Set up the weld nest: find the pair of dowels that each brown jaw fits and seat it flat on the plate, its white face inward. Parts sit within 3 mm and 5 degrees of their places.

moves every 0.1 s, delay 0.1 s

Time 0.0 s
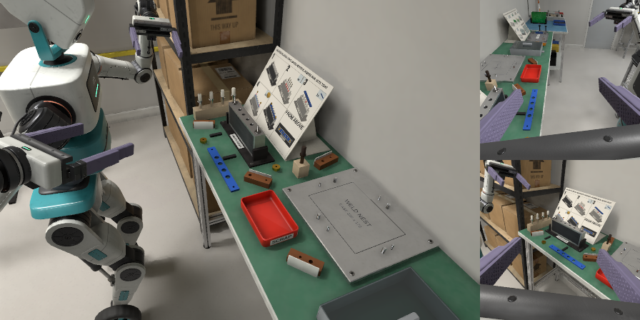C538 R431593386543530585589504454128e357631345 L434595511533533411411480460128e389643588

hold
B500500502
B502500509
B503500518
B505500526
B506500534
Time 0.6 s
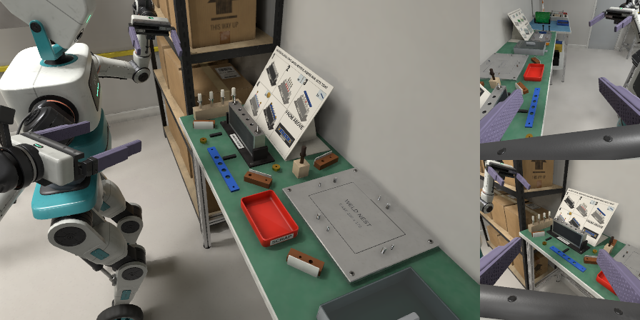C538 R436593390539530587591504458128e365631346 L433595516537533413413480455128e385643590

R501500501 L500500501 B508500543
B509501550
B510501557
B511501563
B512500568
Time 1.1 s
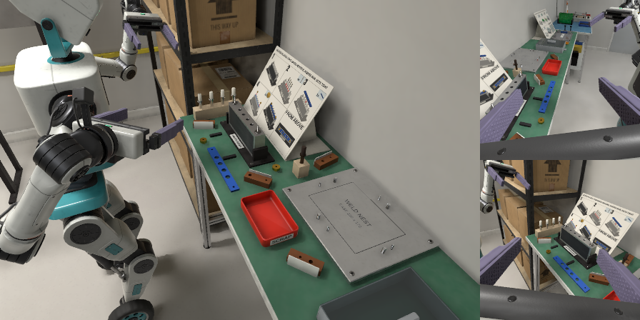C538 R455593411520530593597505477128e394631353 L427595534554532422423480439128e365643596

L500500500 B513501572
B514501575
B514501578
R500500501 B514501580
B514501581
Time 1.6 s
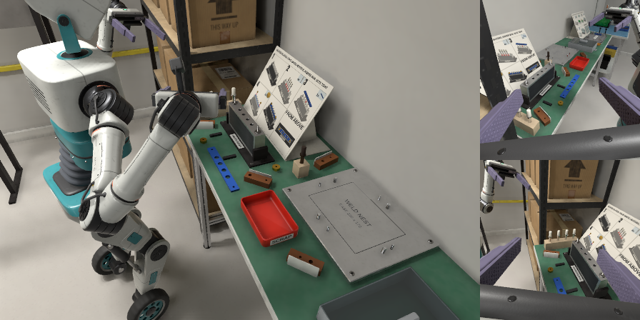C538 R474593443495530595600505503128e426631368 L415595554572532439442480421128e341643598

B514501580
B514501579
B514501577
B513501574
R500500500500500500500 B512501570
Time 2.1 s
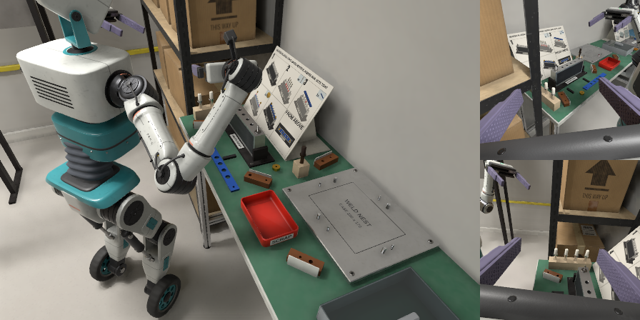C538 R484593488464530589593505536128e466631406 L392595574588532466471480406128e305643590

B512501565
R500500499 B511500559
B509500553
B508500546
B507501538
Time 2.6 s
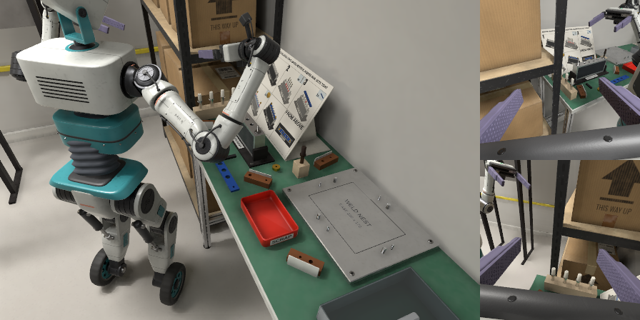C538 R482593516447530579584505554128e480631429 L375595581593532484490480402128e288643581

B505501530
R500500499 B504500522
B502500514
R501500499 L502500500 B500500506
B492500509
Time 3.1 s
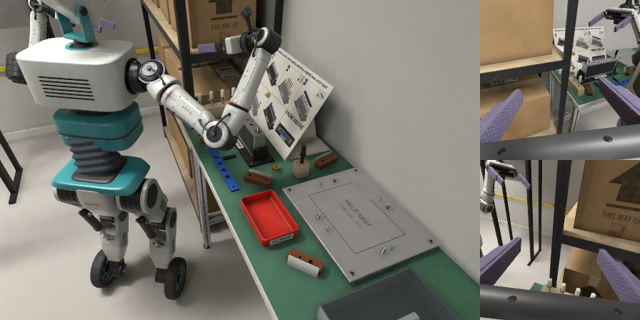C538 R480593528440530574579505562128e486631444 L367595584594533493499480402128e279643574

B479499522
L499499497 B465499538
L498499496 B453498550
R499499499 B445497558
B441496563
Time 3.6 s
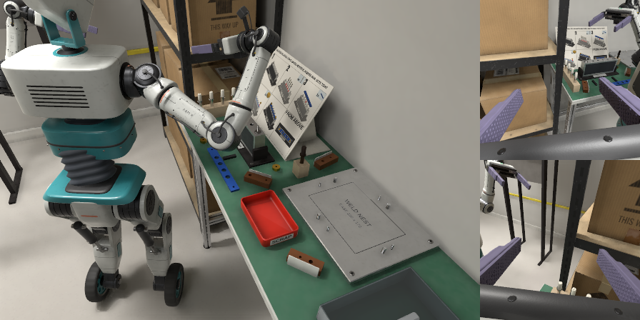C538 R472593525431530566570505571128e489631443 L354595566594532504511480403128e269643551

B440496565
L500500500 B443497562
B450498555
B460498544
B471499531
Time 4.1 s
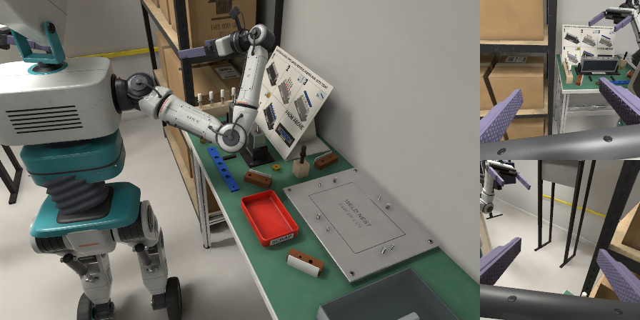C538 R460593516418530549552504585128e496631441 L335595529591532526534481408128e257643494

R501501502 L501500503 B485499517
R501501501 L501500502 B493500502
L501501503 B490500487
B478501473
B464501460
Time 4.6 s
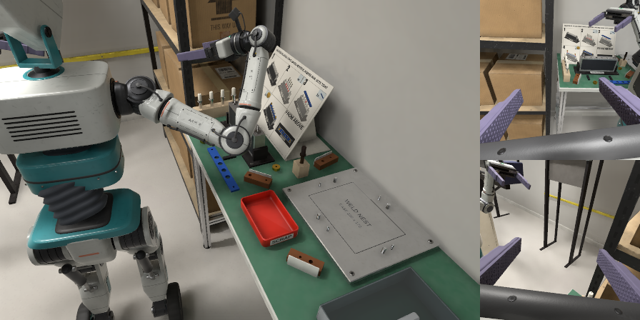C538 R461594511417530547551505586128e498631437 L336595521590532528535480409128e257643479

R502499496 B453502449
R501499497 L501499499 B446503440
R500499498500501500500 B440504434
L500500499 B437504430
B436504429
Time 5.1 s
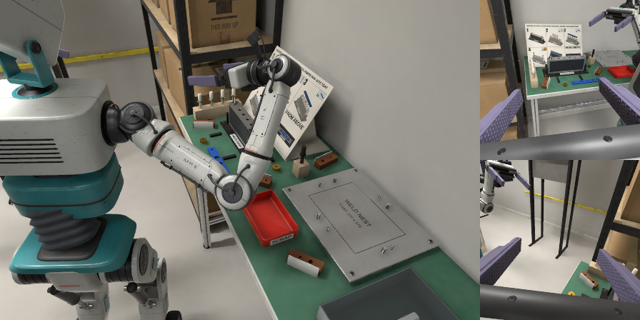C538 R479593460430530565569505572128e499631386 L359595498594533507514480403128e272643476

B438504430
B443504435
B450503442
B458502452
B468501464
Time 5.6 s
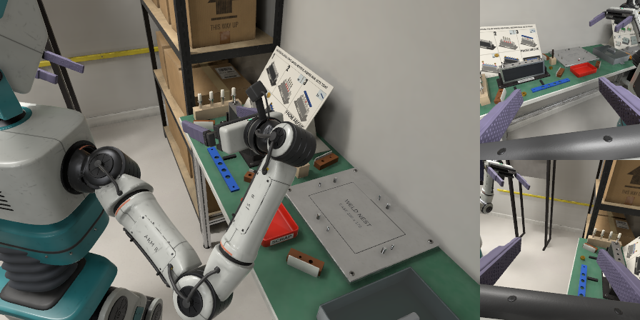C538 R485593402448530580585505553128e485631322 L378595468593533484490480402128e288643468

B479501477
R500501503 L499501502 B492500489
R500501504500499500500 B505500491
B517499482
R501500502 B529499468
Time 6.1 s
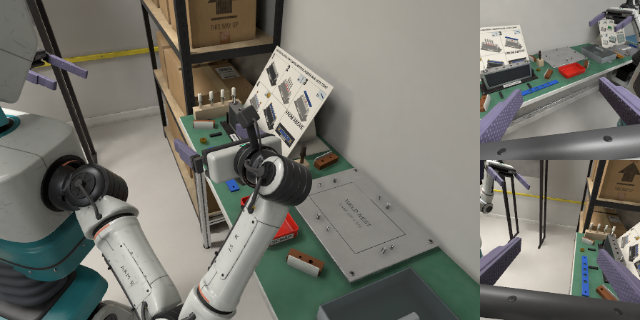C538 R485593388455529584589504546128e477632305 L384595463592532476482480404128e296643469

R501500500 B540498454
B548498443
R501501501 L502500502 B555497435
B560496430
B562495427
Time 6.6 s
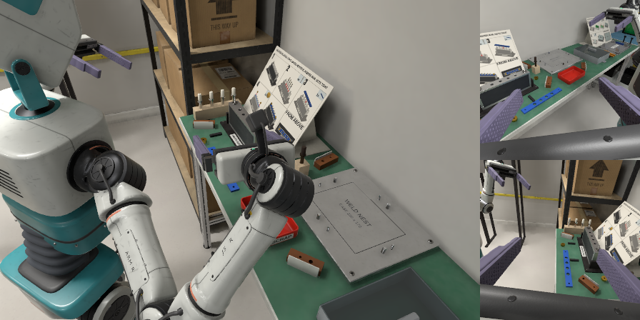C538 R496593387472529591596504528128e473631307 L412595480585532459464480409128e322643499

B561496428
R500500499 B557496433
L499500499 B551497440
B543498449
B533499460
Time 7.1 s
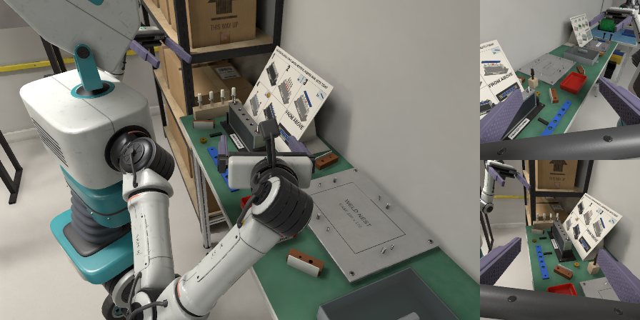C538 R511593383496529595600505503128e467632311 L453595494572533438442480421128e371643536

B522499474
L498499499 B510499488
R499500500
hold
hold
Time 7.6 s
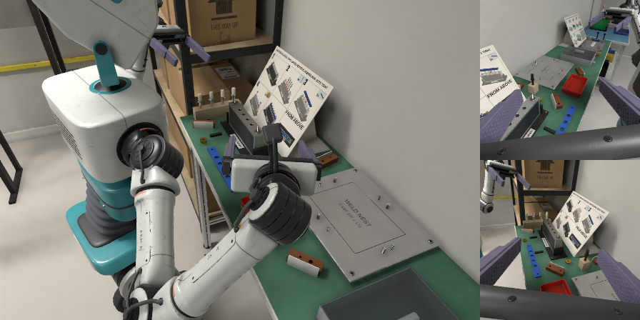C538 R514593381502529596600505497128e465631313 L463595496568533434436480425128e390643545

R501500501
L500500501
hold
hold
hold
R498499514499500500475 L493504511501496501500
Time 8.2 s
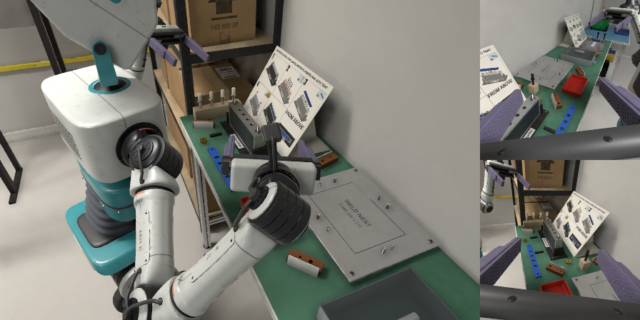C538 R514593381502529596600505497128e465631313 L463595496568532434437480425128e389643545

R495497529498500500500 L486508522502492503500
R494497541497500500500 L482512529502489505500
R497499548496500500500 L482515531503486506500
R500503551495500500500 L483515530503484506500
R500505552495499499500e526483502 L483515529504484506500e470499499
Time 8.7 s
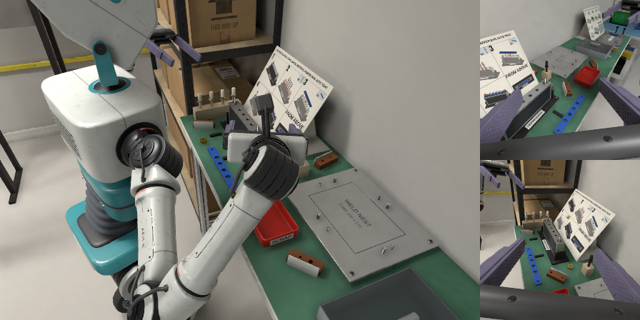C538 R512593398502534594600505497105e469627312 L456600508575539447451479415128e376643547

R500507552494499499500e532482505 L484515527504484507500
R501510552494500500500 L485515526503484507500
R501512551494500500500 L485515525503484507500
R500514550493500499500 L485514525504484507500
R499516550493500499500 L485513525504484507500
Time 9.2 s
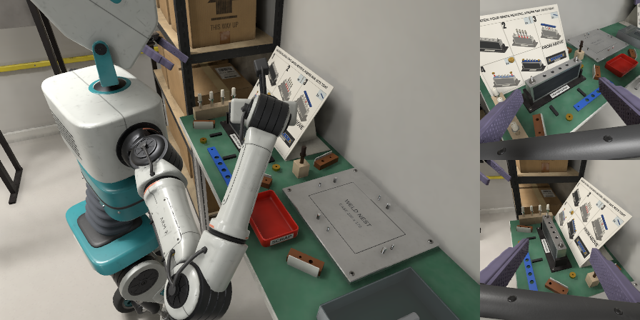C538 R513597427500545589600504498103e486615316 L447608523582551475482481403128e360642545

R498517550493500500500 L485513524503484506500
R495518549492500500500 L486513523503484506500e478493496
R493519549492500499500 L486513523503484507500e473488496
R492521548492500499500 L485513522504485507500e477488496
R490522546492500499500 L485512522504485506500
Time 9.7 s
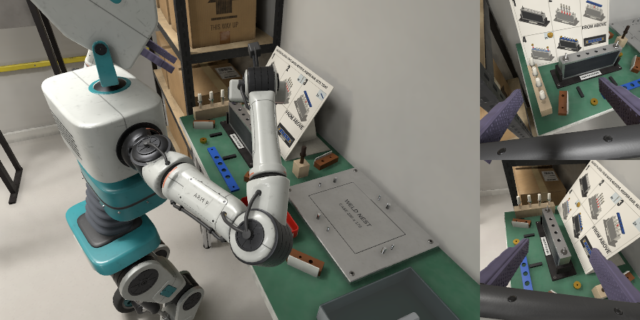C538 R510607454500559581600503498103e512604334 L439615536579562504515487402128e348638543

R487524545492501500500e531484553 L485511522503484506500
R485525544492501500500e526485556 L485510521503485506500e482485496
R483524543492500499500e521488559 L487508518503487506500e479480496
R481525542492500499500e515490561 L489506515503489505500e484483497
R479526541492500499500e509490561 L492504511502491503500e491489498
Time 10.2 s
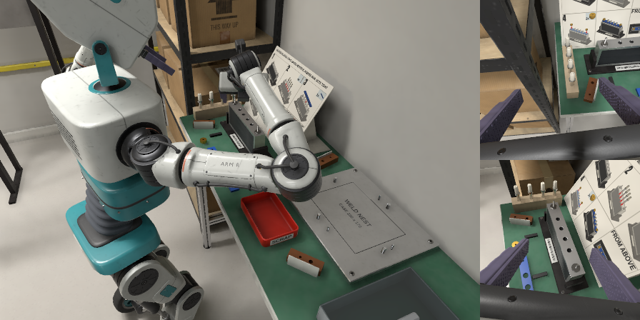C538 R502620479499571571600502499103e529597365 L431621547566569529543496410128e338631541

R477527540493500499500 L494502508501494502500e497494500
R476527538493500499500 L496501505
R475527536493500500500 L499500502500499501500
R474527536493500500500 L500500500
R473528535493500499500
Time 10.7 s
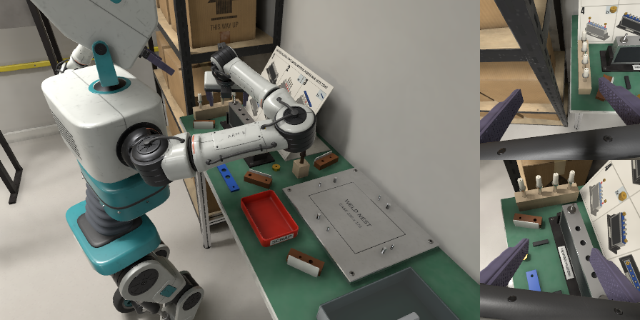C538 R489635500499580559600501499103e530593398 L428622551560571536552500414128e336627541

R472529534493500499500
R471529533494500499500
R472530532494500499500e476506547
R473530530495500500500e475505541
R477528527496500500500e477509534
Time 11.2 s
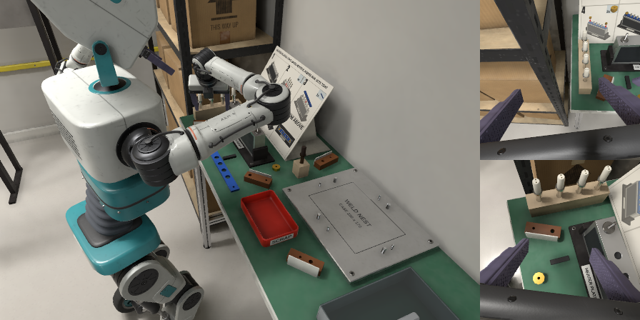C538 R473651518500588548600500500103e519595427 L428622551560571537552500414128e336626541

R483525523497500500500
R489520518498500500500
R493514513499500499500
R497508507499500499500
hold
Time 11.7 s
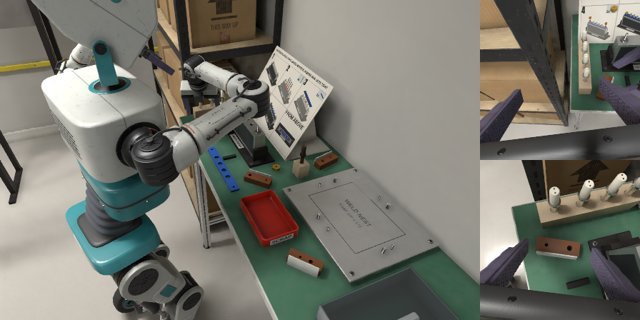C538 R464663530500591542600500500103e509600441 L428622551560571536552500414128e336627541

hold
hold
R499501491500499501509
R499503481
R499507478501499500500
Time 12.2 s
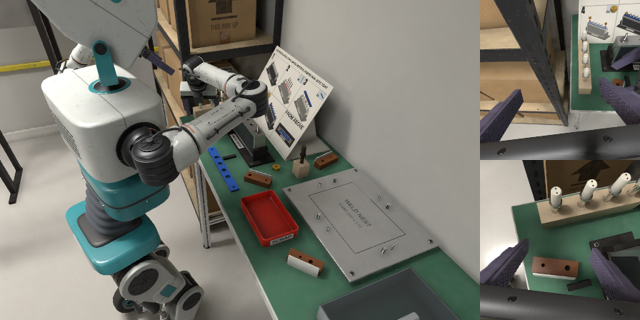C538 R463664529500591542600500501103e509600441 L428622551560571536552500414128e336627541

R499512482
R499516491500499500500
R499519500
R500518504
R500515504
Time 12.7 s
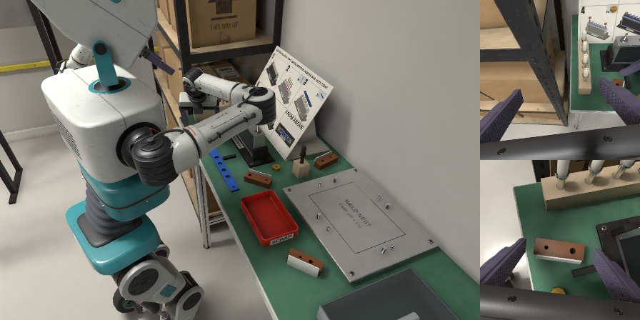C538 R463672522499590543600500502112e513604437 L428622551560571536552500414128e336627541

R500512503
R500509502
R500505501
hold
hold
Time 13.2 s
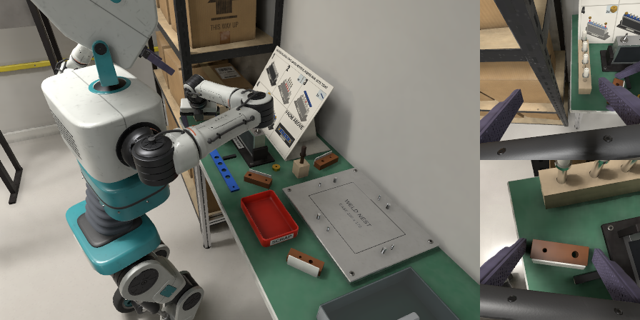C538 R463677523499590543600500502112e513607438 L428622551560571536552500414128e336627541

R500500500500500500460
R500500500500500500460
R500500500500500500460
hold
R500500500500500500460
R500500500500500500490
R500498500500500500490
R500492500500500500490
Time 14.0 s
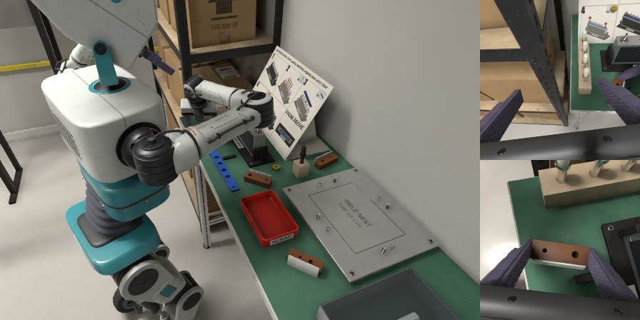C538 R463677523499590543600500502089e513607438 L428622551560571536552500414128e336627541

R500484500
R500479500
R500476500
R500478500
R500484500
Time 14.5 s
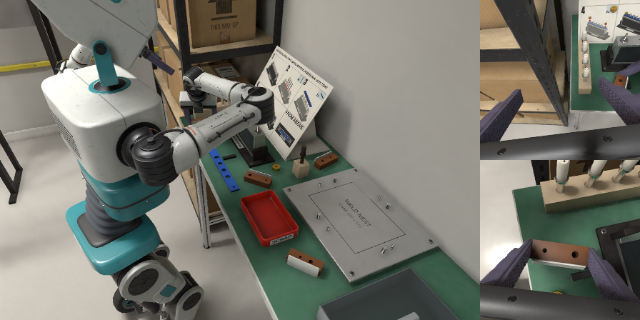C538 R463668523499590543600500502089e513602438 L428622551560571536552500414128e336627541

R500491501
hold
hold
hold
R504491490500495500500
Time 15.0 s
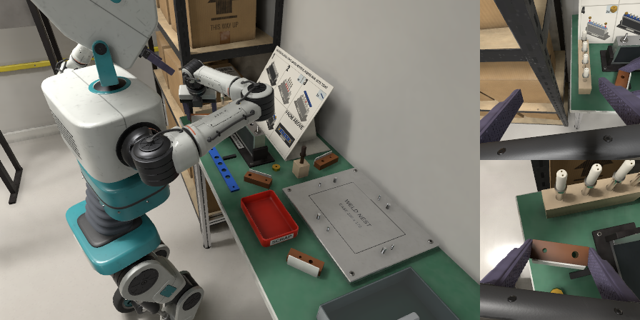C538 R463664523499590543600500502089e512600438 L428622551560571536552500414128e336627541

R509482478500490500500
R511479466500486500500
R510481458499483500500
R510484453499481500500e524496455
R510488450499481500500e522499452
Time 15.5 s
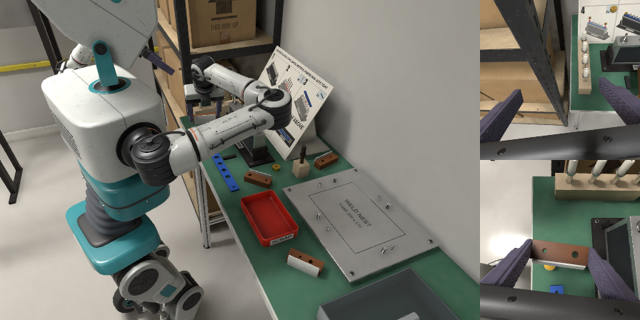C538 R467655507489590542597500526089e522598424 L428622551560571536552500414128e336627541

R511490449499481500500e519504451
R513492450499481500500e515505450
R516494451499481501500
R518494451499481501500
R521496451499481500500
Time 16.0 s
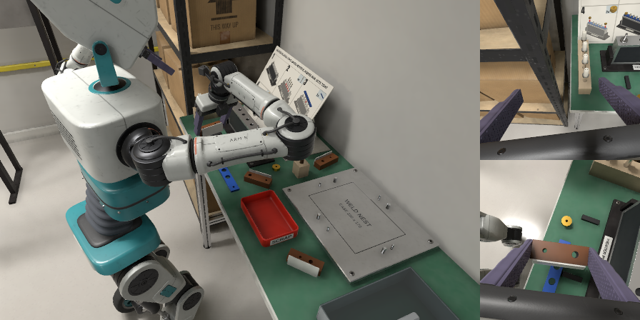C538 R475650480475590536581500558089e531600396 L428622551560571536552500414128e336627541

R524497452499481500500
R528498454498480500500
R531499455499481500500
R534500457499481500500
R537500459499482500500
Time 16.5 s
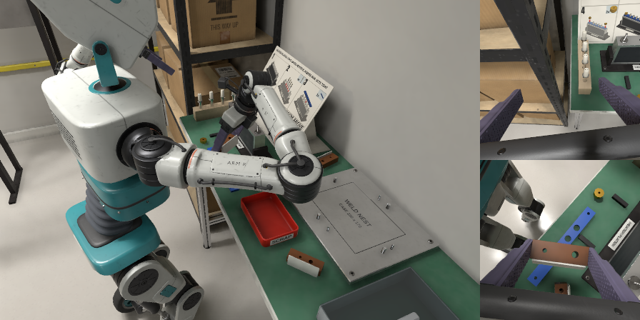C538 R490648454464590524556499583089e531606369 L428622551560571536552500414128e336627541

R540501461499482500500e492502476
R542503463499482499500e493501482
R544504465499483499500e494500486
R545504467499484500500
R546504469499484500500
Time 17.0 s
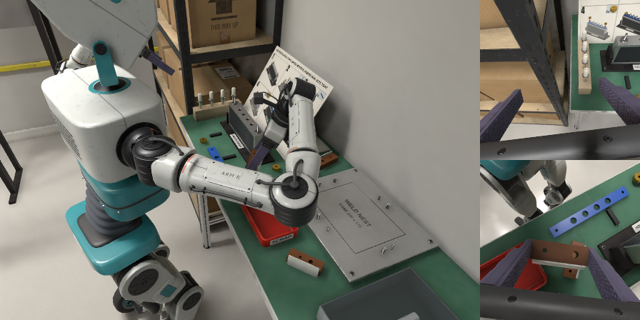C538 R512649434459590511525499597089e526607356 L428622551560571536552500414128e336627541

R547505470499484499500
R548506471499485499500
R548507472499485499500
R548509473499485499500e505492512 Le500500500
R548510474499485499500e504483513
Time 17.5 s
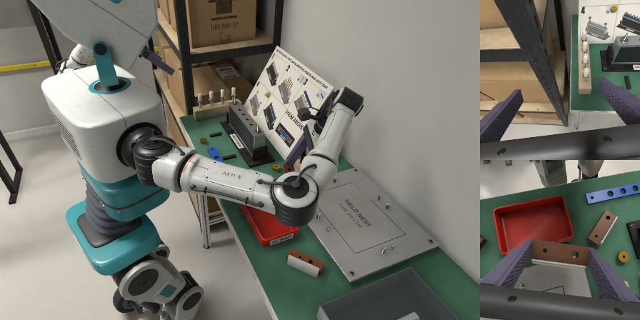C538 R541653417457590498494499600089e527607358 L428622551560571536552500414128e336627541

R549511474499485499500e505481518
R547513474499485499500e505487520
R541514476500487498500e506494519
R534515479499489498500e505498519
R525514484499491499500
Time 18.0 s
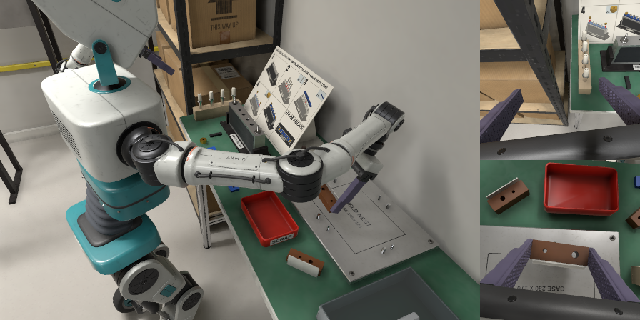C538 R562659405459590488471499596089e530602366 L428622551560571536552500414128e336627541

R516511488499493499500
R508507493
hold
hold
hold
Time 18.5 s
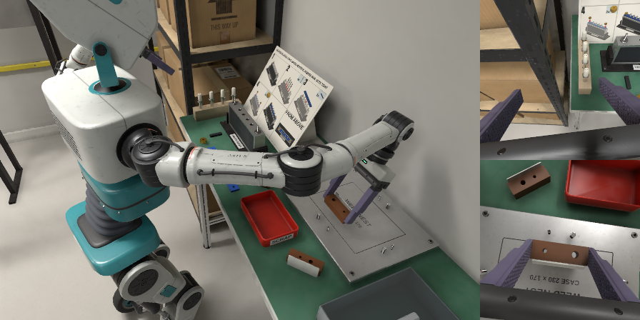C538 R568663400461591484463500593089e531603371 L428622551560571536552500414128e336627541

R495501498
R489503496
R486504494
R486504494
R488503495
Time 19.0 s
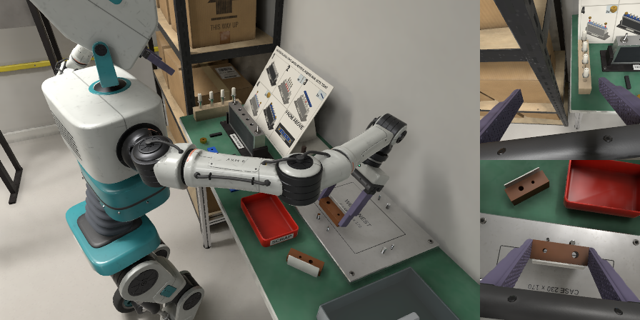C538 R563665398461591484463501593089e529603365 L428622551560571536552500414128e336627541

R490502496
R492502497
R494502498
R497503499
R499504500
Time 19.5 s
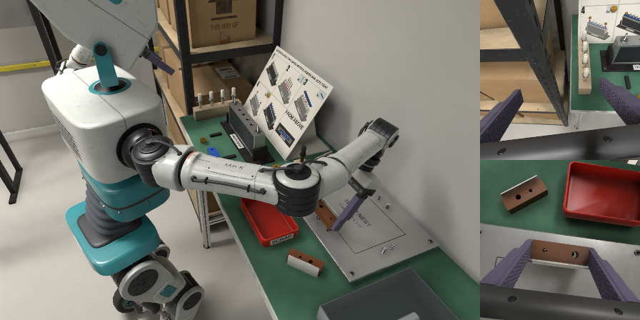C538 R558666397461591484463500593089e527604359 L428622551560571536552500414128e336627541

R500504500
R500504500
R500504500
R500504500
R500505500
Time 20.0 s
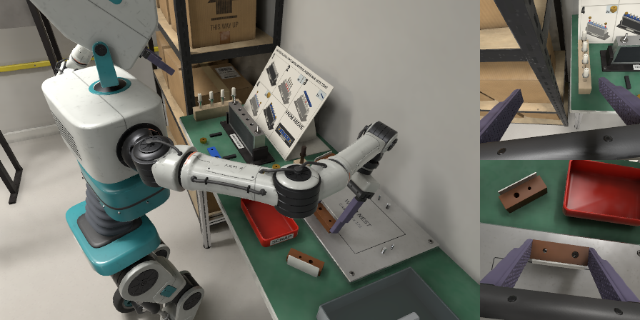C538 R558669397461591484463500593089e527605359 L428622551560571536552500414128e336627541

R500506500
R500506500
R500507500
R500506500
R500505500
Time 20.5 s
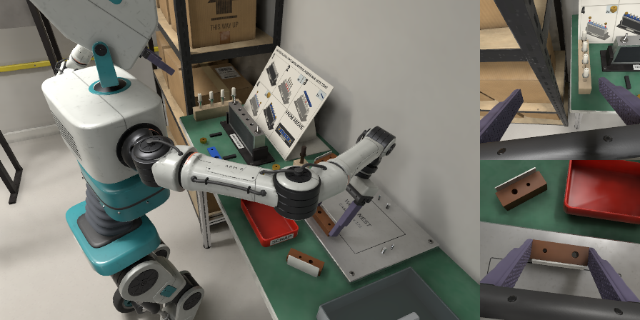C538 R558672397461591484463500593089e528606359 L428622551560571536552500414128e336627541

hold
hold
R500501500500500499517
hold
hold
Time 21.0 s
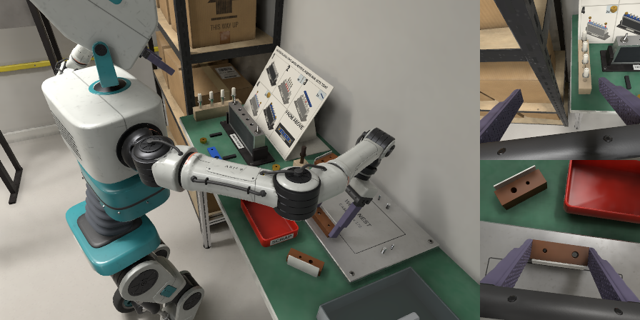C538 R558673397461591484463500593089e527606359 L428622551560571536552500414128e336627541

hold
hold
hold
R501498500
R506486502
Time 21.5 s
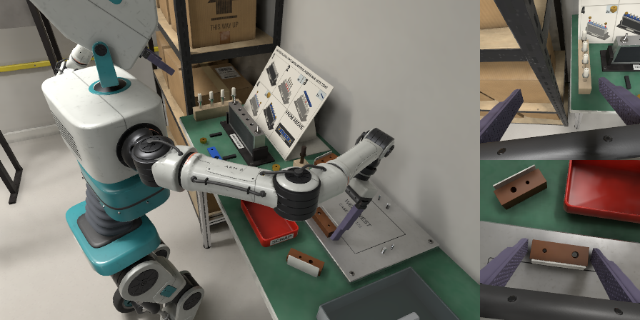C538 R558673397461591484463500593106e527606359 L428622551560571536552500414128e336627541

R507475506500501501460
R492473518500507503460
R474477529500513504460
R464484535500517505460
R461489537500518506475e499496497
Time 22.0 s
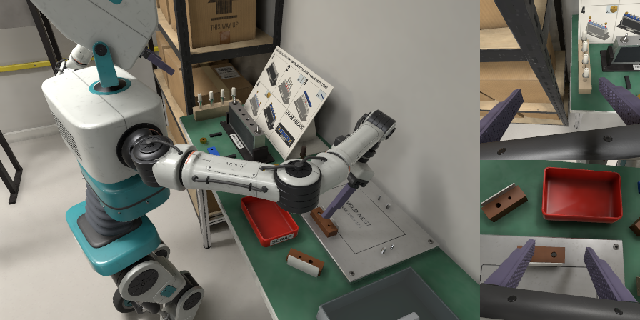C538 R553661406456589490476499597072e528604361 L428622551560571536552500414128e336627541

R460493539500518507500
R460495540501519507500
R459497540501519507500
R459499540501519507500
R460501540501519507500
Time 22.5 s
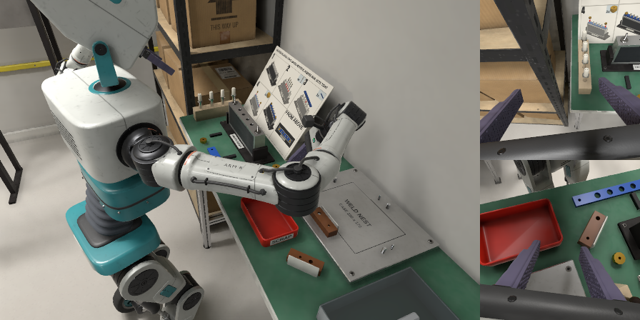C538 R531658427446584507510498599066e527604359 L428622551560571536552500414128e336627541

R462504539501518507500
R466506535502516506500e499503497
R471508530501514505500e499502497
R479509522501511504500e500503500
R486510515501507503500e500503500
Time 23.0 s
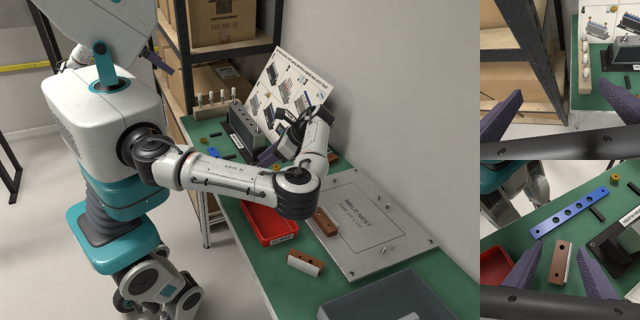C538 R512661446442578524539500592058e527606358 L428622551560571536552500414128e336627541

R493506508501504501500
hold
hold
hold
R501509500
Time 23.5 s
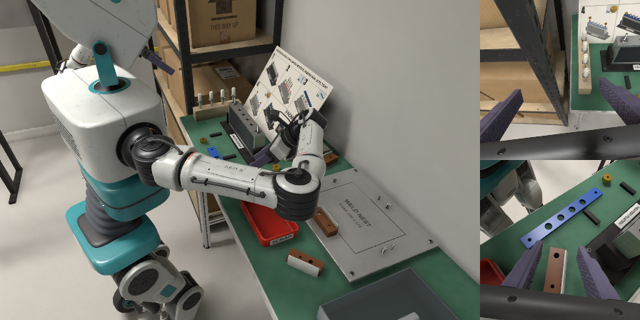C538 R510663449442577528543500590058e527606358 L428622551560571536552500414128e336627541

R501518499
R501520499
R500518500500501500500
R500516500
R500514500
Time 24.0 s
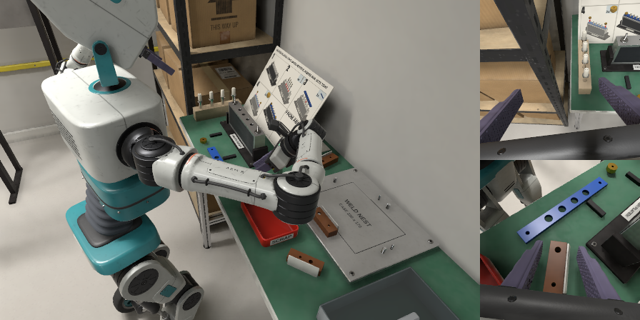C538 R510672449442577528544500590058e527609359 L428622551560571536552500414128e336627541

R500511500
R500508500
R500504500
hold
R500500500
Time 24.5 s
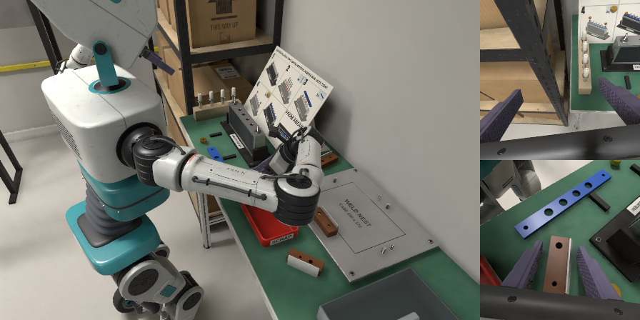C538 R510676449442577528544500590058e528611359 L428622551560571536552500414128e336627541

R500500500500500500460
R500500500500500500460
R500500500500500500460
R500500500500500500460
R500500500500500500490
R500500500500500500490
R500496500500500500490
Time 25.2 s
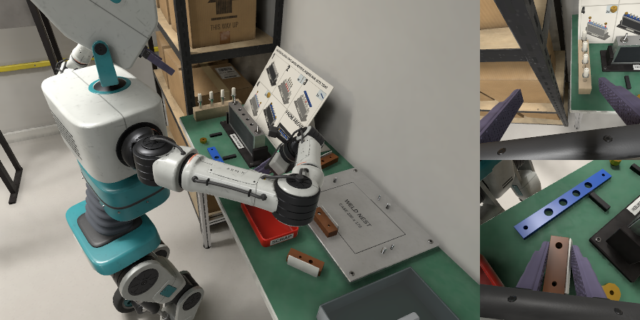C538 R510676449442577528544500590036e528611359 L428622551560571536552500414128e336627541

R500489500
R500481500
R500476500
R500477500
R500481501
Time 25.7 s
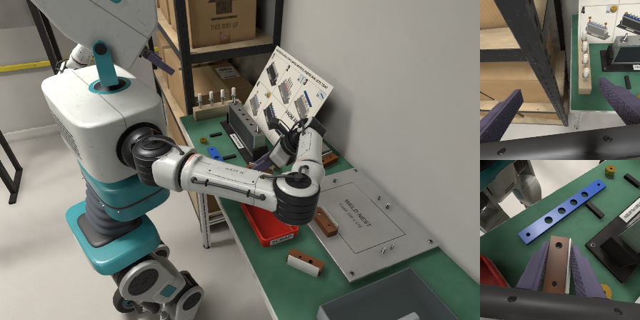C538 R510668449443577528544500590036e527609358 L428622551560571536552500414128e336627541

R500487500
R500494500
hold
hold
R503494500500504500500
R506489500500510500500
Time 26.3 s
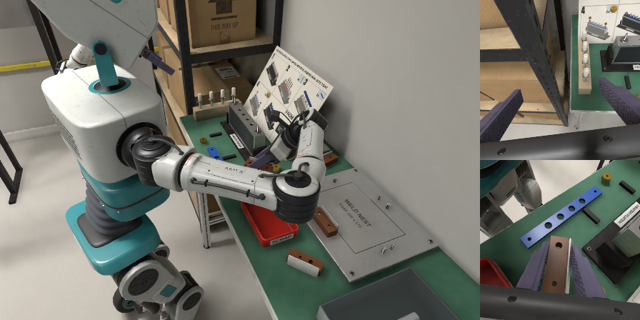C538 R510663449442577529545500589036e527607357 L428622551560571536552500414128e336627541

R507487499500514500500
R507487498501516500500
R508489497501517500500
R508492496500518501500
R509493496500518501500
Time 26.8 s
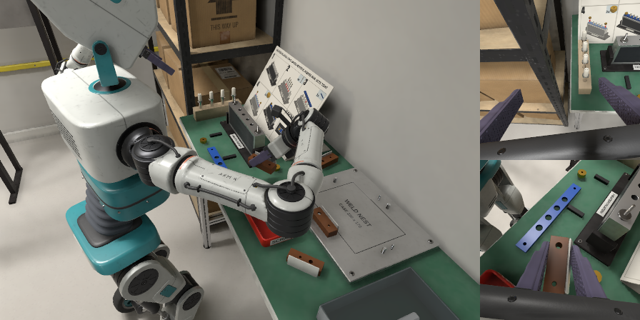C538 R514657448452576543566499575036e522607348 L428622551560571536552500414128e336627541

R509493497500518500500
R510495497500518500500
R510496496500518500500
R511497496500518500500
R512497496500518500500
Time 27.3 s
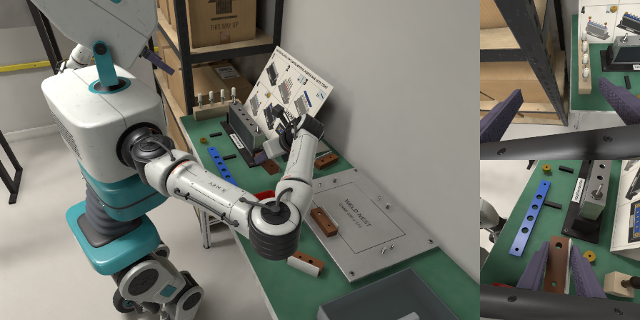C538 R520654446471576558589500545036e513607335 L428622551560571536552500414128e336627541

R513497497500518500500
R514498497500518500500
R515499497500518500500
R517499497500518500500
R518500497500518500500
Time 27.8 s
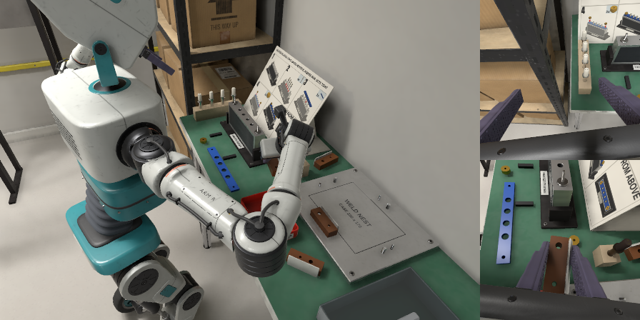C538 R527653444490576564599500515036e509608330 L428622551560571536552500414128e336627541

R519500497500518500500
R520500498500518500500
R521501498499518500500
R522501498500518500500
R522502498500518499500
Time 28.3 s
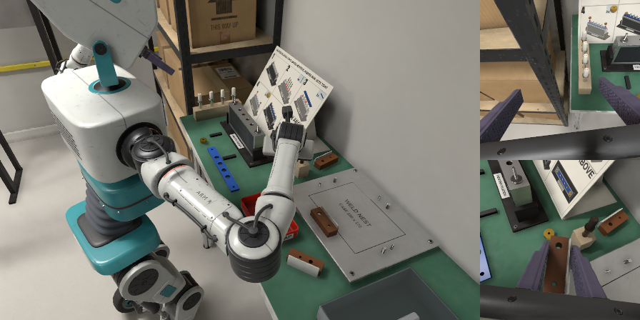C538 R537653443512577563598500481036e507608329 L428622551560571536552500414128e336627541

R523502498500518499500
R525503499500518500500
R526504499500518500500
R527504499500518500500
R527504499500518500500
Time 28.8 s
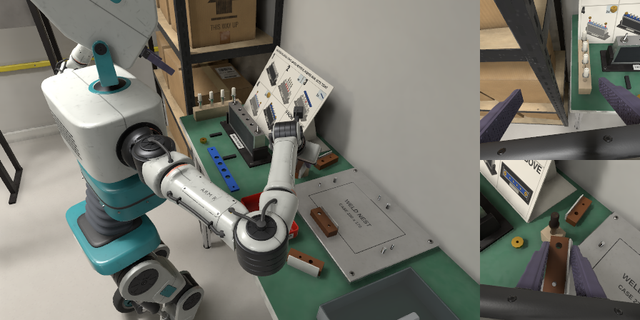C538 R551655442533576555586500449036e510608332 L428622551560571536552500414128e336627541

R527505499500518500500e513496515 Le500499500
R527506499500518500500
R528506498500519499500
R526510498500518500500
R525510499500517500500
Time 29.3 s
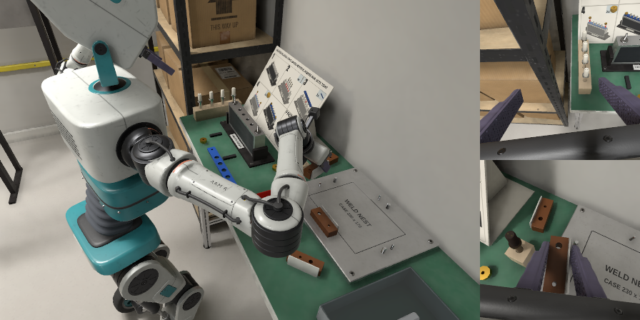C538 R566658441550576541563500422036e517607340 L428622551560571536552500414128e336627541

R521511498500516500500
R517510498500513500500
R512509498500510500500
R507508499500507500500
R503505500
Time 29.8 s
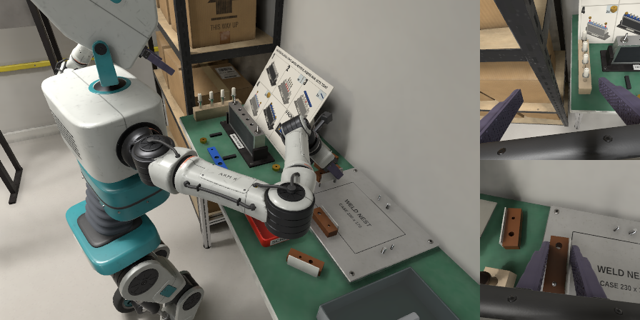C538 R577664441559577526540500408036e523607349 L428622551560571536552500414128e336627541

R501501499499501500500
hold
hold
R500502501501500500500
R500504501
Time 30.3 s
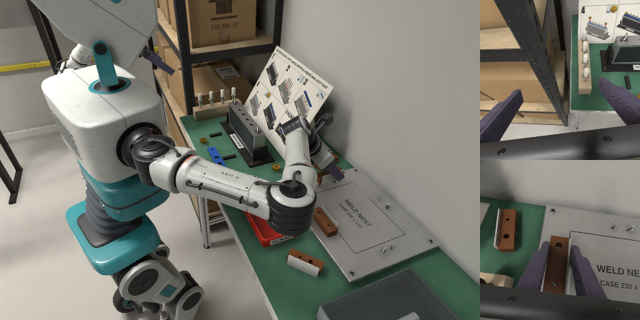C538 R578665440560577524537500407036e524607351 L428622551560571536552500414128e336627541

R500505500
R500504500
R500504500
R500504500
R499505500
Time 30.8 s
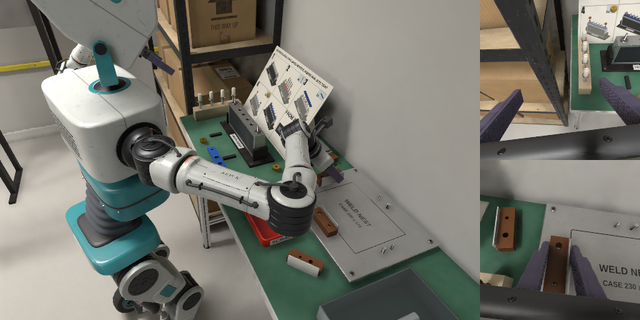C538 R578667441560576524537500407036e524608351 L428622551560571536552500414128e336627541

R499505500
R500506500
R500507500
R500507500
R499505500
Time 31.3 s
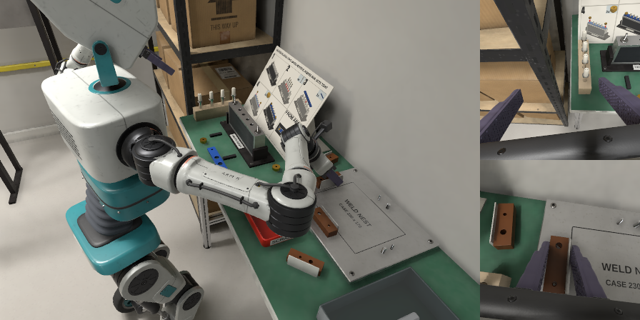C538 R578671440560576524537500407036e524609351 L428622551560571536552500414128e336627541

R499503500
hold
R500500500
hold
R500500500500500500516
hold
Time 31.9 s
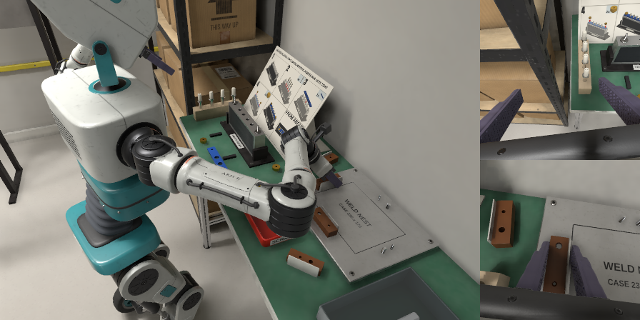C538 R578672440560577524537500407036e524609351 L428622551560571536552500414128e336627541

hold
hold
hold
hold
R499498500
R495488498
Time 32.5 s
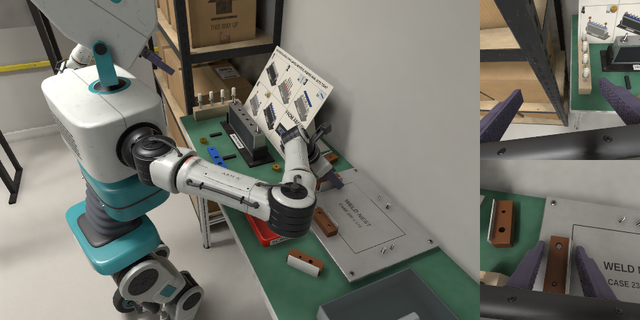C538 R578672440560577524537500407052e524609351 L428622551560571536552500414128e336627541

R492475497500500500540
R494463499500497500540
R498455502500493500540e495488493
R501453506500489500540e496486495
R503455508499486500540
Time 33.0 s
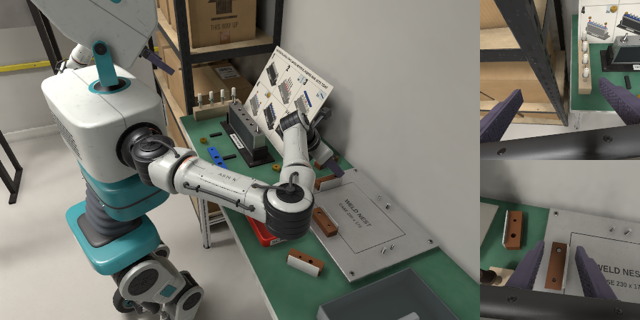C538 R575657440559576528542501409062e522606348 L428622551560571536552500414128e336627541

R504463509500484500523
R503473509500482500500
R503481509500482500500
R503486510500482500500
R503491510500482500500
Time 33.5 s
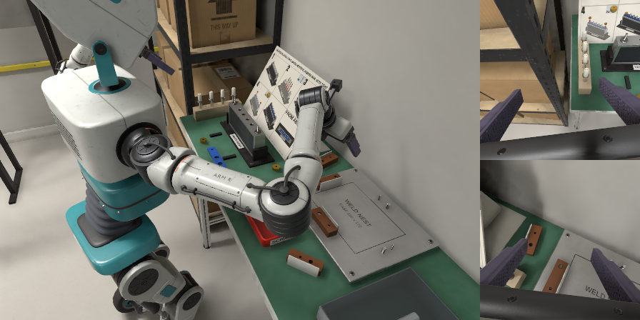C538 R577639445547577544568500426107e521602346 L428622551560571536552500414128e336627541

R503495510500482500500
R502499510500483500500
R502501510500483499500
R503503510501482499500
R502505510501482500500
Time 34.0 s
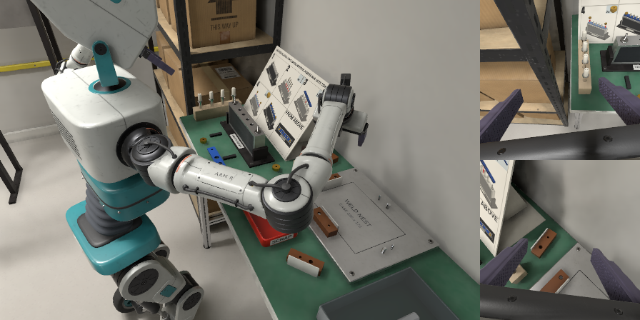C538 R578636450530577557588500453107e522602348 L428622551560571536552500414128e336627541

R502508509500483500500
R501511510500482500500
R501513510500482500500
R501515510500483499500
R501518511500483499500
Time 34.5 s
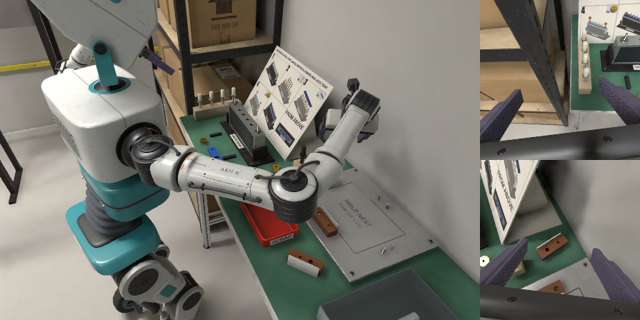C538 R579641456509576564599501486107e526604356 L428622551560571536552500414128e336627541

R501520511499482500500
R500523512499482500500
R499526513500484499500e507505529
R499527513500486499500
R499525512500488500500
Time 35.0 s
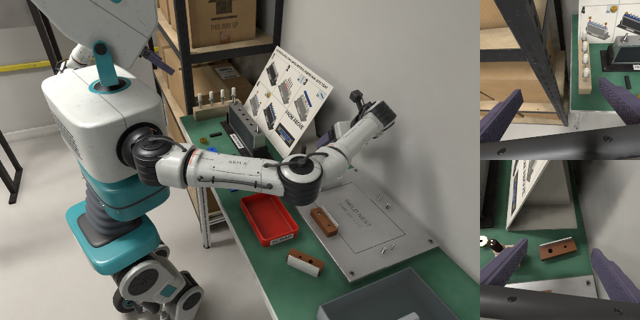C538 R579653462488577563598500519107e531607371 L428622551560571536552500414128e336627541

R498522510500491500500
R499517508500494499500
R500509504
hold
hold
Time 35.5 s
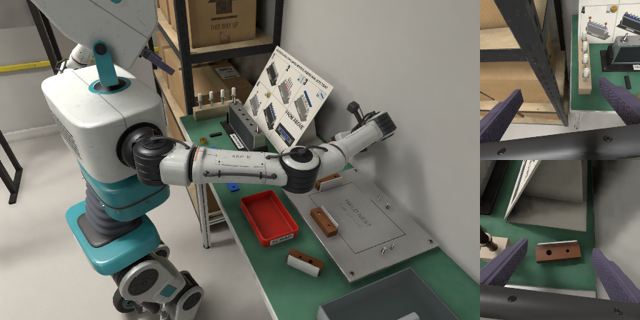C538 R578663467478577561594500534107e532611382 L428622551560571536552500414128e336627541

R500500499
hold
R500502500
R499509503
R498516505
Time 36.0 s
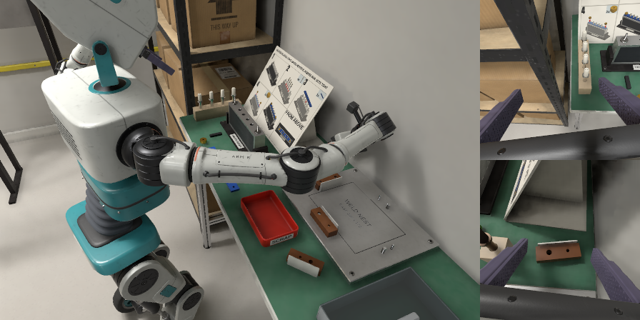C538 R578663467479577561594500533107e532611381 L428622551560571536552500414128e336627541

R498519506
R498518506
R498516506
R498513505
R498511504
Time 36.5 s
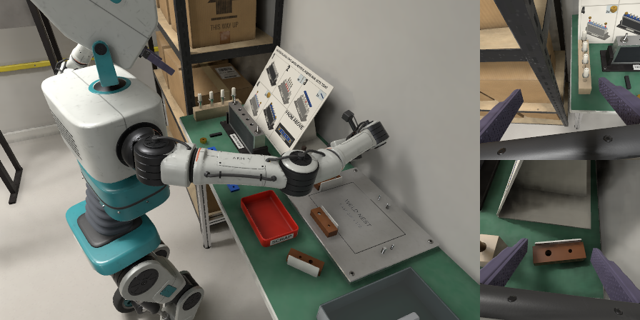C538 R577673471479577560594500533107e532616384 L428622551560571536552500414128e336627541

R499508503
hold
R500501500
R500500500500500501460
R500500500500500501460
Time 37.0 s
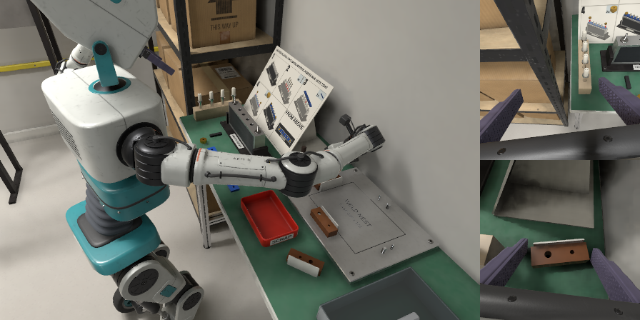C538 R577676472479577561594500533107e532617385 L428622551560571536552500414128e336627541

R500500500500500500460
hold
R500500500500500500490
R500500500500500500490
R500499500500500500490
R500493500
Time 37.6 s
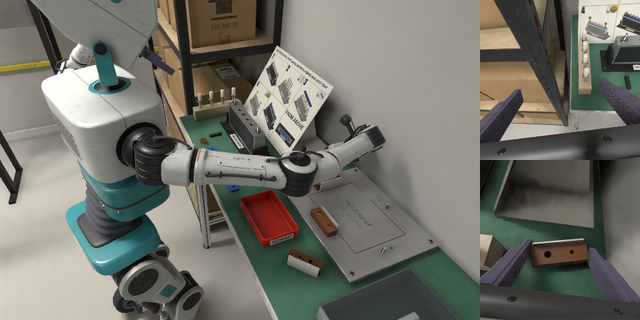C538 R577676472478577561594500533093e532617385 L428622551560571536552500414128e336627541

R500485500
R500478500
R500475500
R500478500
R500483500
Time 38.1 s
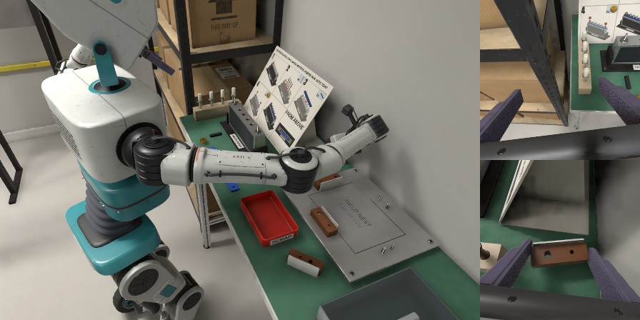C538 R577667472478577561594500533093e532613384 L428622551560571536552500414128e336627541

R500491500
hold
hold
R501490490500501500500
R503482477500503500500
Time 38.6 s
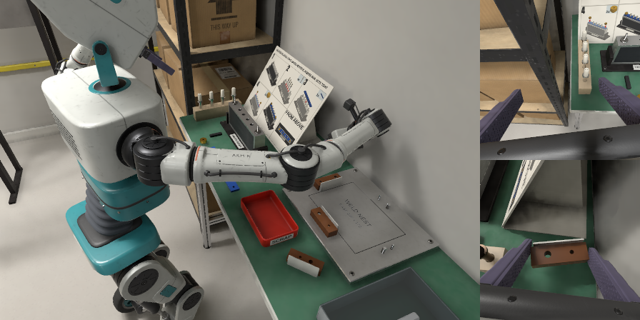C538 R577662470479577560594500533093e532611382 L428622551560571536552500414128e336627541

R504483462501504500500
R505490453501504500500
R506498448500504500500
R506504447500504501500
R506508447500504501500
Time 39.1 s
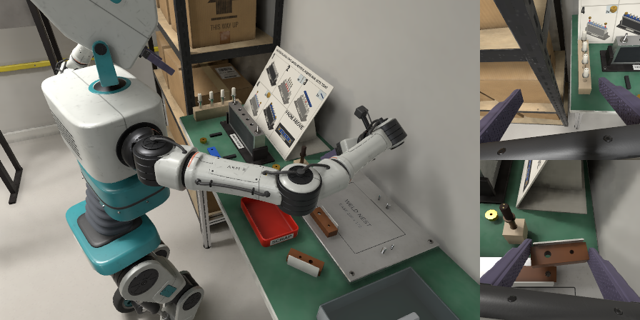C538 R580658448484576562597499525093e529610365 L428622551560571536552500414128e336627541

R506512447500504501500
R505515448500504500500
R505517451499504500500
R505517457499504500500
R505517465500503500500
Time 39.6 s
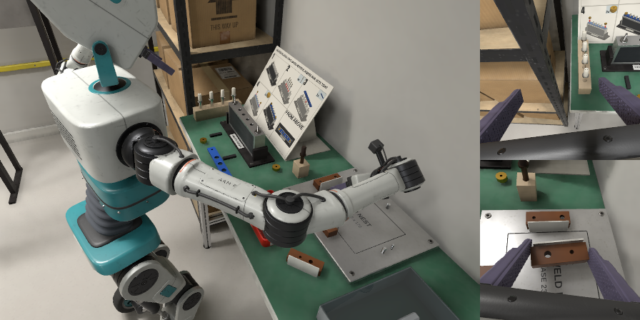C538 R583665420488576564598500518093e522611348 L428622551560571536552500414128e336627541

R503515474500503500500
R502512482
R501508491
R500505498
R500503501
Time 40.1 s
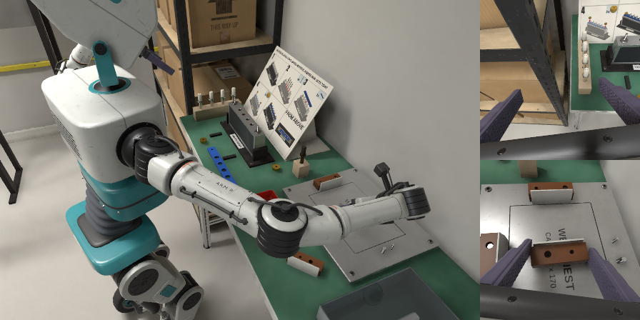C538 R584672409491576564599500514093e519612343 L428622551560571536552500414128e336627541

hold
R500500500
hold
R500500500500500500517
hold
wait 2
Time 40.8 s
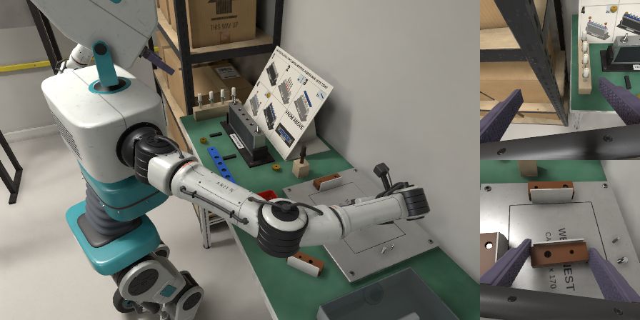C538 R584672409490577564599500514106e519613343 L428622551560571536552500414128e336627541

R500498499
R501487494
R501476490500501500500
R502472491500505500500
R502474494500509500500
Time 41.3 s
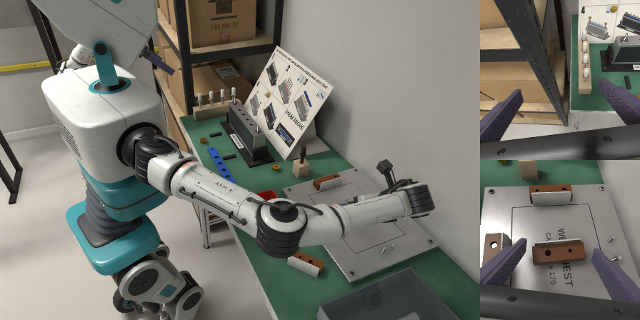C538 R584667407491576564599500514110e518611342 L428622551560571536552500414128e336627541

R503482498501513500500
R503490502501516500500
R502494504501518500500
R502495504501518500500
R502496503501518500500
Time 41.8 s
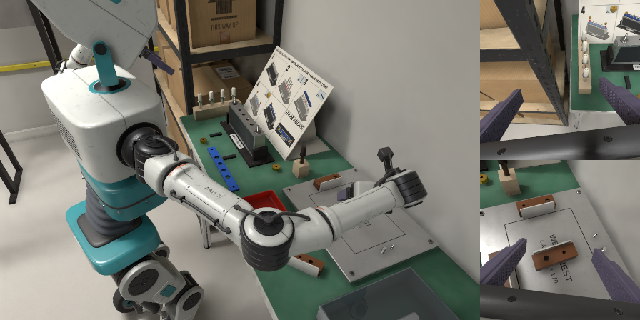C538 R586658406508576564599500488110e511609333 L428622551560571536552500414128e336627541

R502497503501518500500
R502497503501518500500
R502497503500518500500
R502497503500518500500e492500492
R502498502501519500500
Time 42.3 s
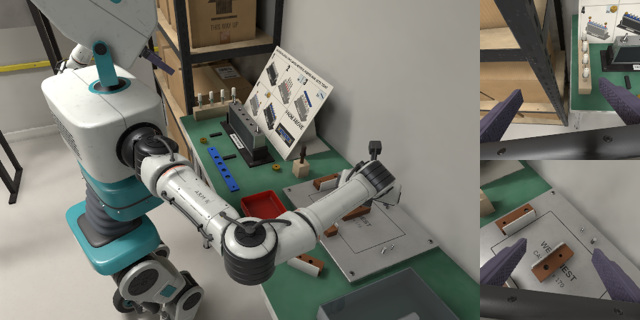C538 R587656408530575558589500454110e504607326 L428622551560571536552500414128e336627541

R502498502501519500500
R502498502501518500500
R501499502500518500500
R501498501500518500500
R501498502501519499500
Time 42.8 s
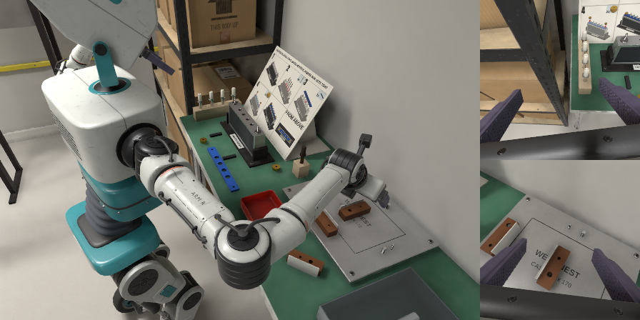C538 R588655409549575545568500426110e502607325 L428622551560571536552500414128e336627541

R501499501501519499500
R501500501500518500500
R501499501500518500500
R501499501500519500500
R500500501500519500500
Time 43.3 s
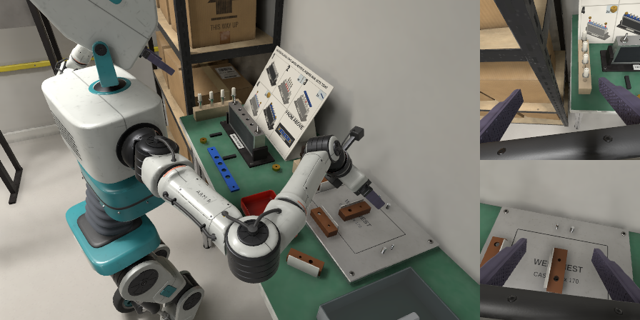C538 R588654410562574526538500408110e507608328 L428622551560571536552500414128e336627541

R500500500500518499500
R499500500500518499500e517502518
R499500501500518500500
R499500501500519500500e518500523 Le500501500
R499501500500519499500
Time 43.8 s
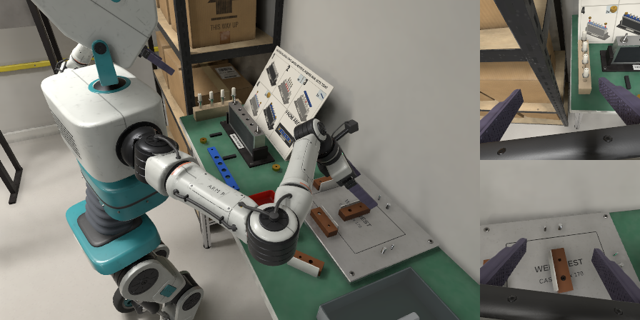C538 R588654410568573503504500400110e516610338 L428622551560571536552500414128e336627541

R499499500500518499500
R498501500500518500500
R498501500499518500500
R498501500499518499500
R498501500500518499500
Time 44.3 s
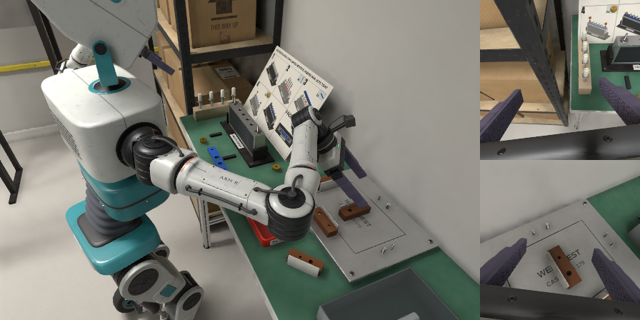C538 R587654410565573476466500406110e526611355 L428622551560571536552500414128e336627541

R497501500500518500500
R497502500499518500500
R497502501499518499500e509499529
R497502501499518499500e507493526
R497502500500518500500e506489525
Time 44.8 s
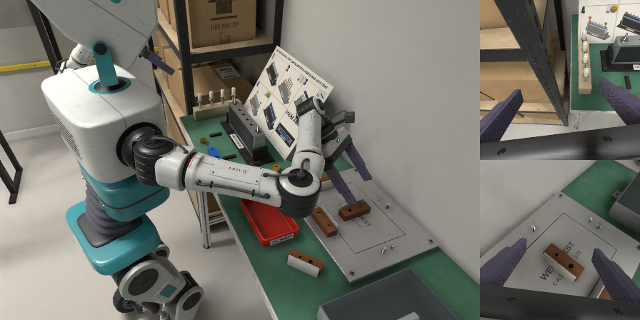C538 R586655410555572457438500421110e530612367 L428622551560571536552500414128e336627541

R497503500500518500500e505489524
R497504500499518500500e503488525 Le501501501
R496505500499517500500e502486524
R497504499500515499500e501489519
R498503499500513499500e501494518
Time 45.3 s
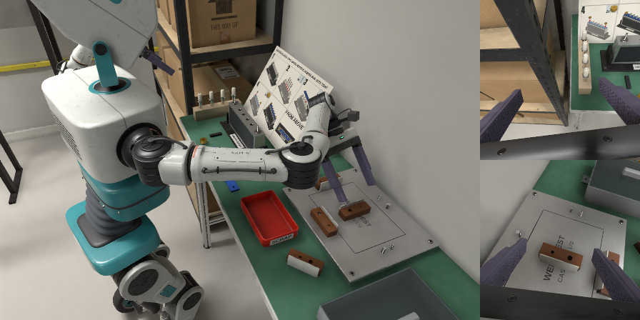C538 R584657410537571440415499447110e532605381 L428622551560571536552500414128e336627541

R498504499500510500500
R499505500500507500500
hold
R500500500500501500500
hold
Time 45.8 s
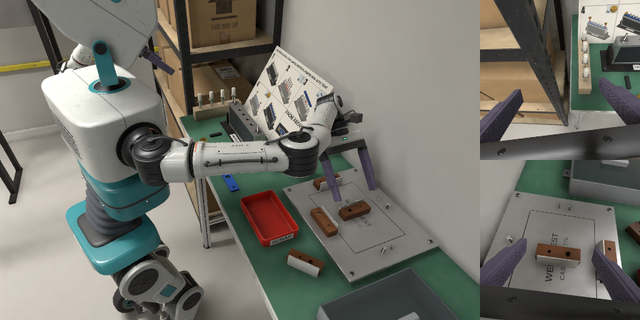C538 R583659410527571434407500462110e532604387 L428622551560571536552500414128e336627541

R500500500
R500502500e499496498
R501509497e499496497
R503516494e499498496
R503519493501499500500e500497496
R503518493e500497496
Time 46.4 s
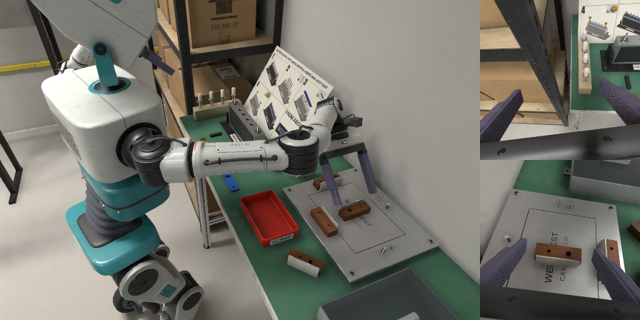C538 R584663409527570434407500462110e532604387 L428622551560571536552500414128e336627541

R502516494500500500500
R502514495
R502511496
R502508497
hold
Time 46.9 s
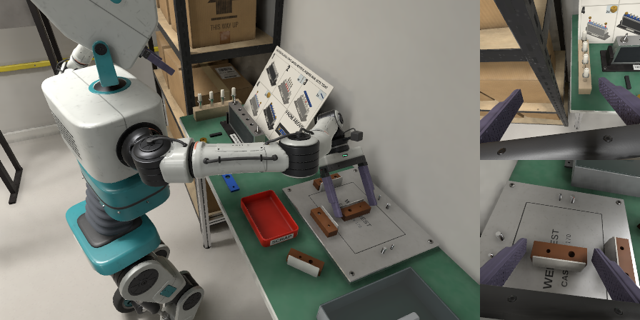C538 R585671405527571434407500462110e532604386 L428622551560571536552500414128e336627541

hold
R500500500500500500460
R500500500500500500460
R500500500500500500460
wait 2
R500500500500500500460
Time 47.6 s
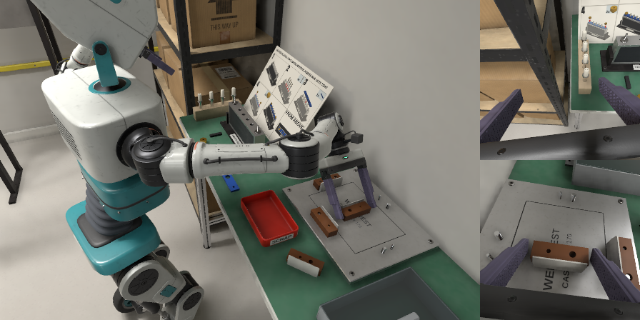C538 R585672405527571435407500462094e532605385 L428622551560571536552500414128e336627541

R500499500500500500490
R500493500500500500490
R500485500500500500490
R500478500
R500475500e499485499
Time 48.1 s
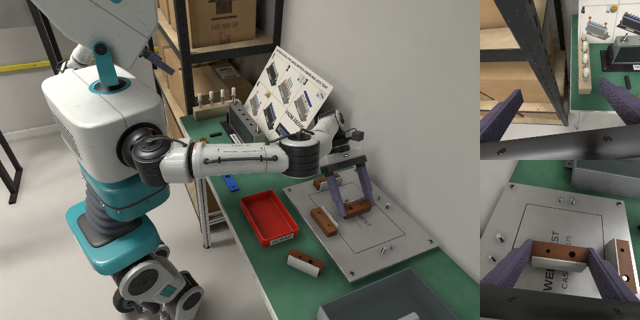C538 R585669405527571435407500462089e532604385 L428622551560571536552500414128e336627541

R499478500e498483499
R499484500e498487499
R500491500
hold
hold
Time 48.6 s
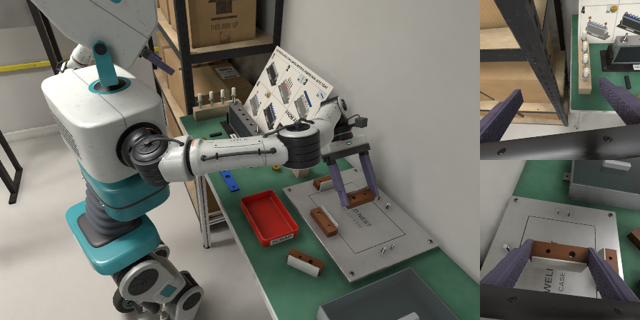C538 R585659405527571435408500462089e532597384 L428622551560571536552500414128e336627541

hold
R503496501500496500500
R506493502500491500500
R508493502500486500500
R510494503500484500500
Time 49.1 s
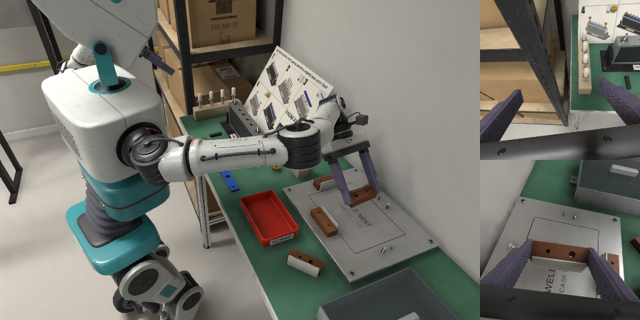C538 R587657406535571439413500451089e531596381 L428622551560571536552500414128e336627541

R512495504500483500500
R512497504500483500500
R511498504500483500500
R511498504500482500500
R511500505500482500500
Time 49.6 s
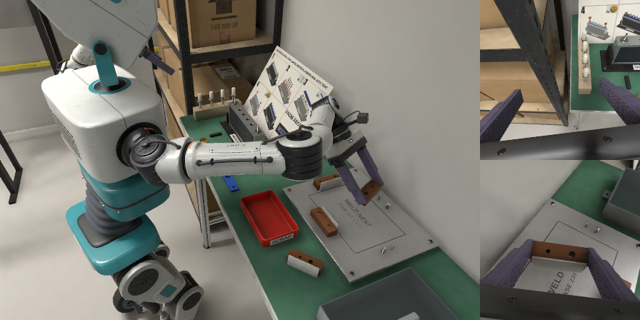C538 R593655408551571451431500427089e530595373 L428622551560571536552500414128e336627541

R511501505500483500500
R511500505500483500500
R511501506500482500500
R511502505500482500500
R511502505501483500500
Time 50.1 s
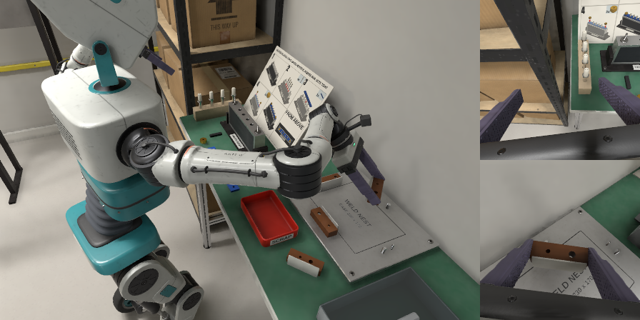C538 R599656411565571471460500408089e528596363 L428622551560571536552500414128e336627541

R510503505501483500500e492503479
R510503506500482499500e492502481
R509504506500482499500
R509504506500483500500
R509505505500483500500
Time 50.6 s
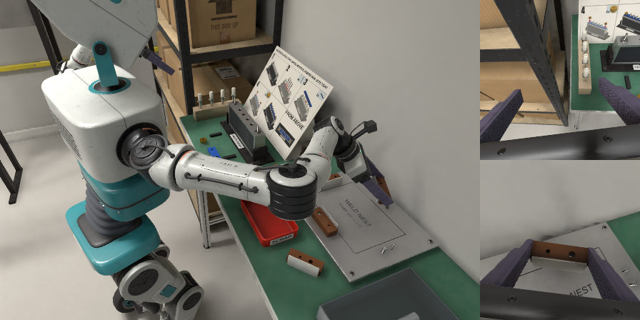C538 R605658414571570494492500400089e524599352 L428622551560571536552500414128e336627541

R509506505500482500500
R508507505500482500500
R508508506501484500500
R507508505501486500500
R505508504500488500500
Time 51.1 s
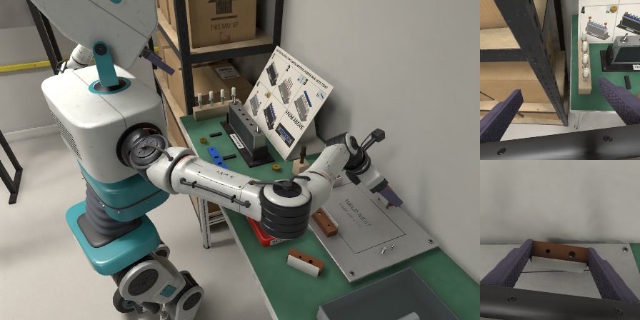C538 R610662417569571517524500403089e520602345 L428622551560571536552500414128e336627541

R503507502500491500500
R502506502500493500500
R501504501500496500500
hold
R500500500
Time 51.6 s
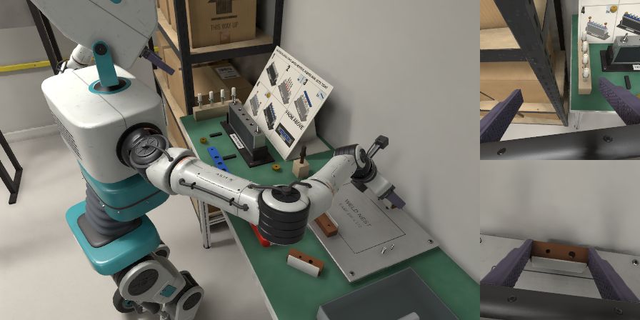C538 R611665418566571527537500407089e519604343 L428622551560571536552500414128e336627541

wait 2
R500501500
R500503500
R500504500
R500504500
R500504500
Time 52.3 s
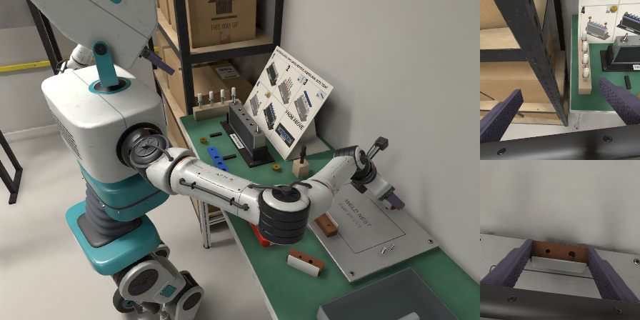C538 R611666418566571526537500407089e520604343 L428622551560571536552500414128e336627541

R500504500
R500505500
R500505500
R500506500
R500507500
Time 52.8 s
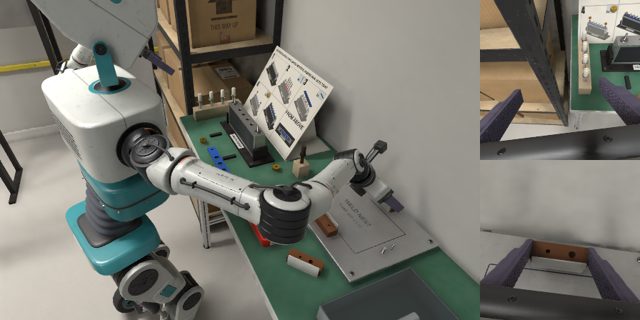C538 R611669418566571526537500407089e520605344 L428622551560571536552500414128e336627541

R500506500
R499505500
hold
R500501500
hold
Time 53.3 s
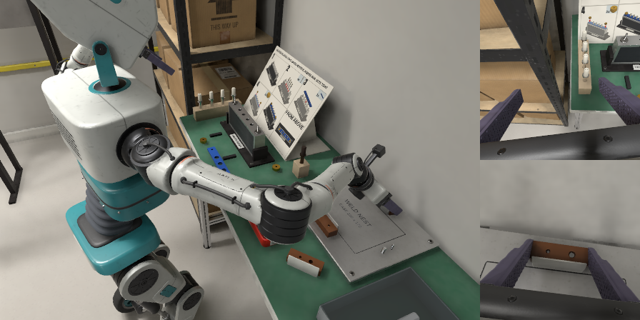C538 R611672418566571526537500407089e520605344 L428622551560571536552500414128e336627541

hold
R500501500500500500517
hold
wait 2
R500500500
hold
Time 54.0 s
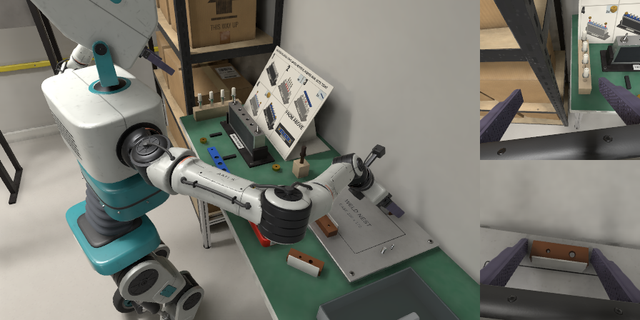C538 R611672418566571526537500407106e520605344 L428622551560571536552500414128e336627541

R498493499
R494482497
R485475492500498500506
R475476483499494501500
R468482475499491501500
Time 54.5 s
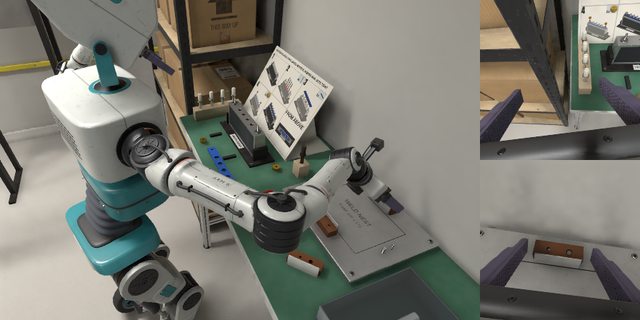C538 R606664415565571528539500408106e517605340 L428622551560571536552500414128e336627541

R464488472499489501500
R462492471499488502500e460524467
R461495470499488502500e458528471
R460497470499488502500
R460498469499489502500
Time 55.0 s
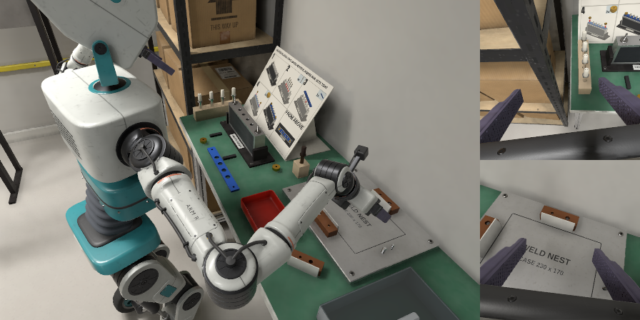C538 R586659399557572539557499418112e497617322 L428622551560571536552500414128e336627541

R460499469499489502500
R460500469499488502500e457521488
R460501469499488502500e458521492
R460502469499488502500e461517495
R460504469498489502500e463513497
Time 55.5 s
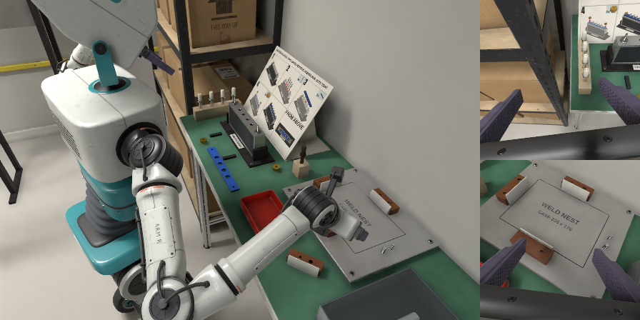C538 R564658382546574549574499432112e473629314 L428622551560571536552500414128e336627541

R460505470498489502500e463510498
R463506473499489502500e468508500
R469507477499490501500e474507502
R476509482499492501500e480505502
R482509488500494502500e487503501
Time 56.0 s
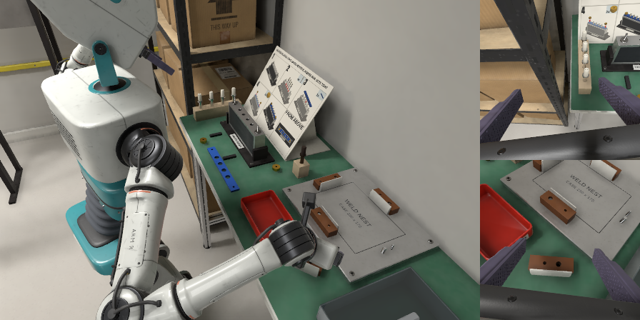C538 R545661368535576555585499448112e454635313 L428622551560571536552500414128e336627541

R489507493
R496503497499499501500
R499501499499499500500
hold
hold
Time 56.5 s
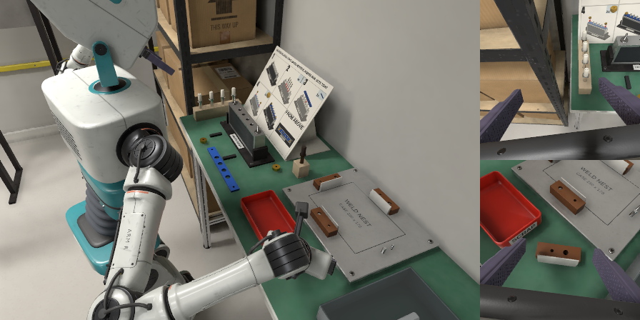C538 R541663365531577556588500452112e450636314 L428622551560571536552500414128e336627541

R502509502
R503517505
R504519506
R503518506
R503516505
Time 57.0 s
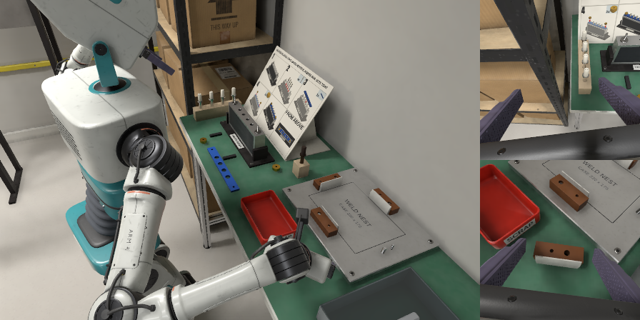C538 R542670367531577556588500452112e450637314 L428622551560571536552500414128e336627541

R503513504
R502511503e499494498
R501508503e500491497
R501504502
hold
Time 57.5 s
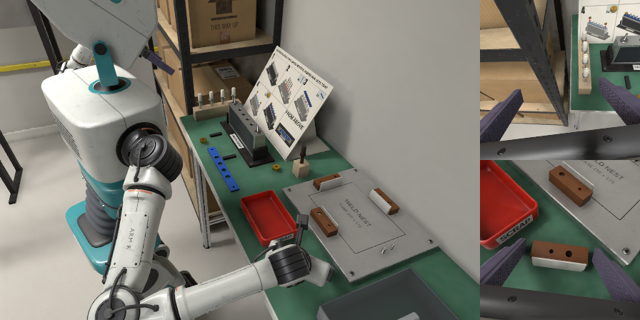C538 R543676369531577556588500452112e450635313 L428622551560571536552500414128e336627541

hold
R499500499500500500460
R499500499500500500460
R500500500500500500460
R500500500500500500460
R500500500500500500490
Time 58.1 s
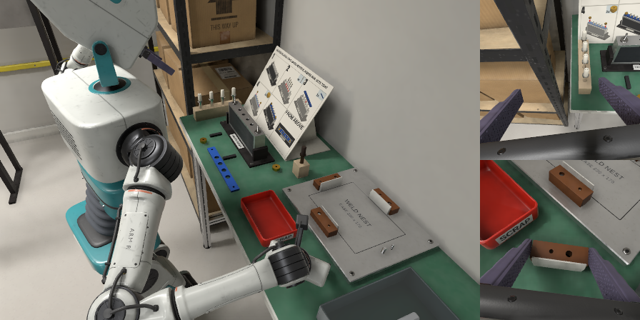C538 R543676369531577556588500452090e450635313 L428622551560571536552500414128e336627541

R500500500500500500490
R500499500500500500490
R500493500
R500485500
R500478500
R500476501e505495498
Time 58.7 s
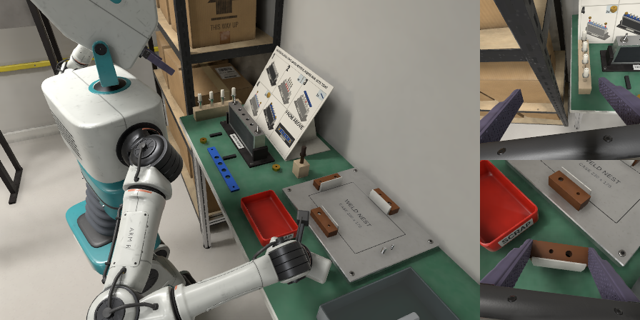C538 R543672369531577556587500452089e450634313 L428622551560571536552500414128e336627541

R500479501e505497499
R500483500e505496499
R500491500e503499500
R500497500e501500500
hold
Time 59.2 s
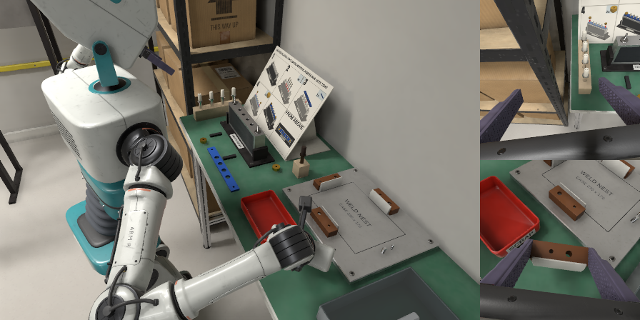C538 R543663369531577556588500452089e453632312 L428622551560571536552500414128e336627541

hold
R505497500500505500500
R510494500500510500500
R514493501500514500500
R517494501500517500500e503496499
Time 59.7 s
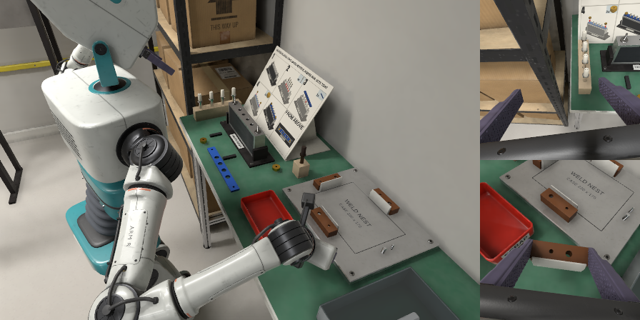C538 R546662369537577553582500443089e453631312 L428622551560571536552500414128e336627541

R519495501500519500500e506497499
R520495501500519500500
R519496501500519499500
R519497501500518499500
R519497500501518500500e516495500
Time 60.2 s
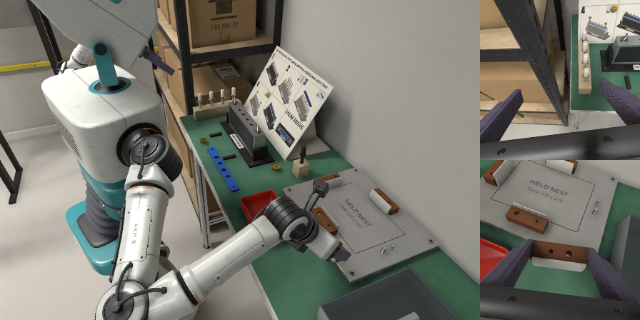C538 R558659370554577535554500416089e458626311 L428622551560571536552500414128e336627541

R519497500501519500500e520495501
R518498500500519500500e522494501
R517499501500519500500e525493502
R517499501500519500500e529491504
R517499500500519500500e531491506
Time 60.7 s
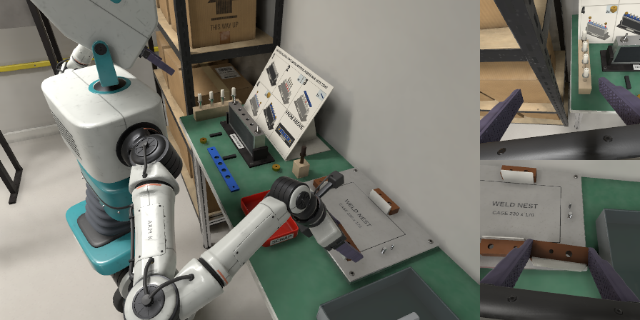C538 R567658370562577516525500403089e468624311 L428622551560571536552500414128e336627541

R517499500500519500500e532490507
R517499501500519499500e533489509
R516500501500519499500e534489512
R515501500500519500500e534488514
R515500500500518500500e533487516
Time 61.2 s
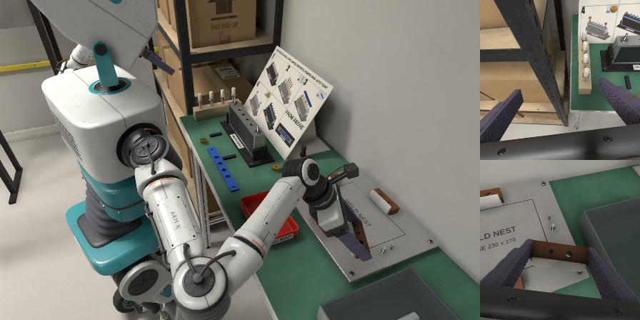C538 R576658371564576493488500401089e486618316 L428622551560571536552500414128e336627541

R515501501500518500500e533489519
R515501501500519500500
R515501501500519500500
R513502502500518500500
R513502502500518500500
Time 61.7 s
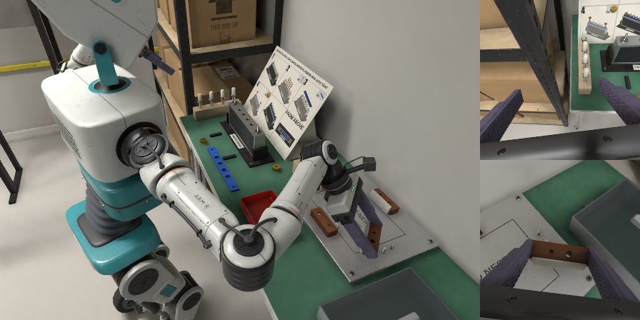C538 R585659371557577471454500411089e504611326 L428622551560571536552500414128e336627541

R513502502500518500500
R512503502500518500500
R512503502500519499500
R512504502500519499500
R512505503500518500500
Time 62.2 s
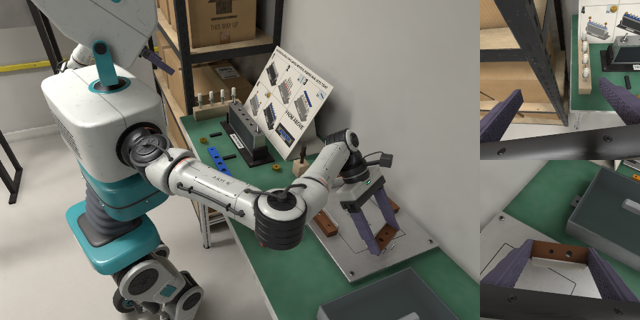C538 R592661372543577452426500433089e518604341 L428622551560571536552500414128e336627541

R511505503500517500500
R509505503500515500500
R508506502500513499500
R506506502500510499500
R504505502500507500500
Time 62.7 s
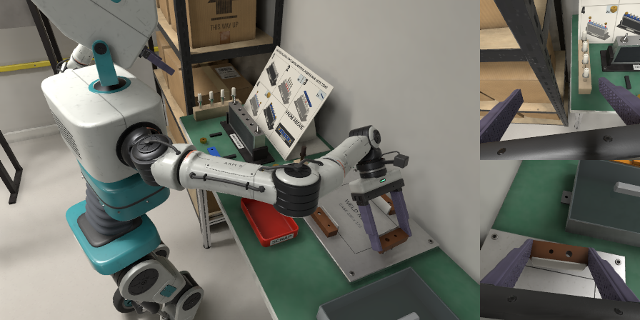C538 R597664373527577442409500458089e527603357 L428622551560571536552500414128e336627541

hold
hold
hold
R501502499499500499500
R501504499
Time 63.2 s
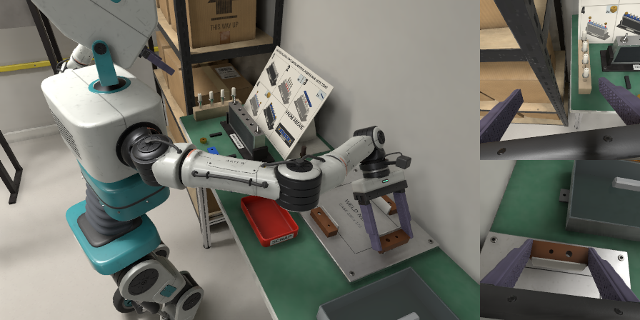C538 R598665373524577441407500462089e528603361 L428622551560571536552500414128e336627541

R501505499
R500504500
R500504500
R500504500
R500504500
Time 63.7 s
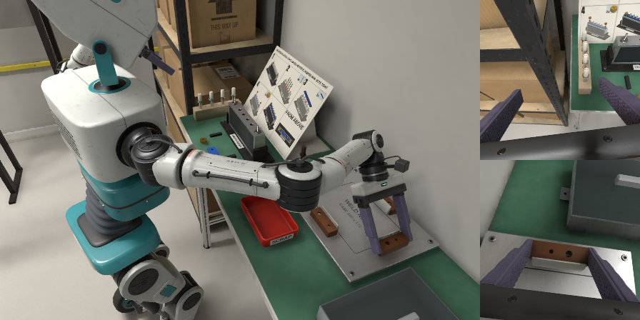C538 R598668373525576440407500462089e528604362 L428622551560571536552500414128e336627541

R500506500
R500507500
R500507500
R500506500
R500505500
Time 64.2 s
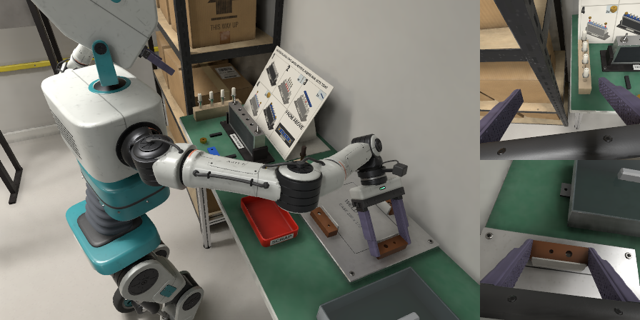C538 R598671373525576440407500462089e529605362 L428622551560571536552500414128e336627541

hold
hold
R500501500500500500517
hold
hold
hold
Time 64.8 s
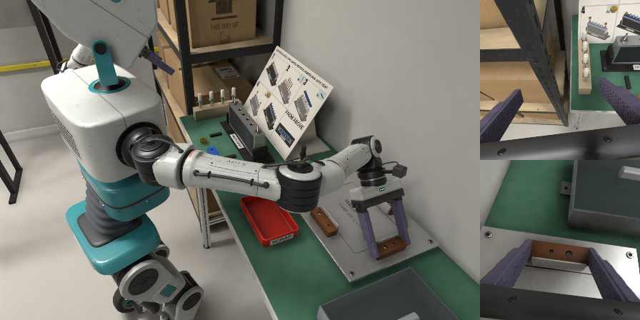C538 R598672373525576440407500462106e529606362 L428622551560571536552500414128e336627541

R500498500
R499489503
R496479507
R490470506
R484465502
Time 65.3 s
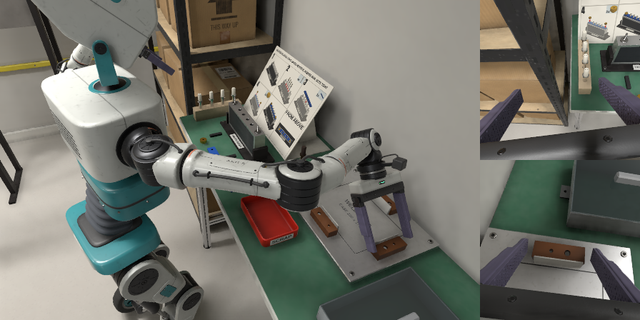C538 R597666375525576440407500462106e529604362 L428622551560571536552500414128e336627541

R479465499
R476467498
R477473497
R480478497e495492491
R484485498e495490493
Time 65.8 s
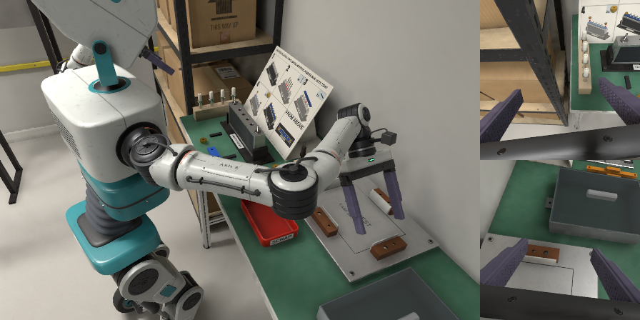C538 R585649375525576440408501462106e525600354 L428622551560571536552500414128e336627541

R487490499e496490495
R492495499500501501500e498494498
Re499498499
hold
hold
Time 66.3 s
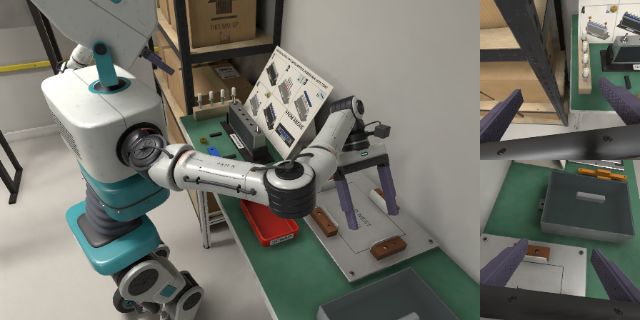C538 R580645374524576440407500462106e523596351 L428622551560571536552500414128e336627541

hold
hold
hold
hold
hold
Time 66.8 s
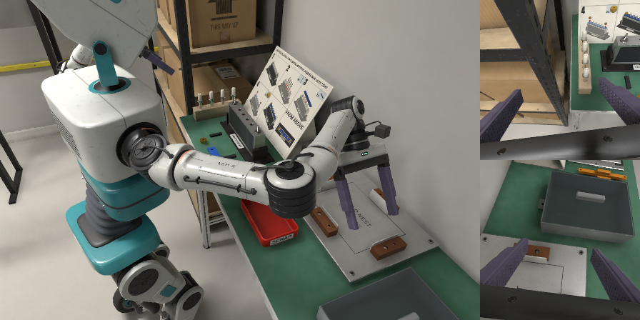C538 R580645374524576440407500463106e523596351 L428622551560571536552500414128e336627541

hold
hold
hold
hold
hold
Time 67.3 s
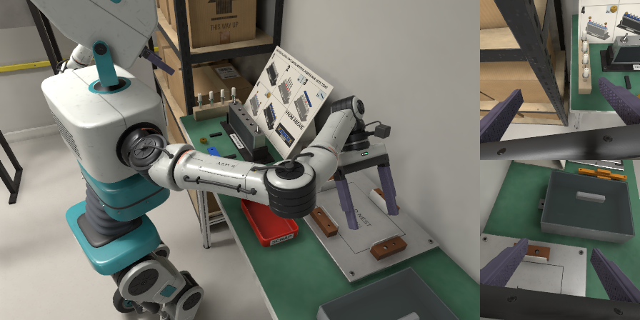C538 R580645374524576440407500463106e523596351 L428622551560571536552500414128e336627541

done
